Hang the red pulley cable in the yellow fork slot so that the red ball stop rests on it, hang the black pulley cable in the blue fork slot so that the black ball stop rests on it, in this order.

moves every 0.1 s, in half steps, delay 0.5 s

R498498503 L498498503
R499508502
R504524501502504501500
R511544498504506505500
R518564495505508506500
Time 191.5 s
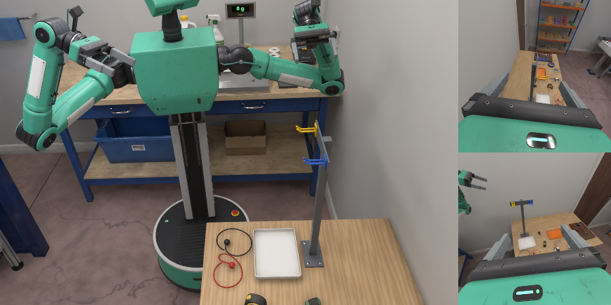C538 R422608483588538471477480405110e332669503 L561628527501538407400510502110e596689604

R523584491507512507500
R528600490509512508500
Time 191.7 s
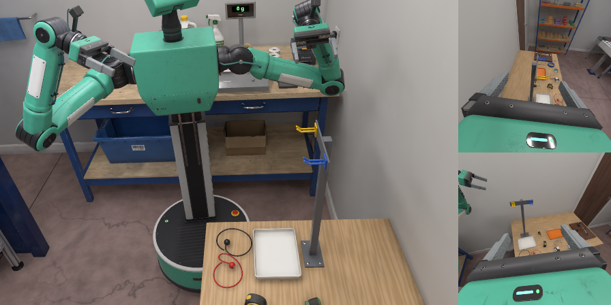C538 R422608483588538471477480405110e332669503 L561628527501538408400509502110e596689604

R531608490512512508500
R533610491512514508496e504556512
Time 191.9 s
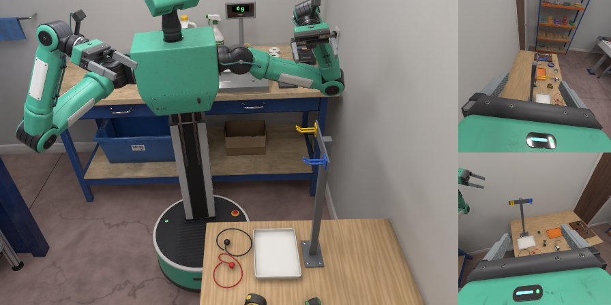C538 R424612483587540469475481405110e332670504 L561628527501538408400509502110e596689604

R532612493509514508500e508558513
R533612494509512508492e511556512
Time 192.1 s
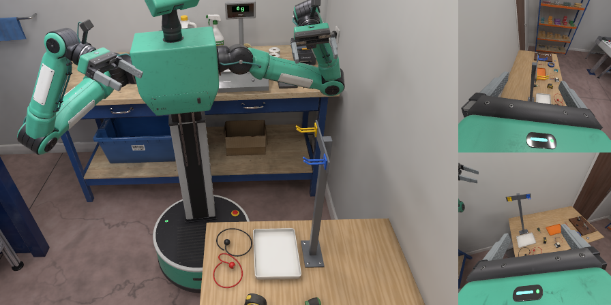C538 R426620482584543467472482406110e331673505 L561628527501538408400509502110e596689604

R532610493509512508500e513554513
R532610493508512506492
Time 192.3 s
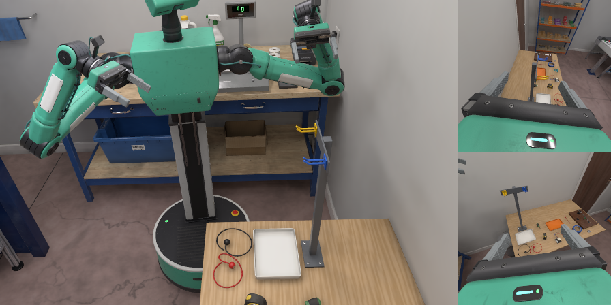C538 R430632480581547465469485406110e330679506 L561628527501538408400509502110e596689604

R532610493508512506500
R532610493508510506492
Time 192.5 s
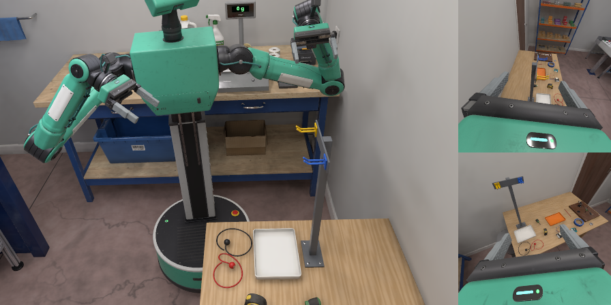C538 R434644479578551463464488408106e330685507 L561628527501538408400509502110e596689604

R532608493508510506500
R532610493508510506492
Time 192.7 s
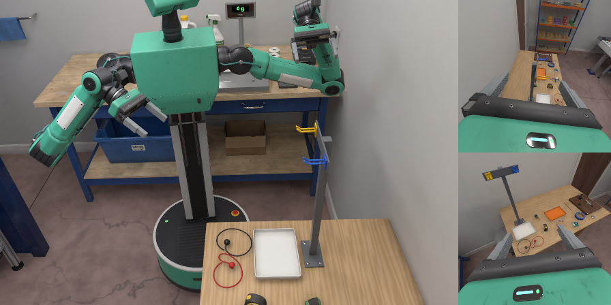C538 R438657478574555461460490409098e332691509 L561628527501538408400509502110e596689604

R533608491507510504500
R533608491505510503492
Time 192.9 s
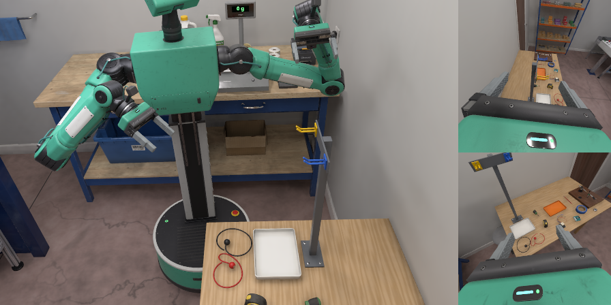C538 R442670477571557460456492411090e333697511 L561628527501538408400509502110e596689604

R534610492505508503500
R533610491507508504492
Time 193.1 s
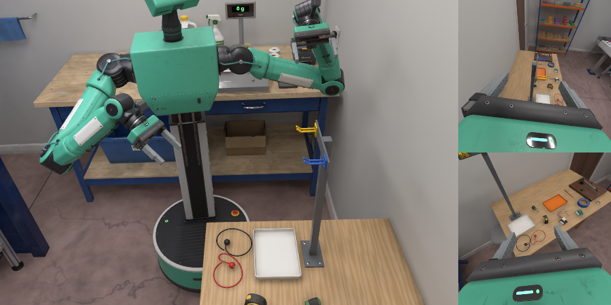C538 R446682476568560459453494412082e335703513 L561628527501538408400509502110e596689604

R531608490505508503500
R533608491505508503492
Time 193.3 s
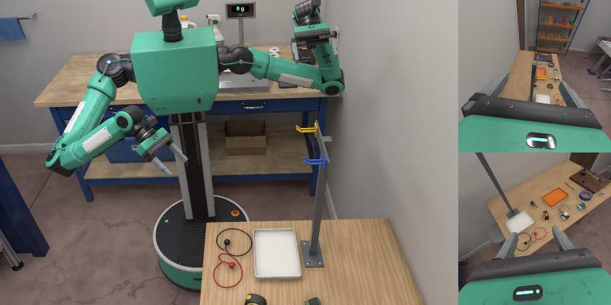C538 R450695475565563458450495414074e337709515 L561628527501538408400509502110e596689604

R533608491505506503500
R534608489503506502494
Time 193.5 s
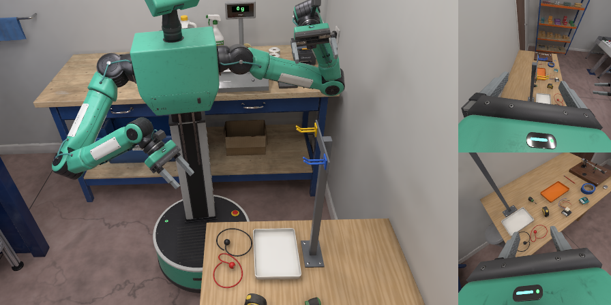C538 R454707473563565457447496416066e340715518 L561628527501538408400509502110e596689604

R534608489503506502500
R533608486503506502500
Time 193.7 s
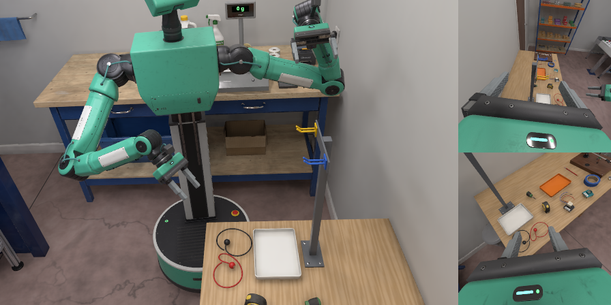C538 R458720472561567457444498417058e343720520 L561628527501538408400509502110e596689604

R532606485502504501500
R532604485502504501500
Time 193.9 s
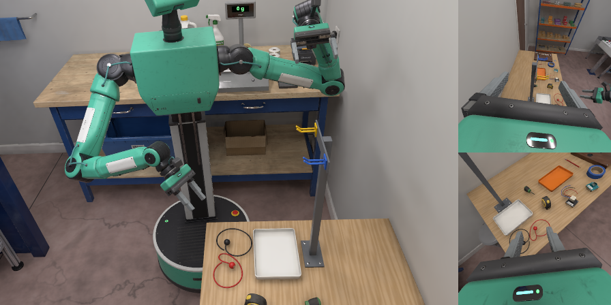C538 R462732471558569457442498419050e346725523 L561628527501538408400509502110e596689604

R529594489
R525580488500502500500
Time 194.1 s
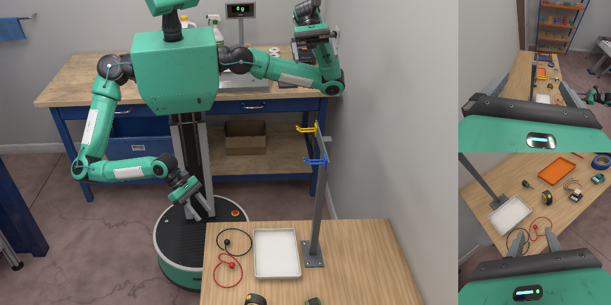C538 R466745469557570457440499420044e350730526 L561628527501538408400509502110e596688604

R517560490500502500500
R511540495
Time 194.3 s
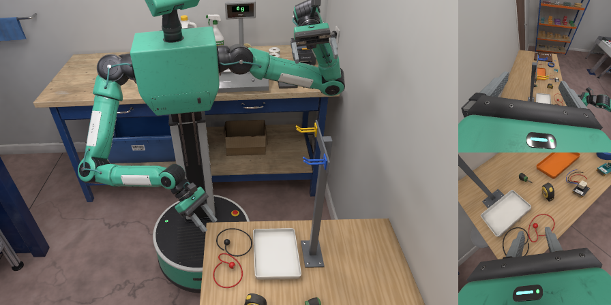C538 R470757468555571457439499421044e355733529 L561628527501538408400509502110e596688604

R506520499
R500506500
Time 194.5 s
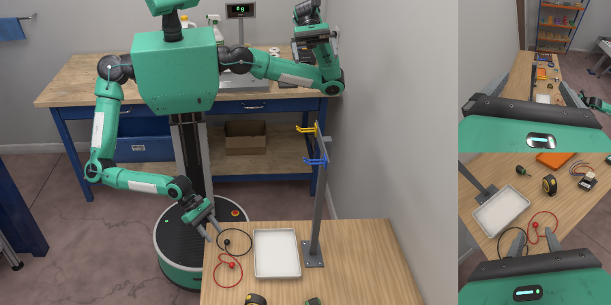C538 R473769466554572457438500422044e360736531 L561628527501538408400509502110e596688604

hold
hold
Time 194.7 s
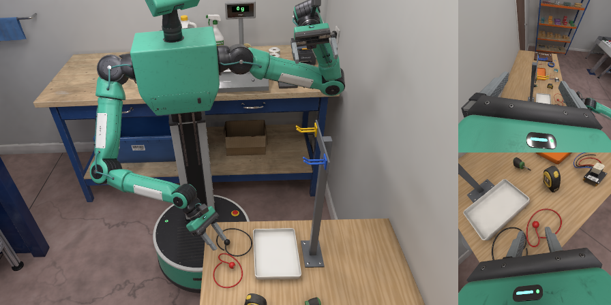C538 R476778465554572457437500422044e364739533 L561628527501538408400509502110e596688604

hold
hold
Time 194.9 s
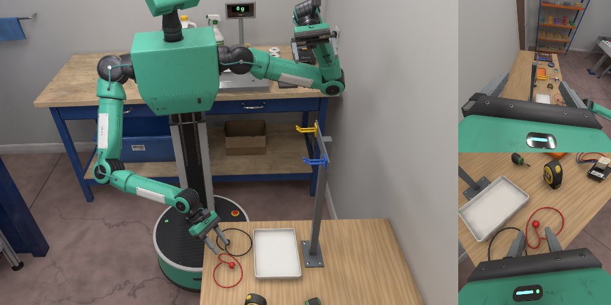C538 R477781464554572457437500422044e366739533 L561628527501538408400509502110e596688604

hold
R497496501
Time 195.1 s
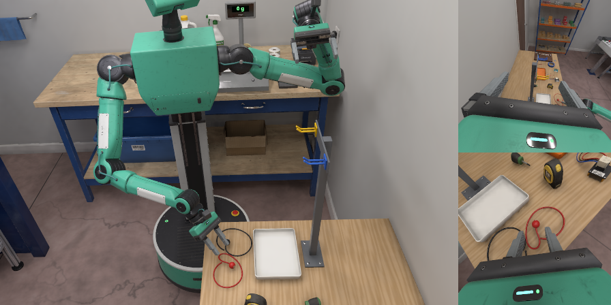C538 R478782464554572456437500422044e367740534 L561628527501538408400509502110e596688604

R496494502
R496496502
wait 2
R499500502
R504506498
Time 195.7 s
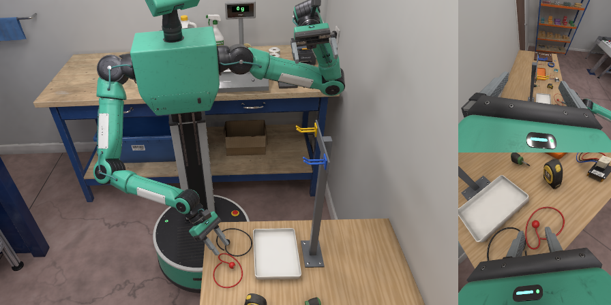C538 R477782464554572456437500422044e367740534 L561628527501538408400509502110e596688604

R509514494500500500497
R514522490
R519530486
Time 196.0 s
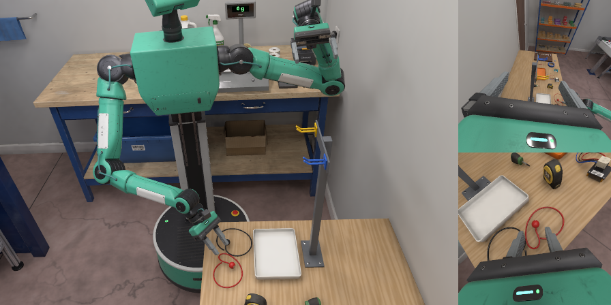C538 R477781464554572456437500422044e366740534 L561628527501538408400509502110e596688604

R521538483
R524540482
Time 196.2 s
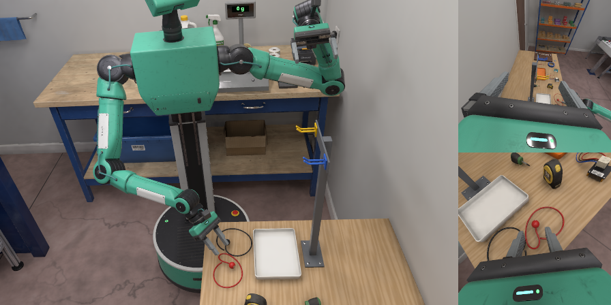C538 R477782464554572456437500422044e367740534 L561628527501538408400509502110e596688604

R523534484
R520526485
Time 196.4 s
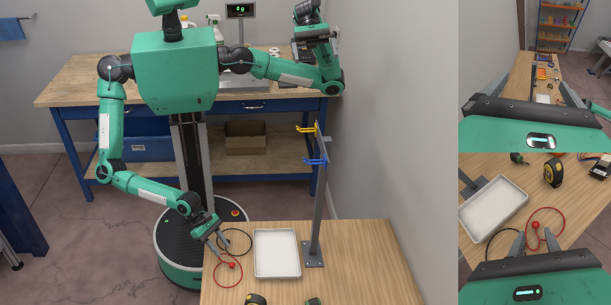C538 R479784463554572456437500422041e368740533 L561628527501538408400509502110e596688604

R515518488
R507512493
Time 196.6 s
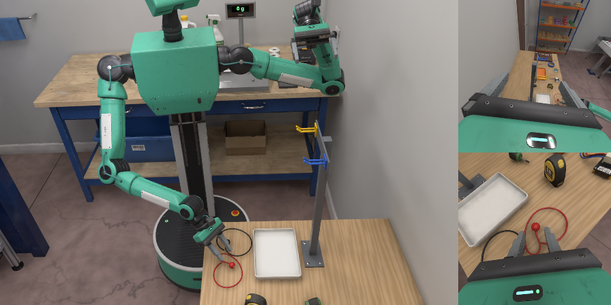C538 R481788461554572456437500422041e371740533 L561628527501538408400509502110e596688604

R504506498
hold
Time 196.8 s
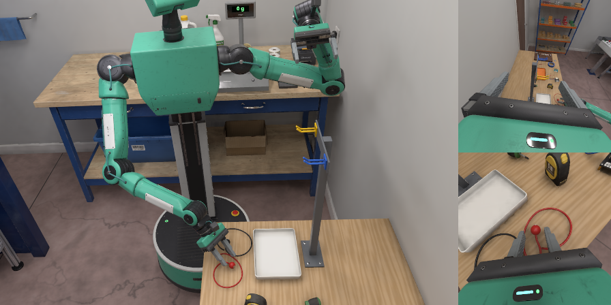C538 R484793459554572457437500422041e376739533 L561628527501538408400509502110e597688604

hold
R497502501500502500476
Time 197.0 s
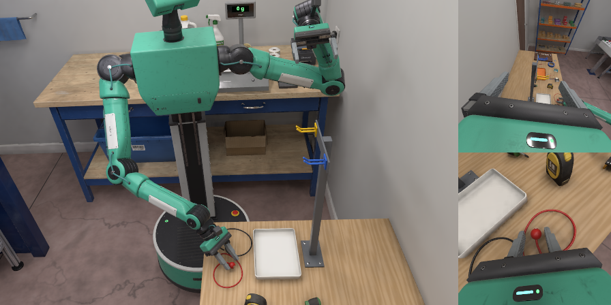C538 R486796457554572456437500422041e380739532 L561628527501538408400509502110e597688604

L497498501
hold
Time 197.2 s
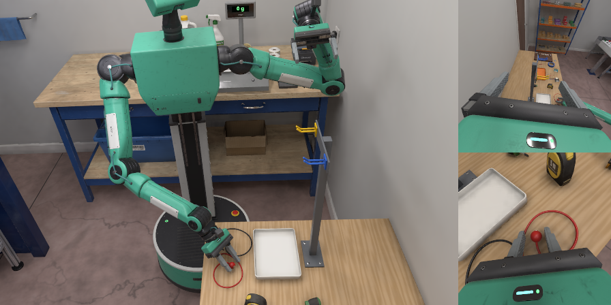C538 R487797456554572456437500422041e382738532 L561628527501538408400509502110e597688604

hold
hold
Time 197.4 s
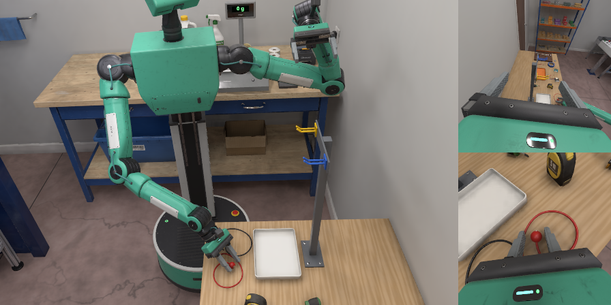C538 R487797456554572456437500422041e382738531 L561628527501538408400510502110e596688604

R496502499499500502493
R496502499499500502504
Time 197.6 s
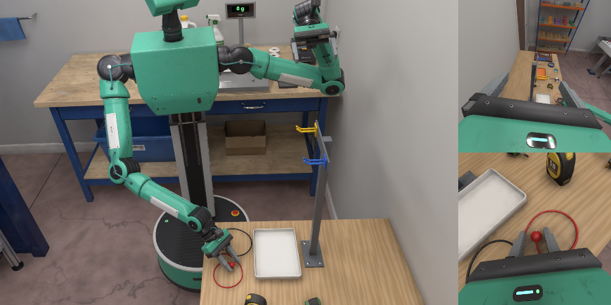C538 R488797456554572456437500423027e382738532 L561628527501538408400509502110e596688604

hold
hold
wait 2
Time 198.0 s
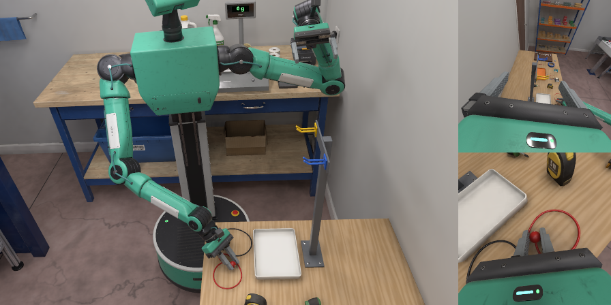C538 R488797456554572456437500422024e383738532 L561628527501538408400509502110e597688604

R498486499
R499466497500500500500
R505440496498498499500
R508420496497496498500e488480475
R512400496496496495500e489476471
R517388497496496495500
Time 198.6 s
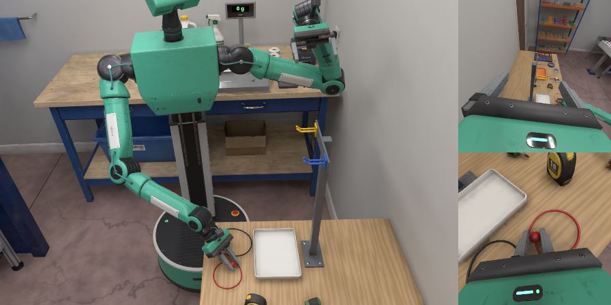C538 R488797456554572456437500422024e383738532 L561628527501538408400509502110e597688604

R522384496496494495500
R524382497495492494500
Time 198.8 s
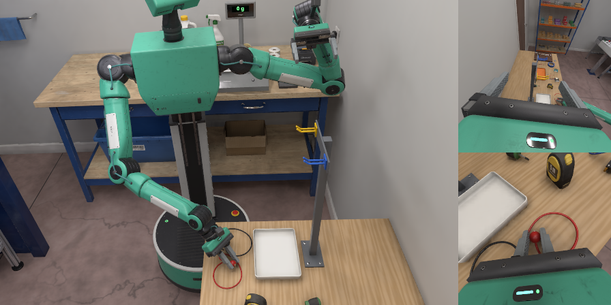C538 R488794456554572456437500422024e382738531 L561628527501538408400509502110e597688604

R527382499495492494500
R529382500494492491500
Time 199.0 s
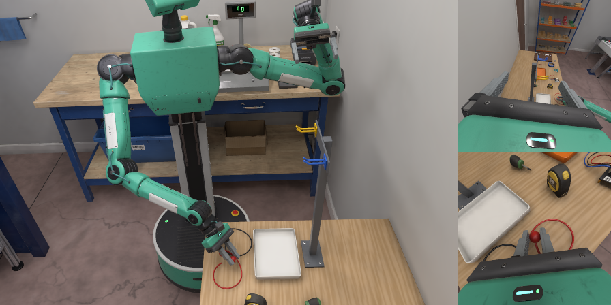C538 R489785455555571456438499422024e380736529 L561628527501538408400509502110e597688604

R534382504492490490500
R537382506492490490500
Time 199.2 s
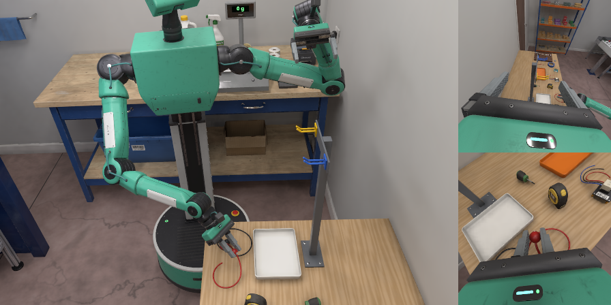C538 R491773455557569456439500421024e379734526 L561628527501538408400509502110e597688604

R539384510492488490500
R541386514490486486500 L498498503
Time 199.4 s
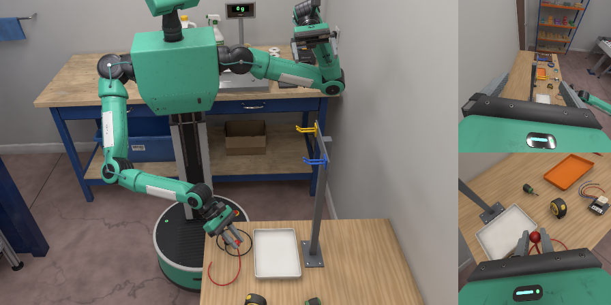C538 R494760454560567456441499419024e379730522 L561628527501538408400509502110e597688604

R545386519490486483500
R548386523488484482500
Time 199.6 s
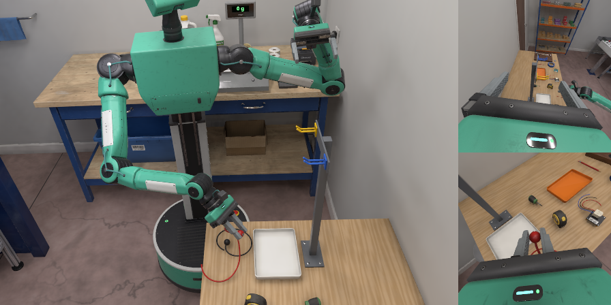C538 R498747454563564457444499417024e381727519 L561628527501538408400509502110e597688604

R550388529487482479500
R553392536487480477500
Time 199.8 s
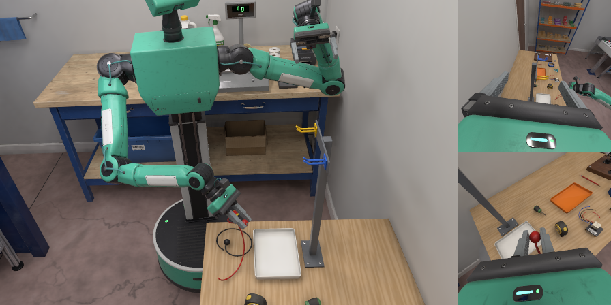C538 R502734454567561457447499415024e383723515 L561628527501538408400509502110e597688604

R554394549486476471500
R552398559486472467500
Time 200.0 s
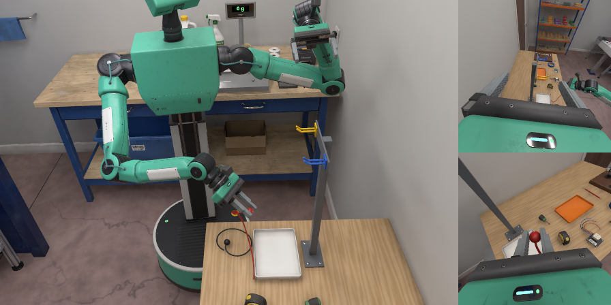C538 R507722455572556459451498413024e385719512 L561628527501538408400509502110e597688604

R547406573485468461500
R539420582486466459500
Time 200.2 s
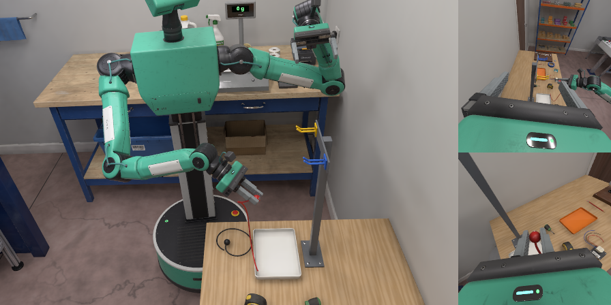C538 R512709458578549461457497410024e388715510 L561628527501538408400509502110e597688604

R524440582490470462500
R513458574492474466500
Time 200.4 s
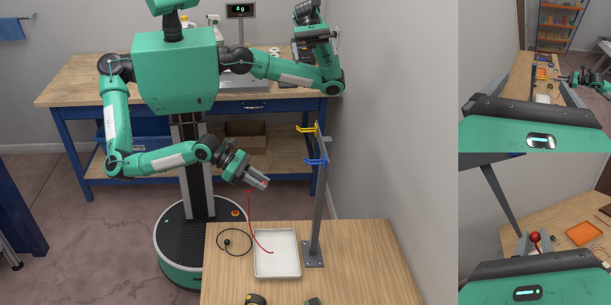C538 R519697461584541465463496407024e392712509 L561628527501538408400509502110e597688604

R505476557495480475500
R500486536498488484500
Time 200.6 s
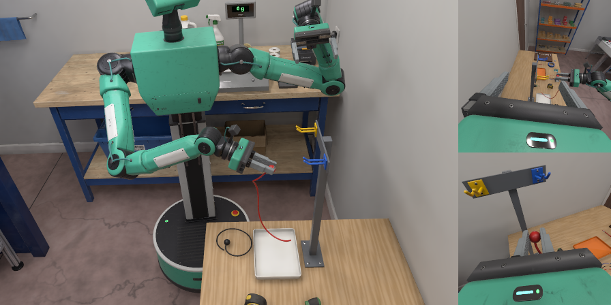C538 R525686467592528473473495404024e394711509 L561628527501538408400509502110e597688604

R497494519498494492500
hold
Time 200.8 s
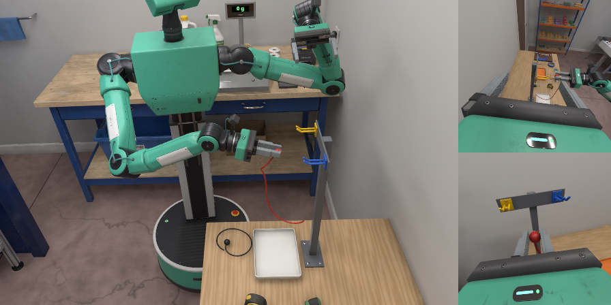C538 R530677476598512484484493401024e396711509 L561628527501538408400509502110e597688604

R498498503
hold
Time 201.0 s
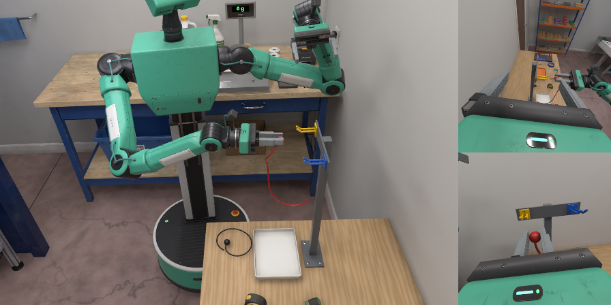C538 R532672484600499493493492401024e395713510 L561628527501538408400509502110e597688604

hold
hold
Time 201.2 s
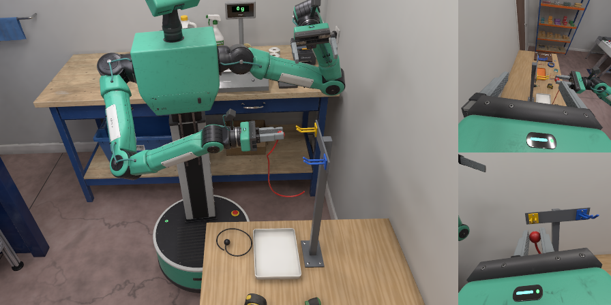C538 R532671488600493498497491400024e395714511 L561628527501538408400509502110e597688604

hold
hold
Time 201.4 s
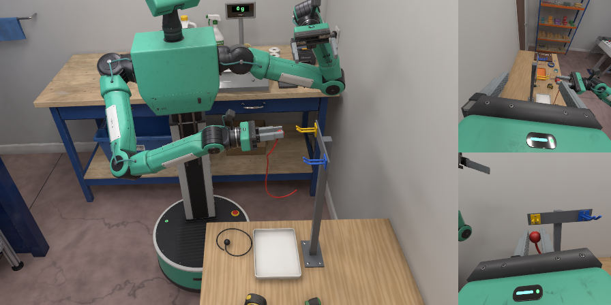C538 R532671489600491499498491400024e395714511 L561628527501538408400509502110e597688604

hold
hold
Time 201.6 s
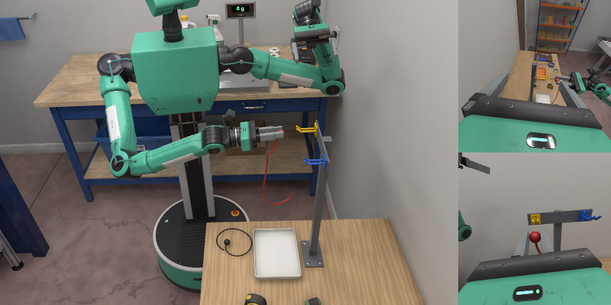C538 R532671489600491499498491400024e395714511 L561628527501538408400509502110e597688604

hold
hold
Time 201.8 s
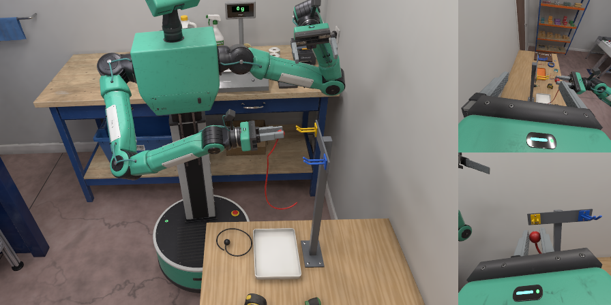C538 R532671489600491499498491400024e395714511 L561628527501538408400509502110e597688604

hold
R502490504
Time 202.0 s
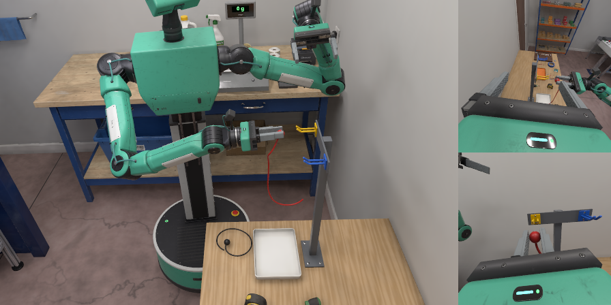C538 R532671489600491499498491400024e395714511 L561628527501538408400509502110e597688604

R511480505
R520472506
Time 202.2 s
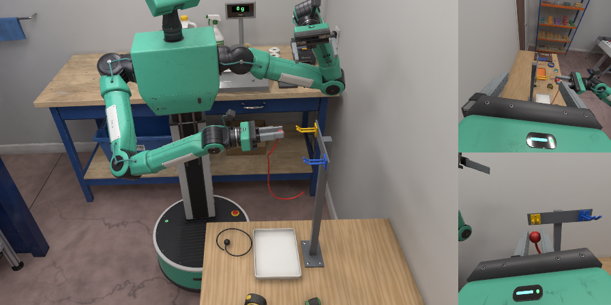C538 R532671489600491499498491400024e395714511 L561628527501538408400509502110e597688604

R525468505
R533466505
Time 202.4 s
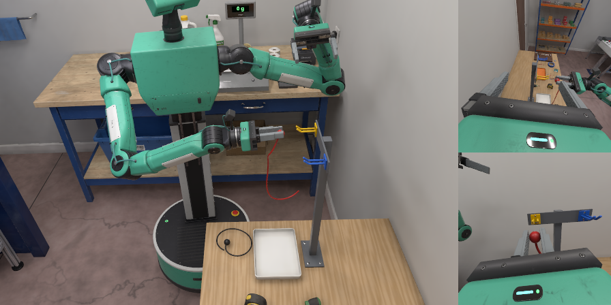C538 R532671489600491499498491400024e395714511 L561628527501538408400509502110e597688604

R538468504
R538476504
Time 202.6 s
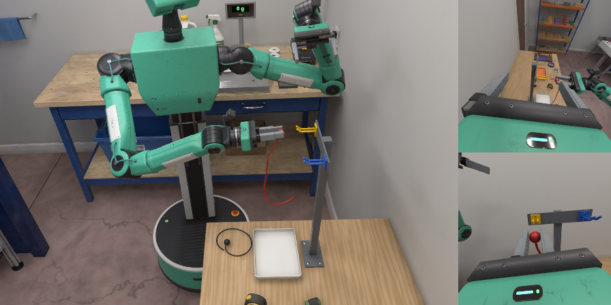C538 R532671489600491499498491400024e396714511 L561628527501538408400509502110e597688604

R535486502
R532496502
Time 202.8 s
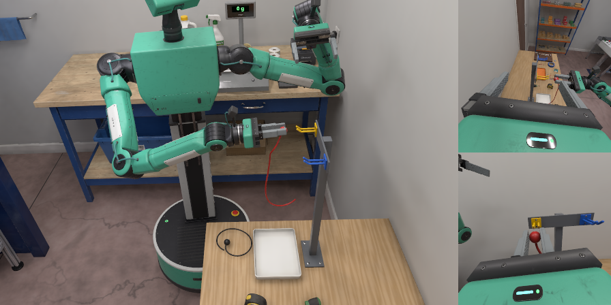C538 R535668489600491499498491400024e398712510 L561628527501538408400509502110e597688604

R529498503
R526500501
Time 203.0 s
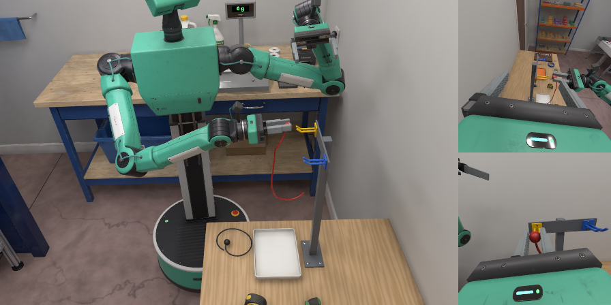C538 R539664489600491499498491400024e402709510 L561628527501538408400509502110e597688604

R522504500
R512508501
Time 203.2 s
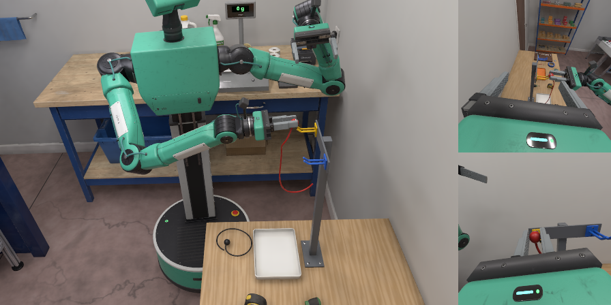C538 R544662489600491499498491400024e407706510 L561628527501538408400509502110e597688604

R504510501
R499510502
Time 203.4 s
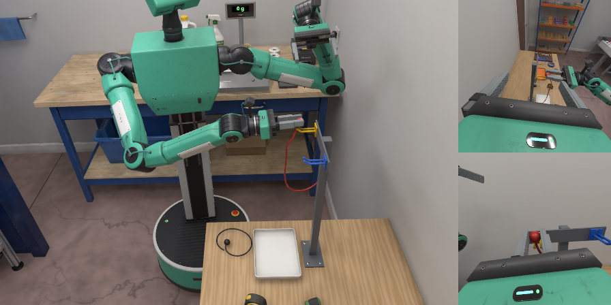C538 R548661489600491499498491400024e411705510 L561628527501538408400509502110e597688604

R497506501
R497504501
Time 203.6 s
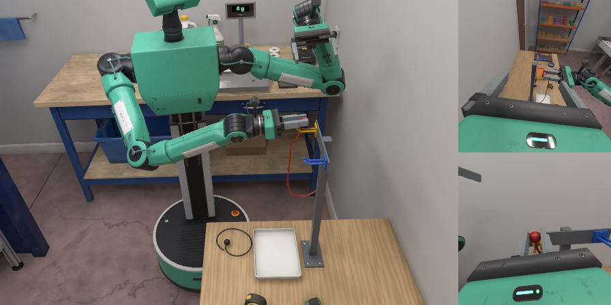C538 R551662489600491499498491400024e413703511 L561628527501538408400509502110e597688604

hold
hold
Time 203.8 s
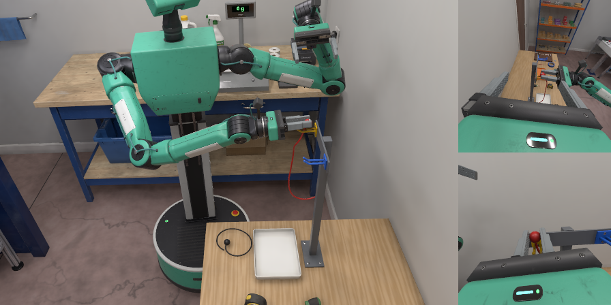C538 R553663489600491499498491400024e415703511 L561628527501538408400509502110e597688604

R498498503500500500520
hold
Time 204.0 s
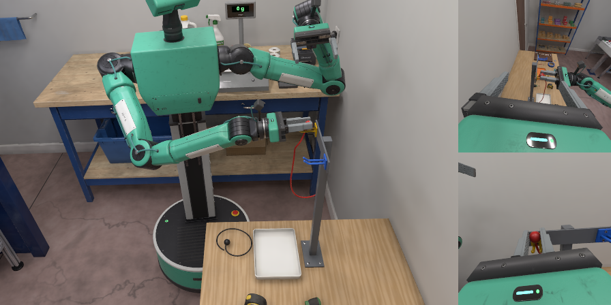C538 R553664489600491499498491400024e415704512 L561628527501538408400509502110e597688604

hold
hold
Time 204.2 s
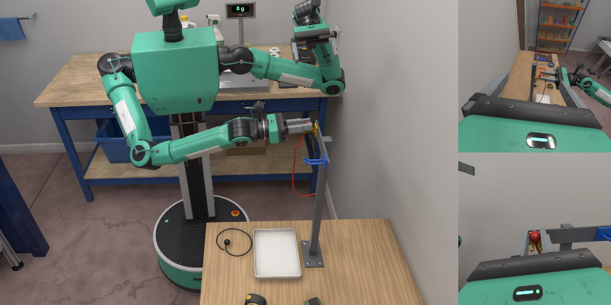C538 R553665488600491499498491400024e415704512 L561628527501538408400509502110e597688604

R495496504
hold
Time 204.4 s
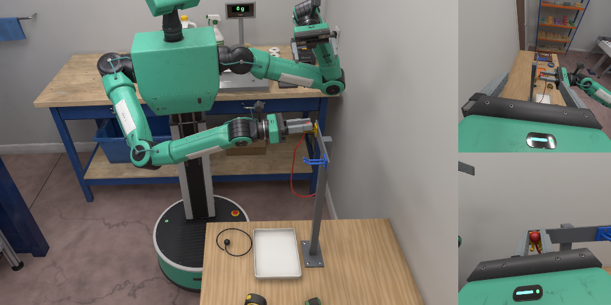C538 R553665488600491499498491400024e415704512 L561628527501538408400509502110e597688604

hold
hold
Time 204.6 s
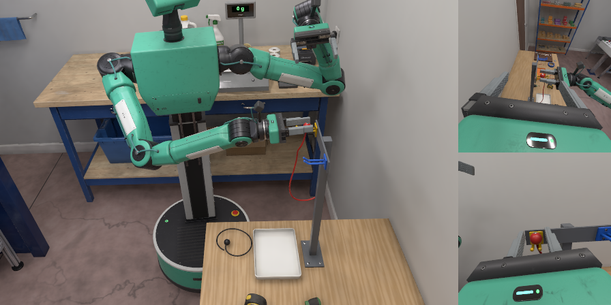C538 R554665488600491499498491400044e415704512 L561628527501538408400509502110e597688604

hold
hold
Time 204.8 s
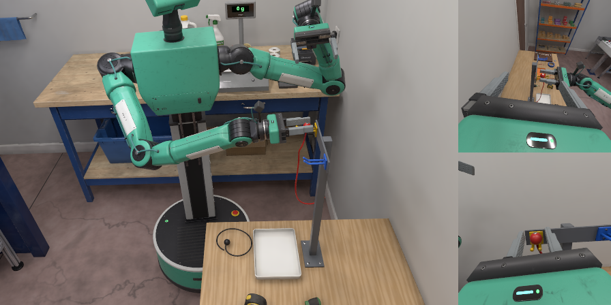C538 R554665488600491499498491400044e415704512 L561628527501538408400509502110e597688604

hold
hold
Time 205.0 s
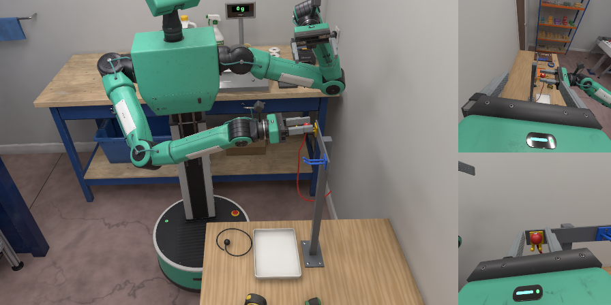C538 R553665489600491499498491400044e415704512 L561628527501538408400509502110e597688604

hold
hold
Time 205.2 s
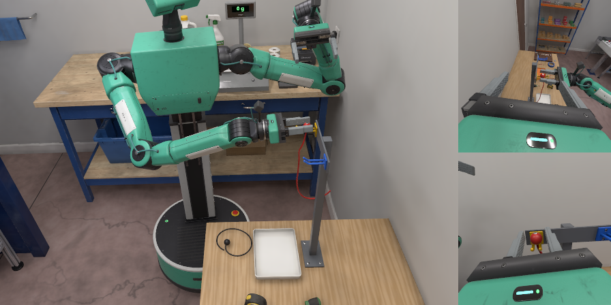C538 R553665489600491499498491400044e415704512 L561628527501538408400509502110e597688604

hold
hold
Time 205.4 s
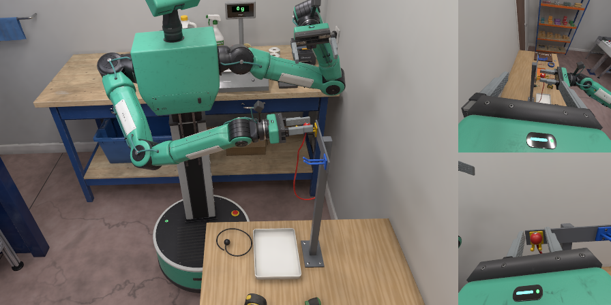C538 R553665489600491499498491400044e415704512 L561628527501538408400509502110e597688604

hold
hold
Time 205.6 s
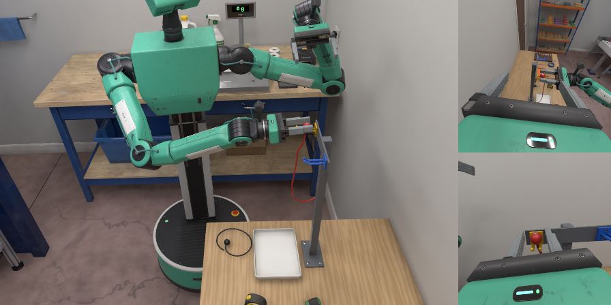C538 R553665489600491499498491400044e415704512 L561628527501538408400509502110e597688604

hold
hold
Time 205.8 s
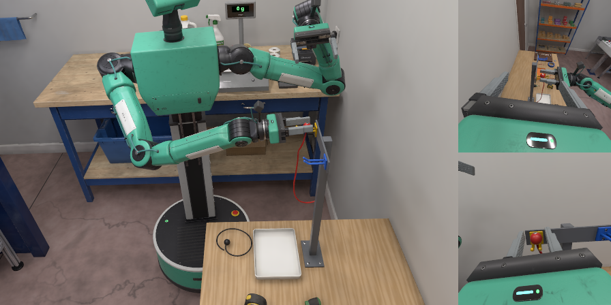C538 R553665489600491499498491400044e415704512 L561628527501538408400509502110e597688604

hold
hold
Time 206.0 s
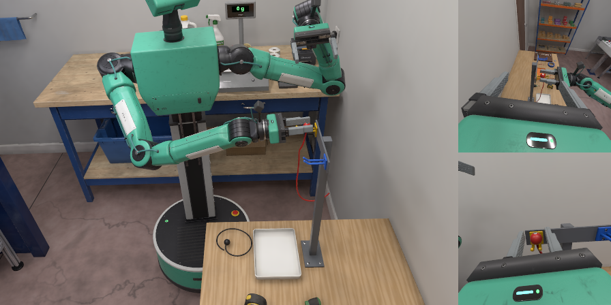C538 R553665489600491499498491400044e415704512 L561628527501538408400509502110e597688604

hold
hold
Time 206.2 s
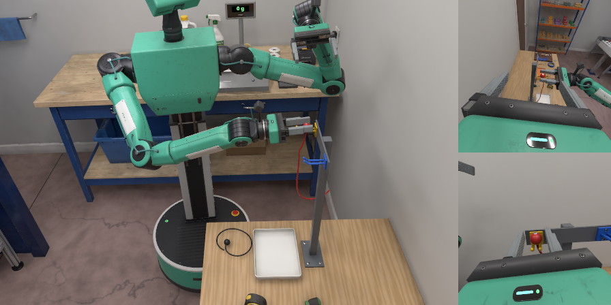C538 R553665489600491499498491400044e415704512 L561628527501538408400509502110e597688604

hold
hold
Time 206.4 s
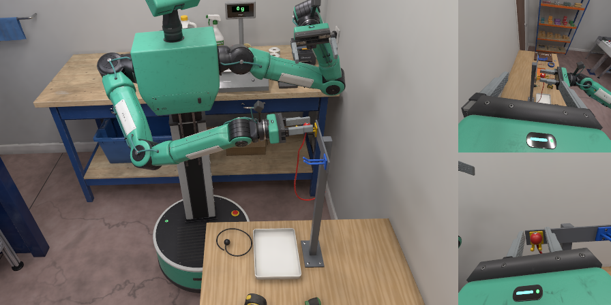C538 R553665489600491499498491400044e415704512 L561628527501538408400509502110e597688604

hold
hold
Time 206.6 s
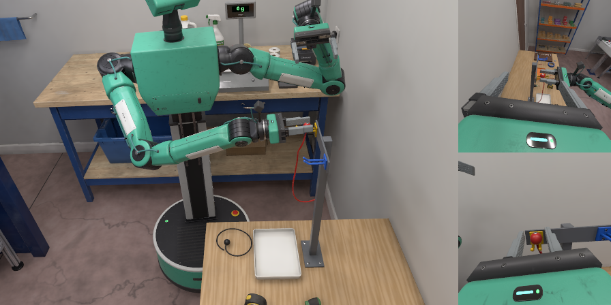C538 R553665489600491499498491400044e415704512 L561628527501538408400509502110e597688604

hold
hold
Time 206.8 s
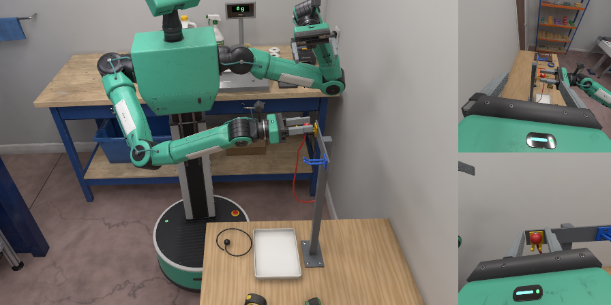C538 R553665489600491499498491400044e415704512 L561628527501538408400509502110e597688604

hold
hold
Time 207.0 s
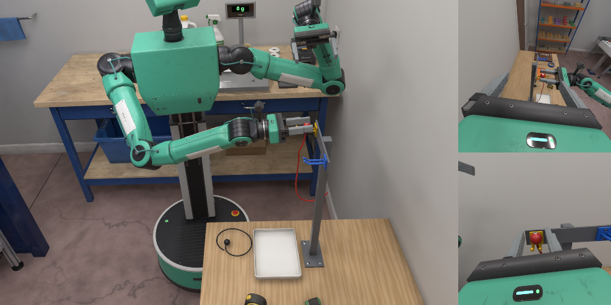C538 R553665489600491499498491400044e415704512 L561628527501538408400509502110e597688604

hold
R493496503 L496500502
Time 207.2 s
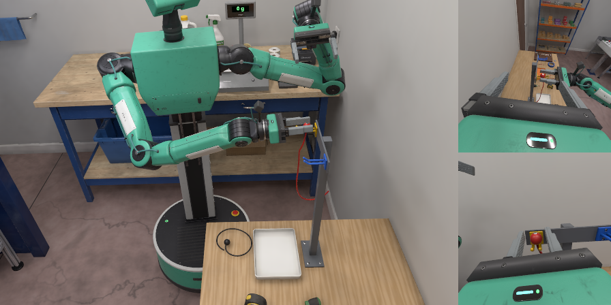C538 R553665489600491499498491400044e415704512 L561628527501538408400509502110e597688604

R481496504 L499514502503502499500
R463494504 L500530500504506501500
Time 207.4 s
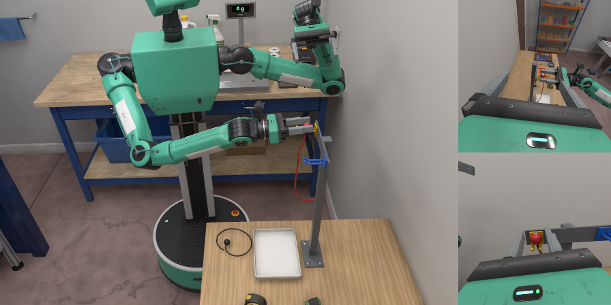C538 R553665489600491499498491400044e415704512 L561628527501538408400509502110e597688604

R440492503 L499552497509508501500
R420488504 L498574496513512502500
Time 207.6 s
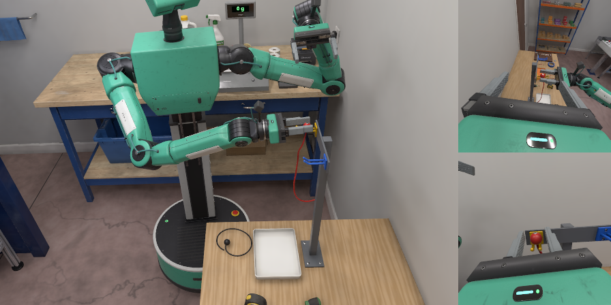C538 R553665489600491499498491400044e415704512 L561628527501538408400509502110e597688604

R406484504500504500500 L493594493514514500500
R397478505500506500503 L488606492516514501500
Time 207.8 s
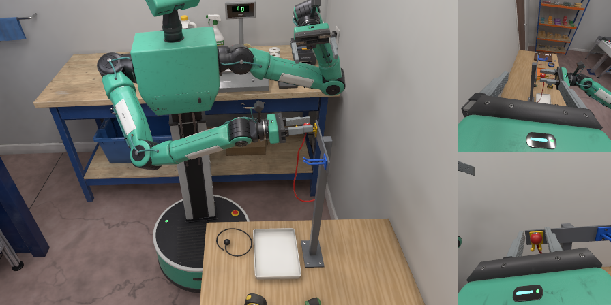C538 R553665489600491499498491400044e415704512 L561628527501538408400509502110e597688604

R389472507500506500500 L482612490516516501500
R382470507501506498504 L475614488517514500491
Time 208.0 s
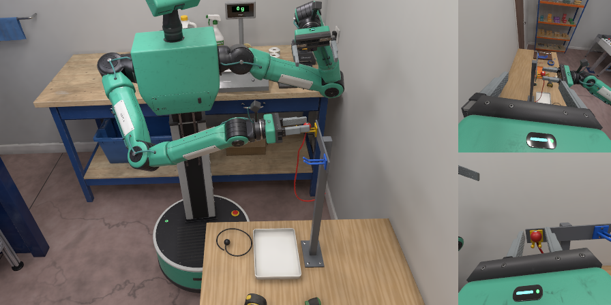C538 R550665489600491499498491400044e412705511 L562632527499540408401509505110e595692604

R380468506501506498500 L466612486517514500500
R380468506500504500504 L461608486516514498484
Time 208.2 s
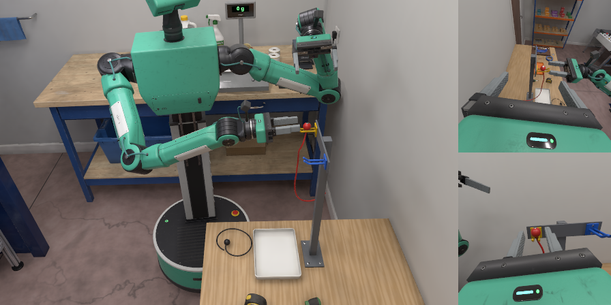C538 R541664489600491499498491400044e404707510 L562640526495544410401508510110e592700603

R382466507500504500500 L457606485513512499500
R382466507500504500504e404492502 L454604483513510499492
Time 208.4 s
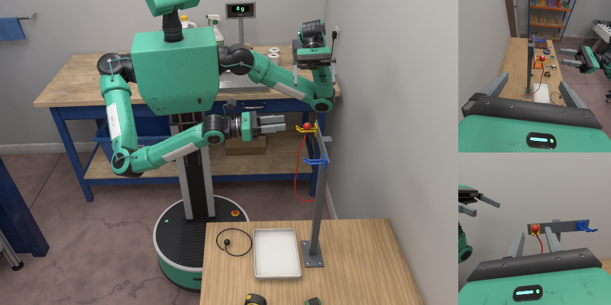C538 R530662489600492496495491401047e396710509 L561652525490549414401507516110e587710603

R381466508498504499500e400486505 L449600482511510498500
R381466508498504499504 L445600482511510498492
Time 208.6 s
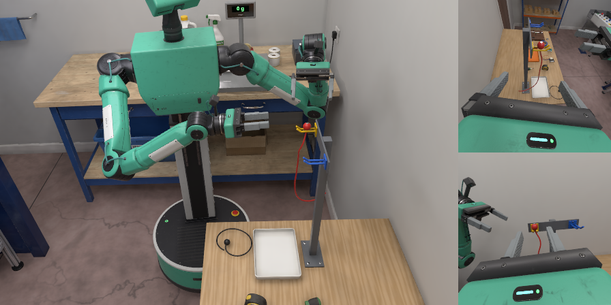C538 R517658489599491493492491401051e386713509 L559665523485555418403506522109e581719606

R380466506500504500500 L443598481511508498500
R382464507500504500503 L441594480509508497493
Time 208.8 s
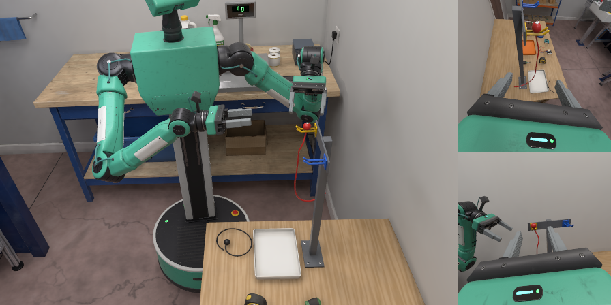C538 R504655489599491491490492401055e376715509 L555678521481559422404504527093e576725609

R382466507500504500500 L438594477508508498500
R385466506500504500500 L438592477508506498492
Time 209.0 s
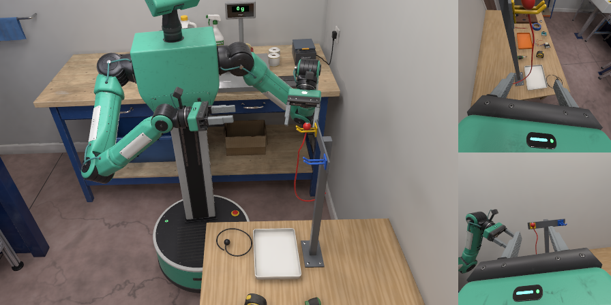C538 R491652490599491489488492401059e366714510 L550690519478563426405503531085e570731613

R397468505 L435592478507506497500e462528499
R416474506500502500500 L434590477505506496493e456530494
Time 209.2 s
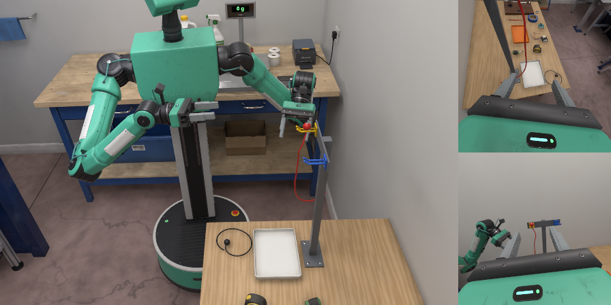C538 R478648490599491487486491401063e355713511 L544701516475566429406503535077e566735616

R440482503 L435590475506506499500e455528491
R462486503498502499500 L436588473506506499493e455528489
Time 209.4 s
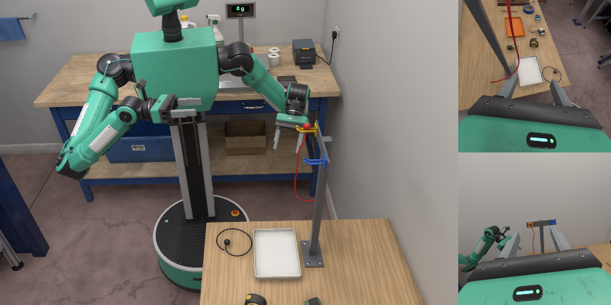C538 R465644490599491485485491402066e344711513 L537712514474569433408502538070e563737618

R482492502 L436588473504504498500
L435586475504504498496
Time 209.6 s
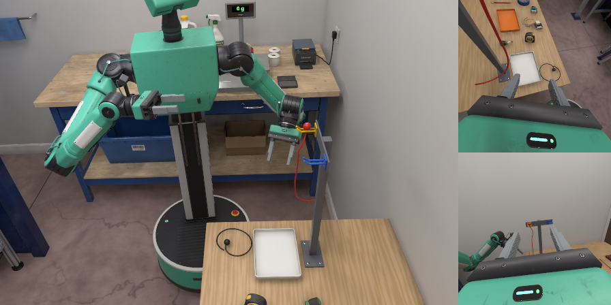C538 R452641491598492483483491402066e333708517 L531723511473572436409501541062e559740619

L433586474503504499500
L434586472503504499500
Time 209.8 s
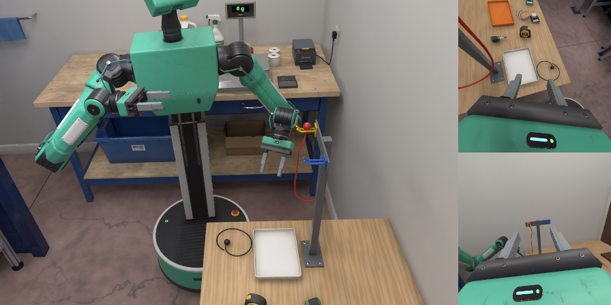C538 R443638491598492483482491402066e325706521 L523733508472573438410502543055e554743619

L434586472503502499500
L439582473503502499500e444524479
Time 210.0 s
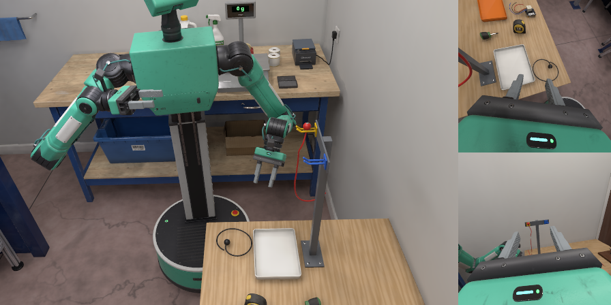C538 R438637491598491482481491402066e321706523 L516744505471575440411501545048e549746618

L446570476
L456558480
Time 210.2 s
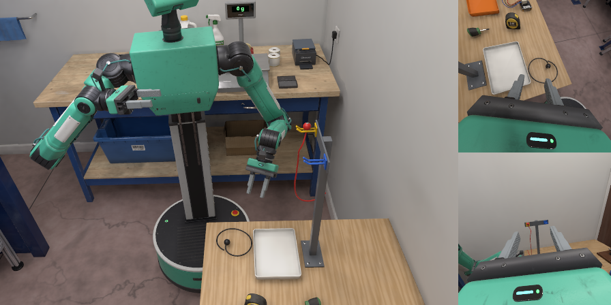C538 R438637491598491482481491402066e321706523 L509754501471576442411501546044e544749617

L470542487500500500500
L481526492
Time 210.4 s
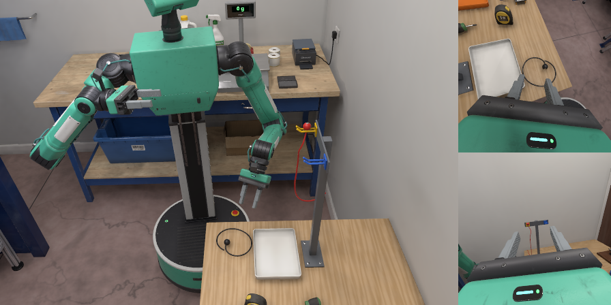C538 R438637491598491482481491402066e321706523 L501763498470577443412501548044e538752615

L491512496500500500500
hold
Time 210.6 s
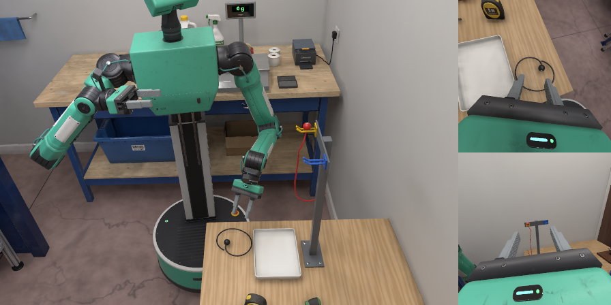C538 R438637491598491482481491402066e321706523 L494773495470578445412500548044e532754613

hold
hold
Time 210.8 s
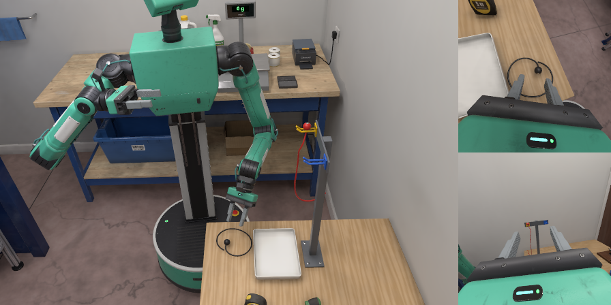C538 R437637491598491482481491402066e321706523 L489780492470578445413500549044e528756611

hold
hold
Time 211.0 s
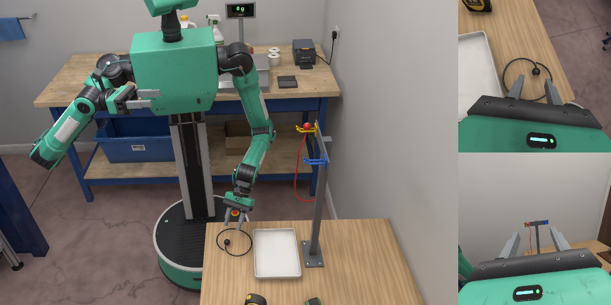C538 R438637491598491482481491402066e321706523 L487783491470578445413500549044e526756610

L501498503
R503498502 L502496504
R505498503
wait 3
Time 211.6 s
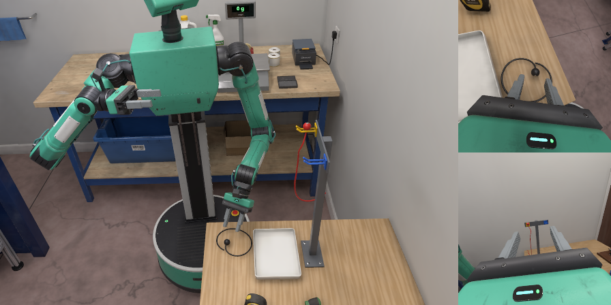C538 R438637491598491482481491402066e321706523 L486784491470578445413500549044e526756610

L497508498
L491518492500500500497
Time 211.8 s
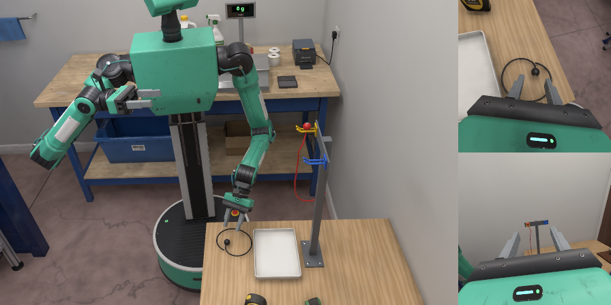C538 R438637491598491482481491402066e321706523 L487784491470578445413500549044e526756610

L487526484
L483532479
L483536479
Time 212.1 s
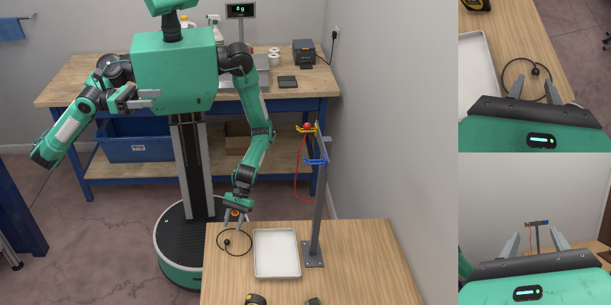C538 R438637491598491482481491402066e321706523 L487784491470578445413500549044e526756610

L486532481
L491524484
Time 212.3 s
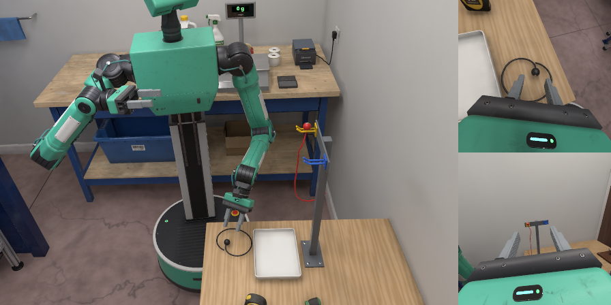C538 R438637491598491482481491402066e321706523 L486784491470578445413500549044e525756610

L493516488
L498508496
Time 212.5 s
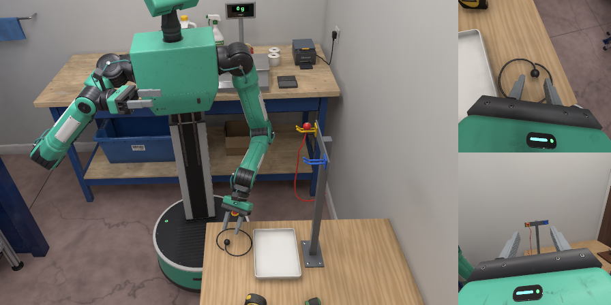C538 R438637491598491482481491402066e321706523 L485787489470578445413500549041e524757608

L500500500
hold
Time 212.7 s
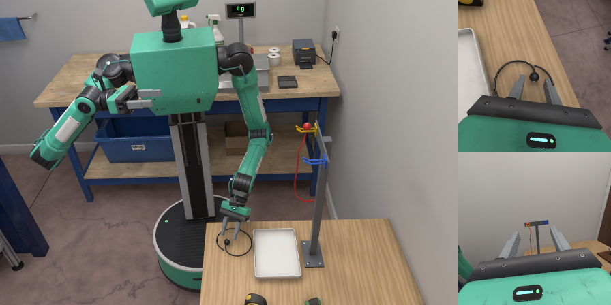C538 R438637491598491482481491402066e321706523 L483792486470578445413500549041e522757606

L501498503500500500477
hold
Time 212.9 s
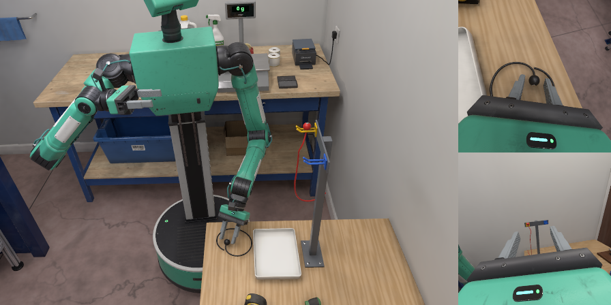C538 R438637491598491482481491402066e321706523 L482795484470578445413500549041e521758604

hold
hold
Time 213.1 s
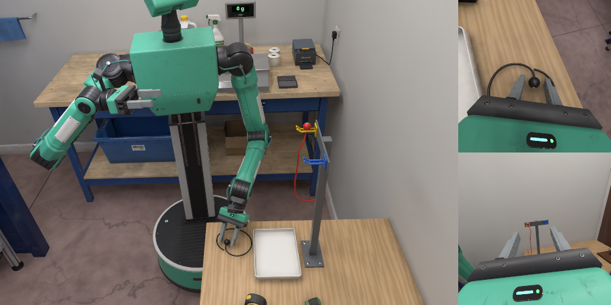C538 R438637491598491482481491402066e321706523 L481796483470578445413500549041e520758604

hold
L502498501500500500493
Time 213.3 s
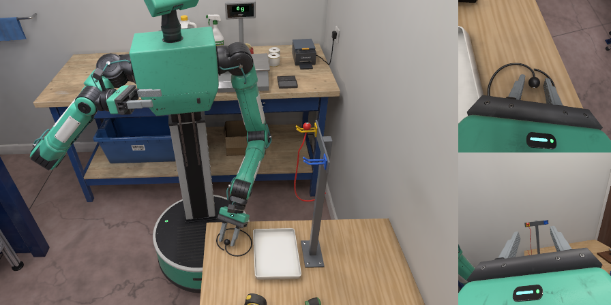C538 R438637491598491482481491402066e321706523 L481796483470578445413500549041e521758604

L502498501500500500504
hold
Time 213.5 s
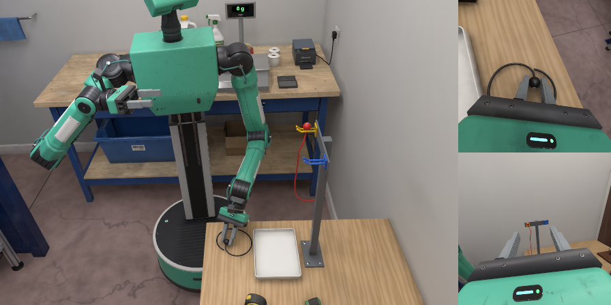C538 R438637491598491482481491402066e321706523 L481796483470578445413500549024e520758604

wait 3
L499482502498502496500
L497464501496504492500
L496442499496506488500e497500486
L493424500495508482500e514496473
L491404496494512477500e581474434
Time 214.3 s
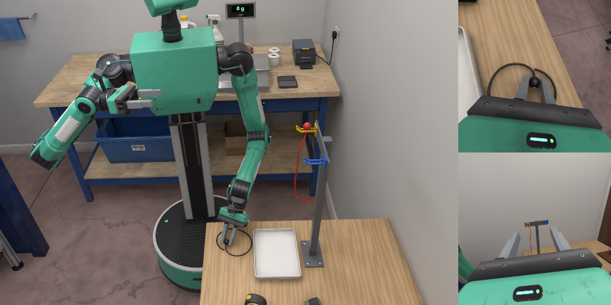C538 R438637491598491482481491402066e321706523 L481796483470578445413500549023e521758604

L493392493494514474500e623450400
L501388491497514472500e595446393
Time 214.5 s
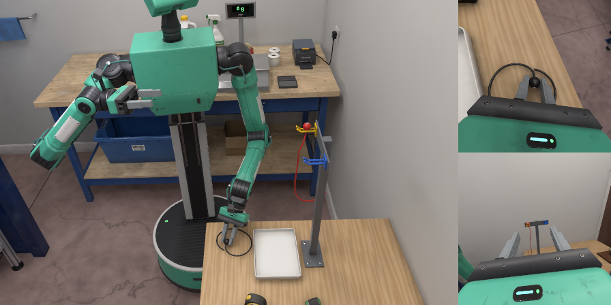C538 R438637491598491482481491402066e321706523 L481795483470578445413501549023e521758603

L501386491497516472500e544458399
L498382489499518470500e526456394
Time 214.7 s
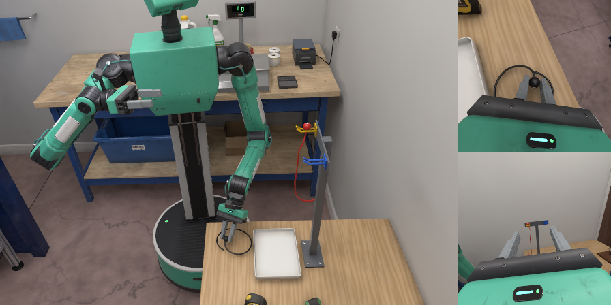C538 R438637491598491482481491402066e321706523 L481789483473579444414506551023e521758602

R497498505 L498382484501518470500e543426372
L503382481503516471500e562390359
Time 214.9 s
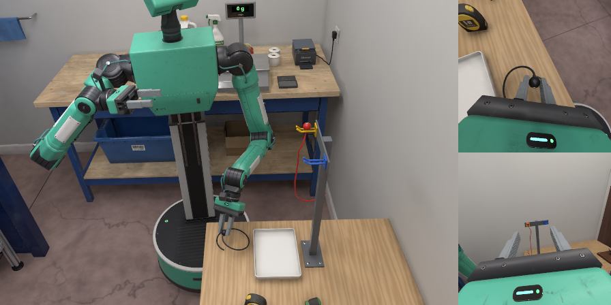C538 R438637491598491482481491402066e321706523 L479778482478579443417515554023e528755597

L509384477503518471500e561366360
L512386475506520470500e552350371
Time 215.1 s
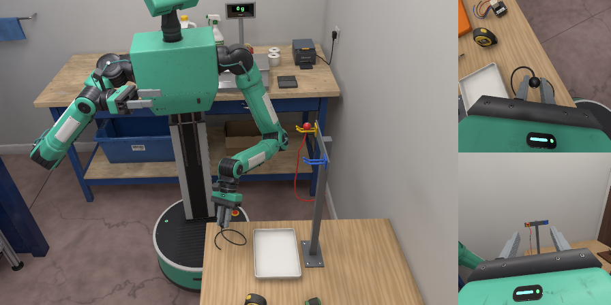C538 R438637491598491482481491402066e321706523 L479766481483581443422525558023e539749585

L516386472509520470500e541338386
L520386470511520469500e531332405
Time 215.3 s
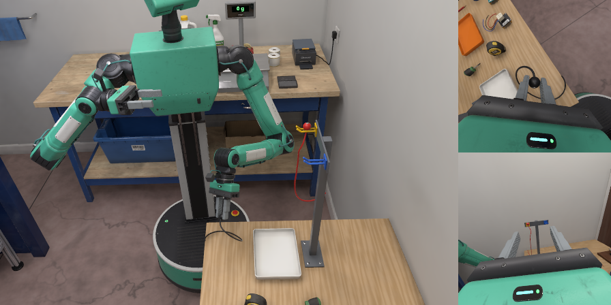C538 R438637491598491482481491402066e321706523 L479753480489582443430534563023e543745574

L525388466513522470500e521336427
L529390464513524470500e513348449
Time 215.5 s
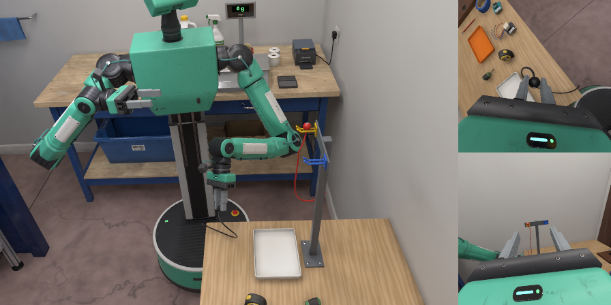C538 R438637491598491482481491402066e321706523 L479740478495583444438541567023e549734559

L534392460515524471500e508358464
L541396458518524474500e501366477
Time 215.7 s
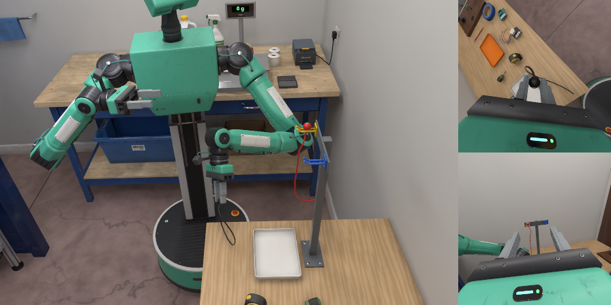C538 R438637491598491482481491402066e321706523 L480728475501584446449547572023e555717545

L548402455520526475500e497378486
L554408452520528475500e493390496
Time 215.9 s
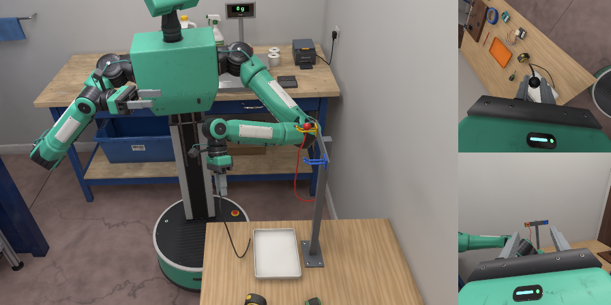C538 R438637491598491482481491402066e321706523 L483716471507586449460550577023e559699534

Re501502498 L561416449521528476500e490398500
L569422448522528479500e489418502
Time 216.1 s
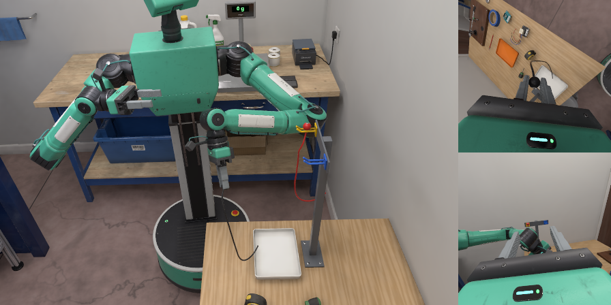C538 R438637491598491482481491402066e321706523 L486704467513587452473549583023e561682528

R501496503500500500500 L576430448522530481500e485444497
L584446448524530482500
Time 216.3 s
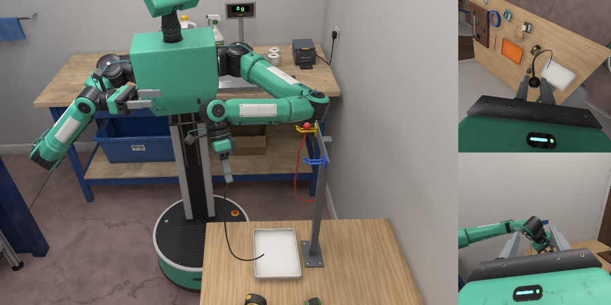C538 R438637491598491482481491402066e321706523 L490693462518589457486545588023e561667526

L586454447525530485500
L579468455521526490500
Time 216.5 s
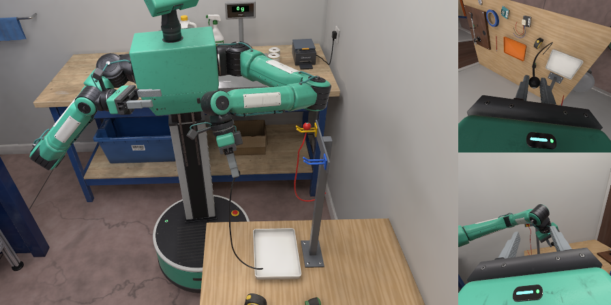C538 R438637491598491482481491402066e321706523 L496683457522590462500539592023e561654525

L567480466514520493500
L549488478509516494500
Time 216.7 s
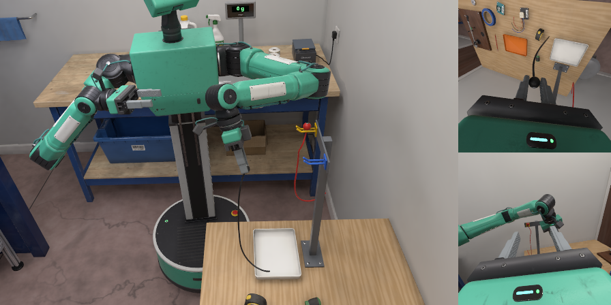C538 R438636491598491482481491402066e321705523 L503674450525591468513530595023e560644526

L531492487508510496500
L515496496504504498500
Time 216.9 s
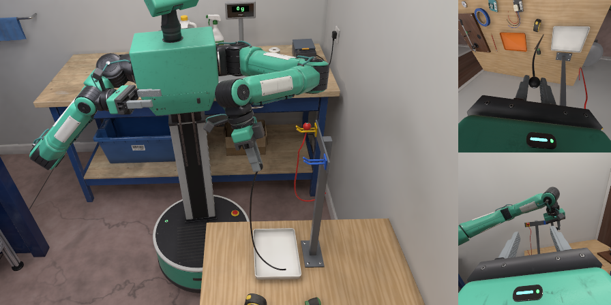C538 R438637491598491482481491402066e321705523 L513668445528592474526519595023e558640526

hold
hold
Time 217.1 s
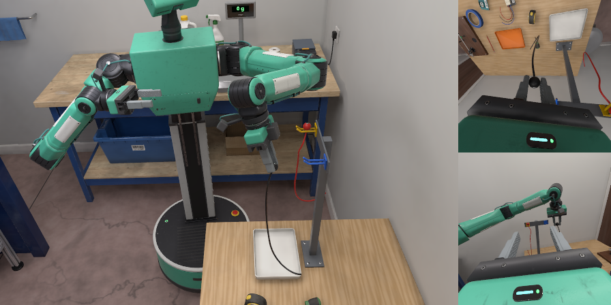C538 R438637491598491482481491402066e321705523 L522664439528594479536510593023e556638525

hold
hold
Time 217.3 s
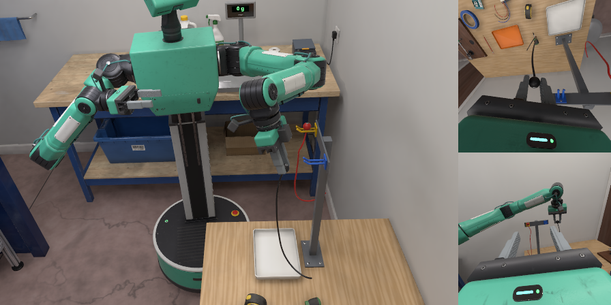C538 R438637491598491482481491402066e321705523 L528663436529594481542505591023e556637525

hold
hold
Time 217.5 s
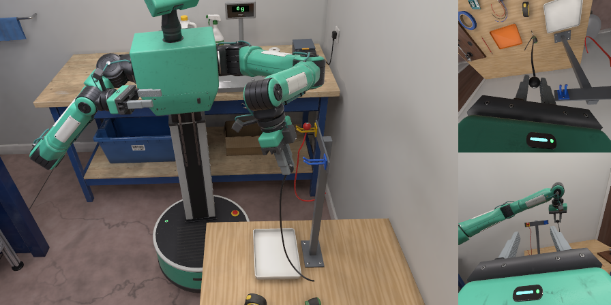C538 R438637491598491482481491402066e321705523 L529663435529594483544503590023e555636524

L498498503
hold
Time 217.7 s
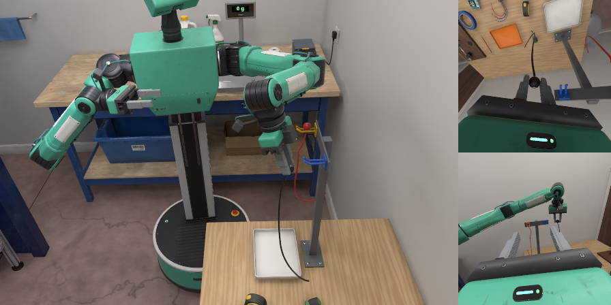C538 R438637491598491482481491402066e321705523 L530663435529594483544503590023e555636524

hold
hold
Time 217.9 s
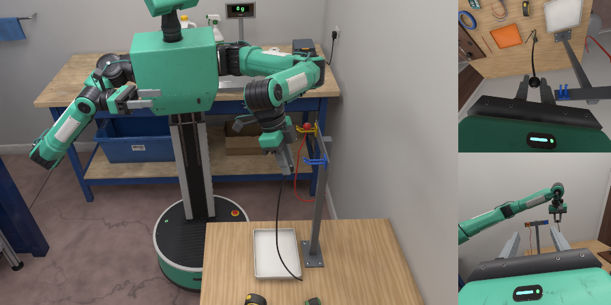C538 R438637491598491482481491402066e321705523 L530663435529594483544503590023e555636524

hold
hold
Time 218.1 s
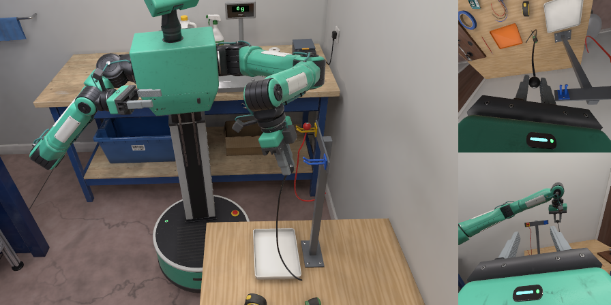C538 R438637491598491482481491402066e321705523 L530663435529594483544503590023e555636524

L505498513
L510498524
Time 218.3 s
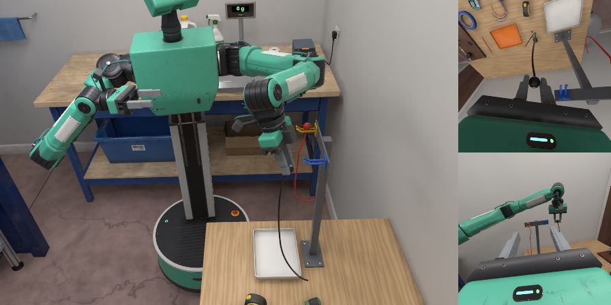C538 R438637491598491482481491402066e321705523 L529663435529594483544503590023e555636524

L515496535e524494519
L520496545e533486530
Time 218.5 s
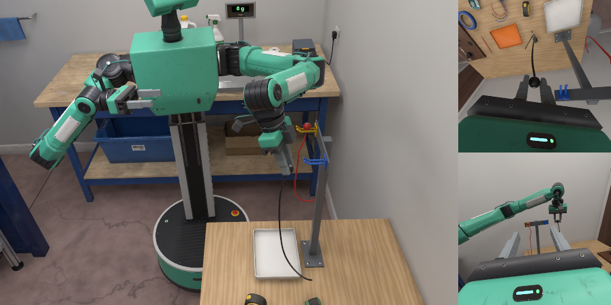C538 R438637491598491482481491402066e321705523 L529663435529594483544503590023e555636524

L525498553e540492534
L529498554
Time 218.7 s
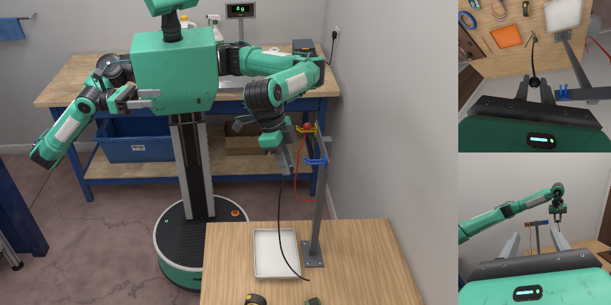C538 R438637491598491482481491402066e321705523 L529663435529594483544503590023e555636524

L536498544
L540498527
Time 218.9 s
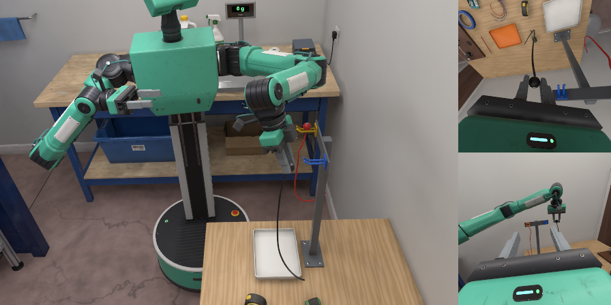C538 R438637491598491482481491402066e321705523 L530663437530594482544503590023e557637526

L537498513
L533498505
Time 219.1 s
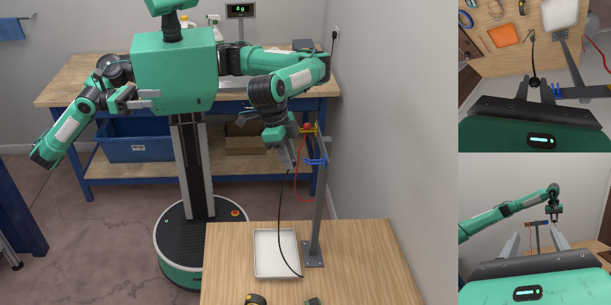C538 R438637491598491482481491402066e321705523 L532663442530594482544503590023e562635530

L530500501
L526504501
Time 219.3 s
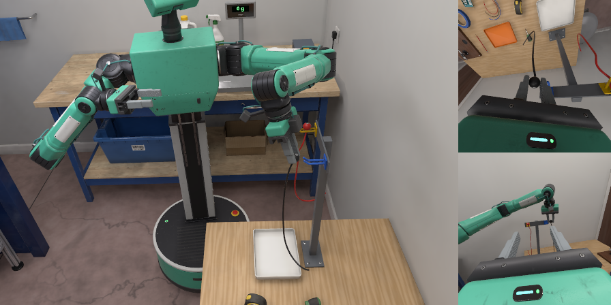C538 R438637491598491482481491402066e321705523 L536663448530594482544503590023e567635534

L516508501
L508510503
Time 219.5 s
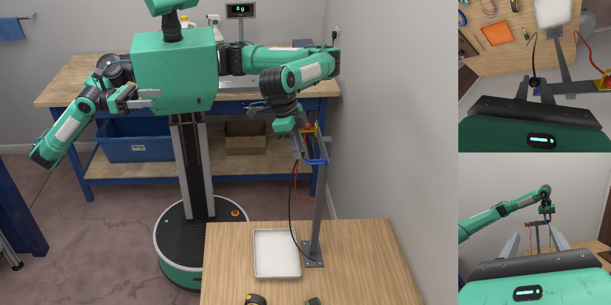C538 R438637491598491482481491402066e321705523 L540663451529594482544503590023e570636537

L503510502
L501508503
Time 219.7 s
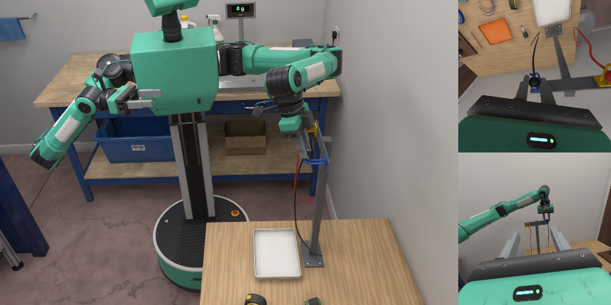C538 R438637491598491482481491402066e321705523 L544663451529594482544503590023e572636539

L501504503
hold
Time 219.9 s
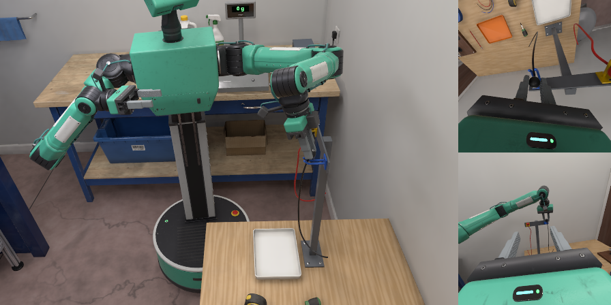C538 R438637491598491482481491402066e321705523 L547664451529594483544503590023e573637540

hold
L498498503
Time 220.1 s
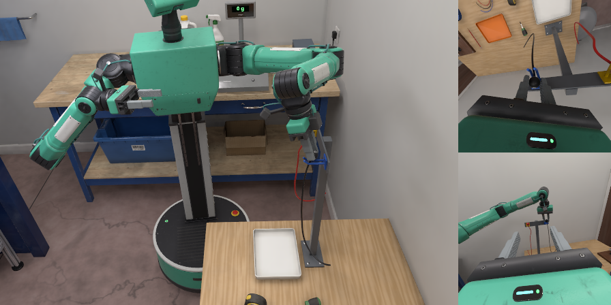C538 R438637491598491482481491402066e321705523 L548665451529594482544503590023e574637540

hold
hold
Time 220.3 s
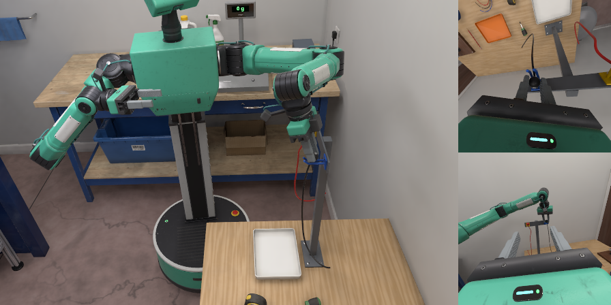C538 R438637491598491482481491402066e321705523 L548666451529594483544503590023e574638540

L499498502500500500520
hold
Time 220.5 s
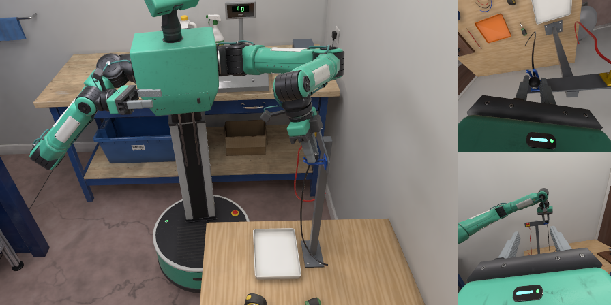C538 R438637491598491482481491402066e321705523 L549666451529594483544503590023e574638540

hold
hold
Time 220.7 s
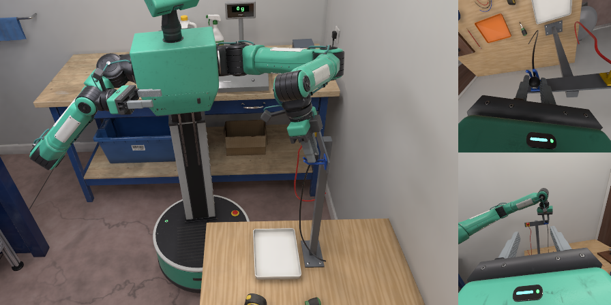C538 R438637491598491482481491402066e321705523 L549666451529594482544503590023e574638540

L497490505
L494478508
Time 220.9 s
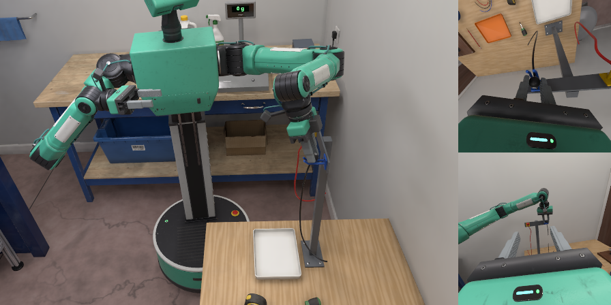C538 R438637491598491482481491402066e321705523 L549666451529594482544503590023e574638540

L489462509
L485446512e485464497
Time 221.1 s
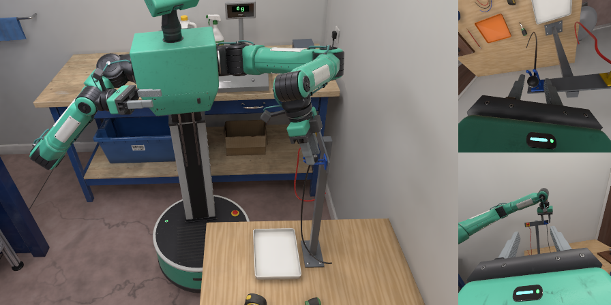C538 R438637491598491482481491402066e321705523 L549666450529594483544503590043e574638540

L482432512500500500513e480444501
L478420514e473430504
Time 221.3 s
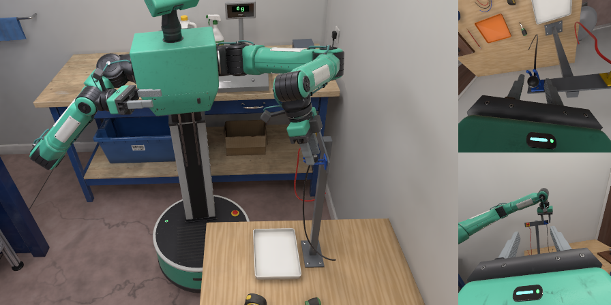C538 R438637491598491482481491402066e321705523 L549666450529594483544503590043e574638540

L477416516500500500521e470422509
L480420515e469428510
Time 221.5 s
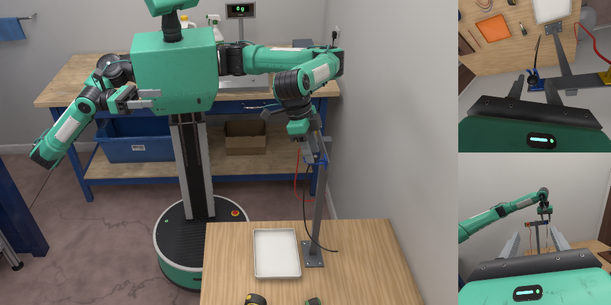C538 R438637491598491482481491402066e321705523 L548664451529594482544503590043e574637540

L484434513500500500505e471446504
R501500503 L487454508e475460505
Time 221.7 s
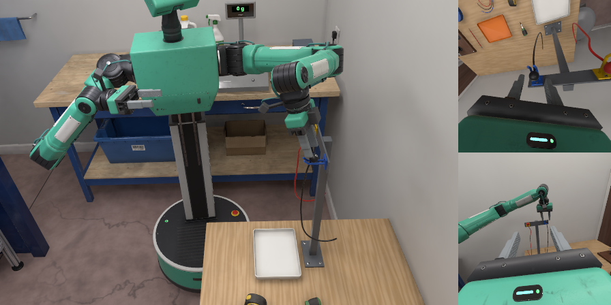C538 R438637491598491482481491402066e321705523 L547659452529594483544503590043e572634540

L494472505e483472503
Le491488499
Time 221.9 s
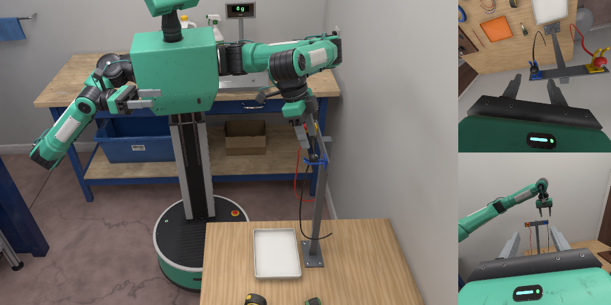C538 R438637491598491482481491402066e321705523 L544651453529594483544503590056e570626541

hold
hold
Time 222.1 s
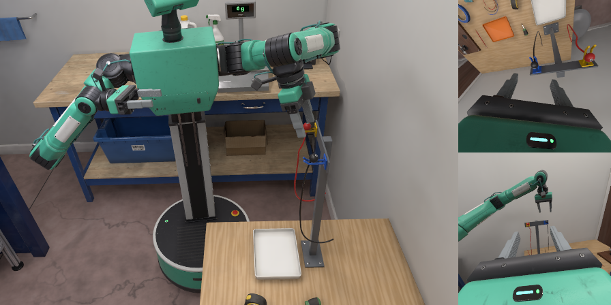C538 R438637491598491482481491402066e321705523 L542642454529594483544503590070e567617543

hold
hold
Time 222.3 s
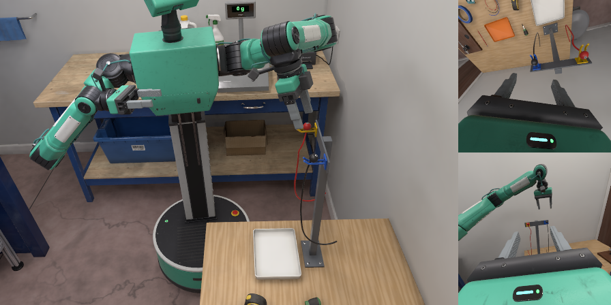C538 R438637491598491482481491402066e321705523 L541637455529594483544503590075e565613544

hold
hold
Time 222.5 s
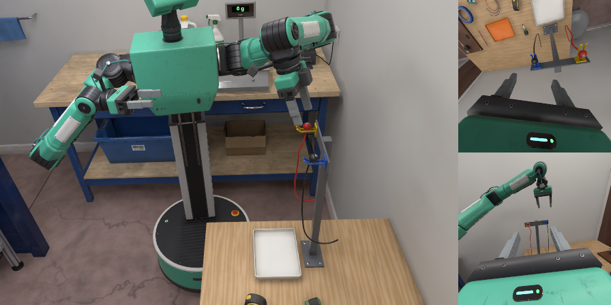C538 R438637491598491482481491402066e321705523 L540635455529594483544503590075e564611545

hold
hold
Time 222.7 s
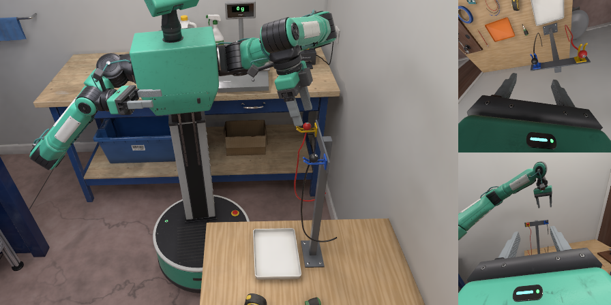C538 R438637491598491482481491402066e321705523 L540635455529594483544503590075e564611545

hold
hold
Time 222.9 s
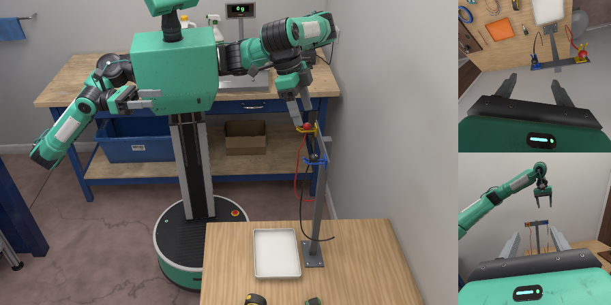C538 R438637491598491482481491402066e321705523 L540635455529594483544503590075e564611545

hold
hold
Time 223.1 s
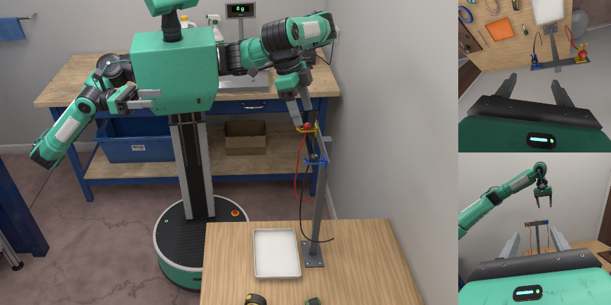C538 R438637491598491482481491402066e321705523 L540635455529594483544503590075e564611545

hold
hold
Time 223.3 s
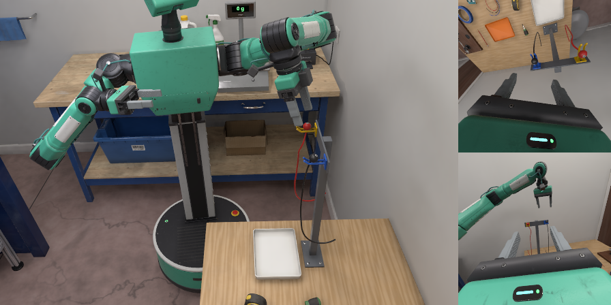C538 R438637491598491482481491402066e321705523 L540635455529594483544503590075e564611545

hold
hold
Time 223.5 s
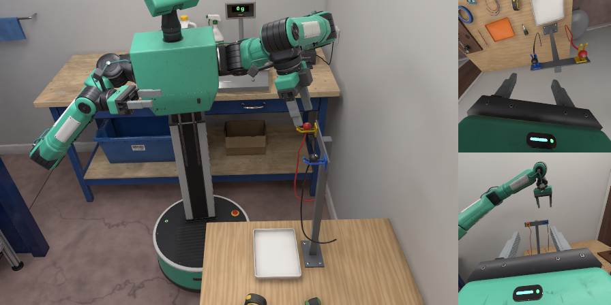C538 R438637491598491482481491402066e321705523 L540635455529594483544503590075e564611545

hold
hold
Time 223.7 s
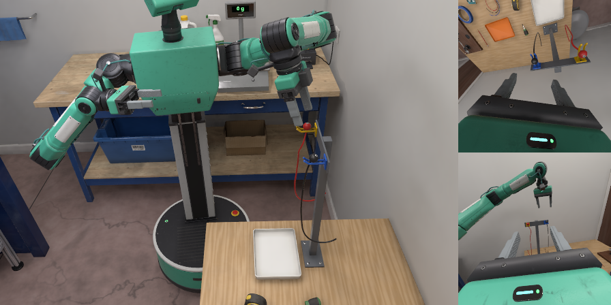C538 R438637491598491482481491402066e321705523 L540635455529594483544503590075e564611545

hold
hold
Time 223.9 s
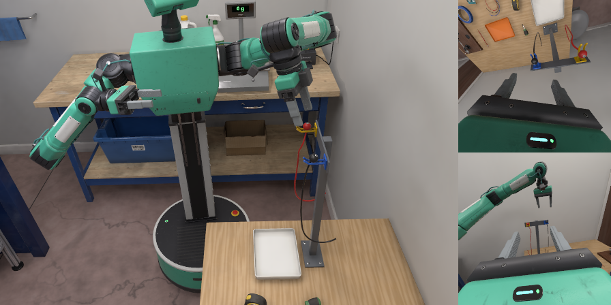C538 R438637491598491482481491402066e321705523 L540635455529594483544503590075e564611545

hold
hold
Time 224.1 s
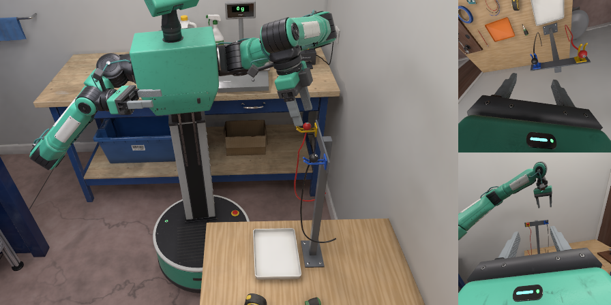C538 R438637491598491482481491402066e321705523 L540635455529594483544503590075e564611545

hold
hold
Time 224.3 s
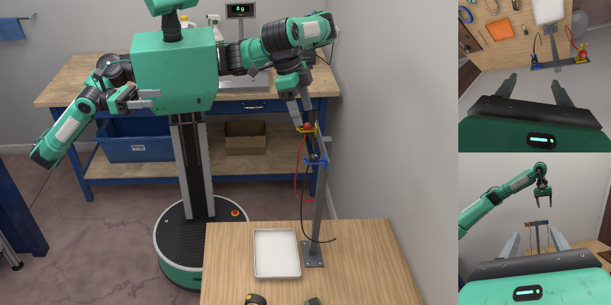C538 R438637491598491482481491402066e321705523 L540635455529594483544503590075e564611545

done
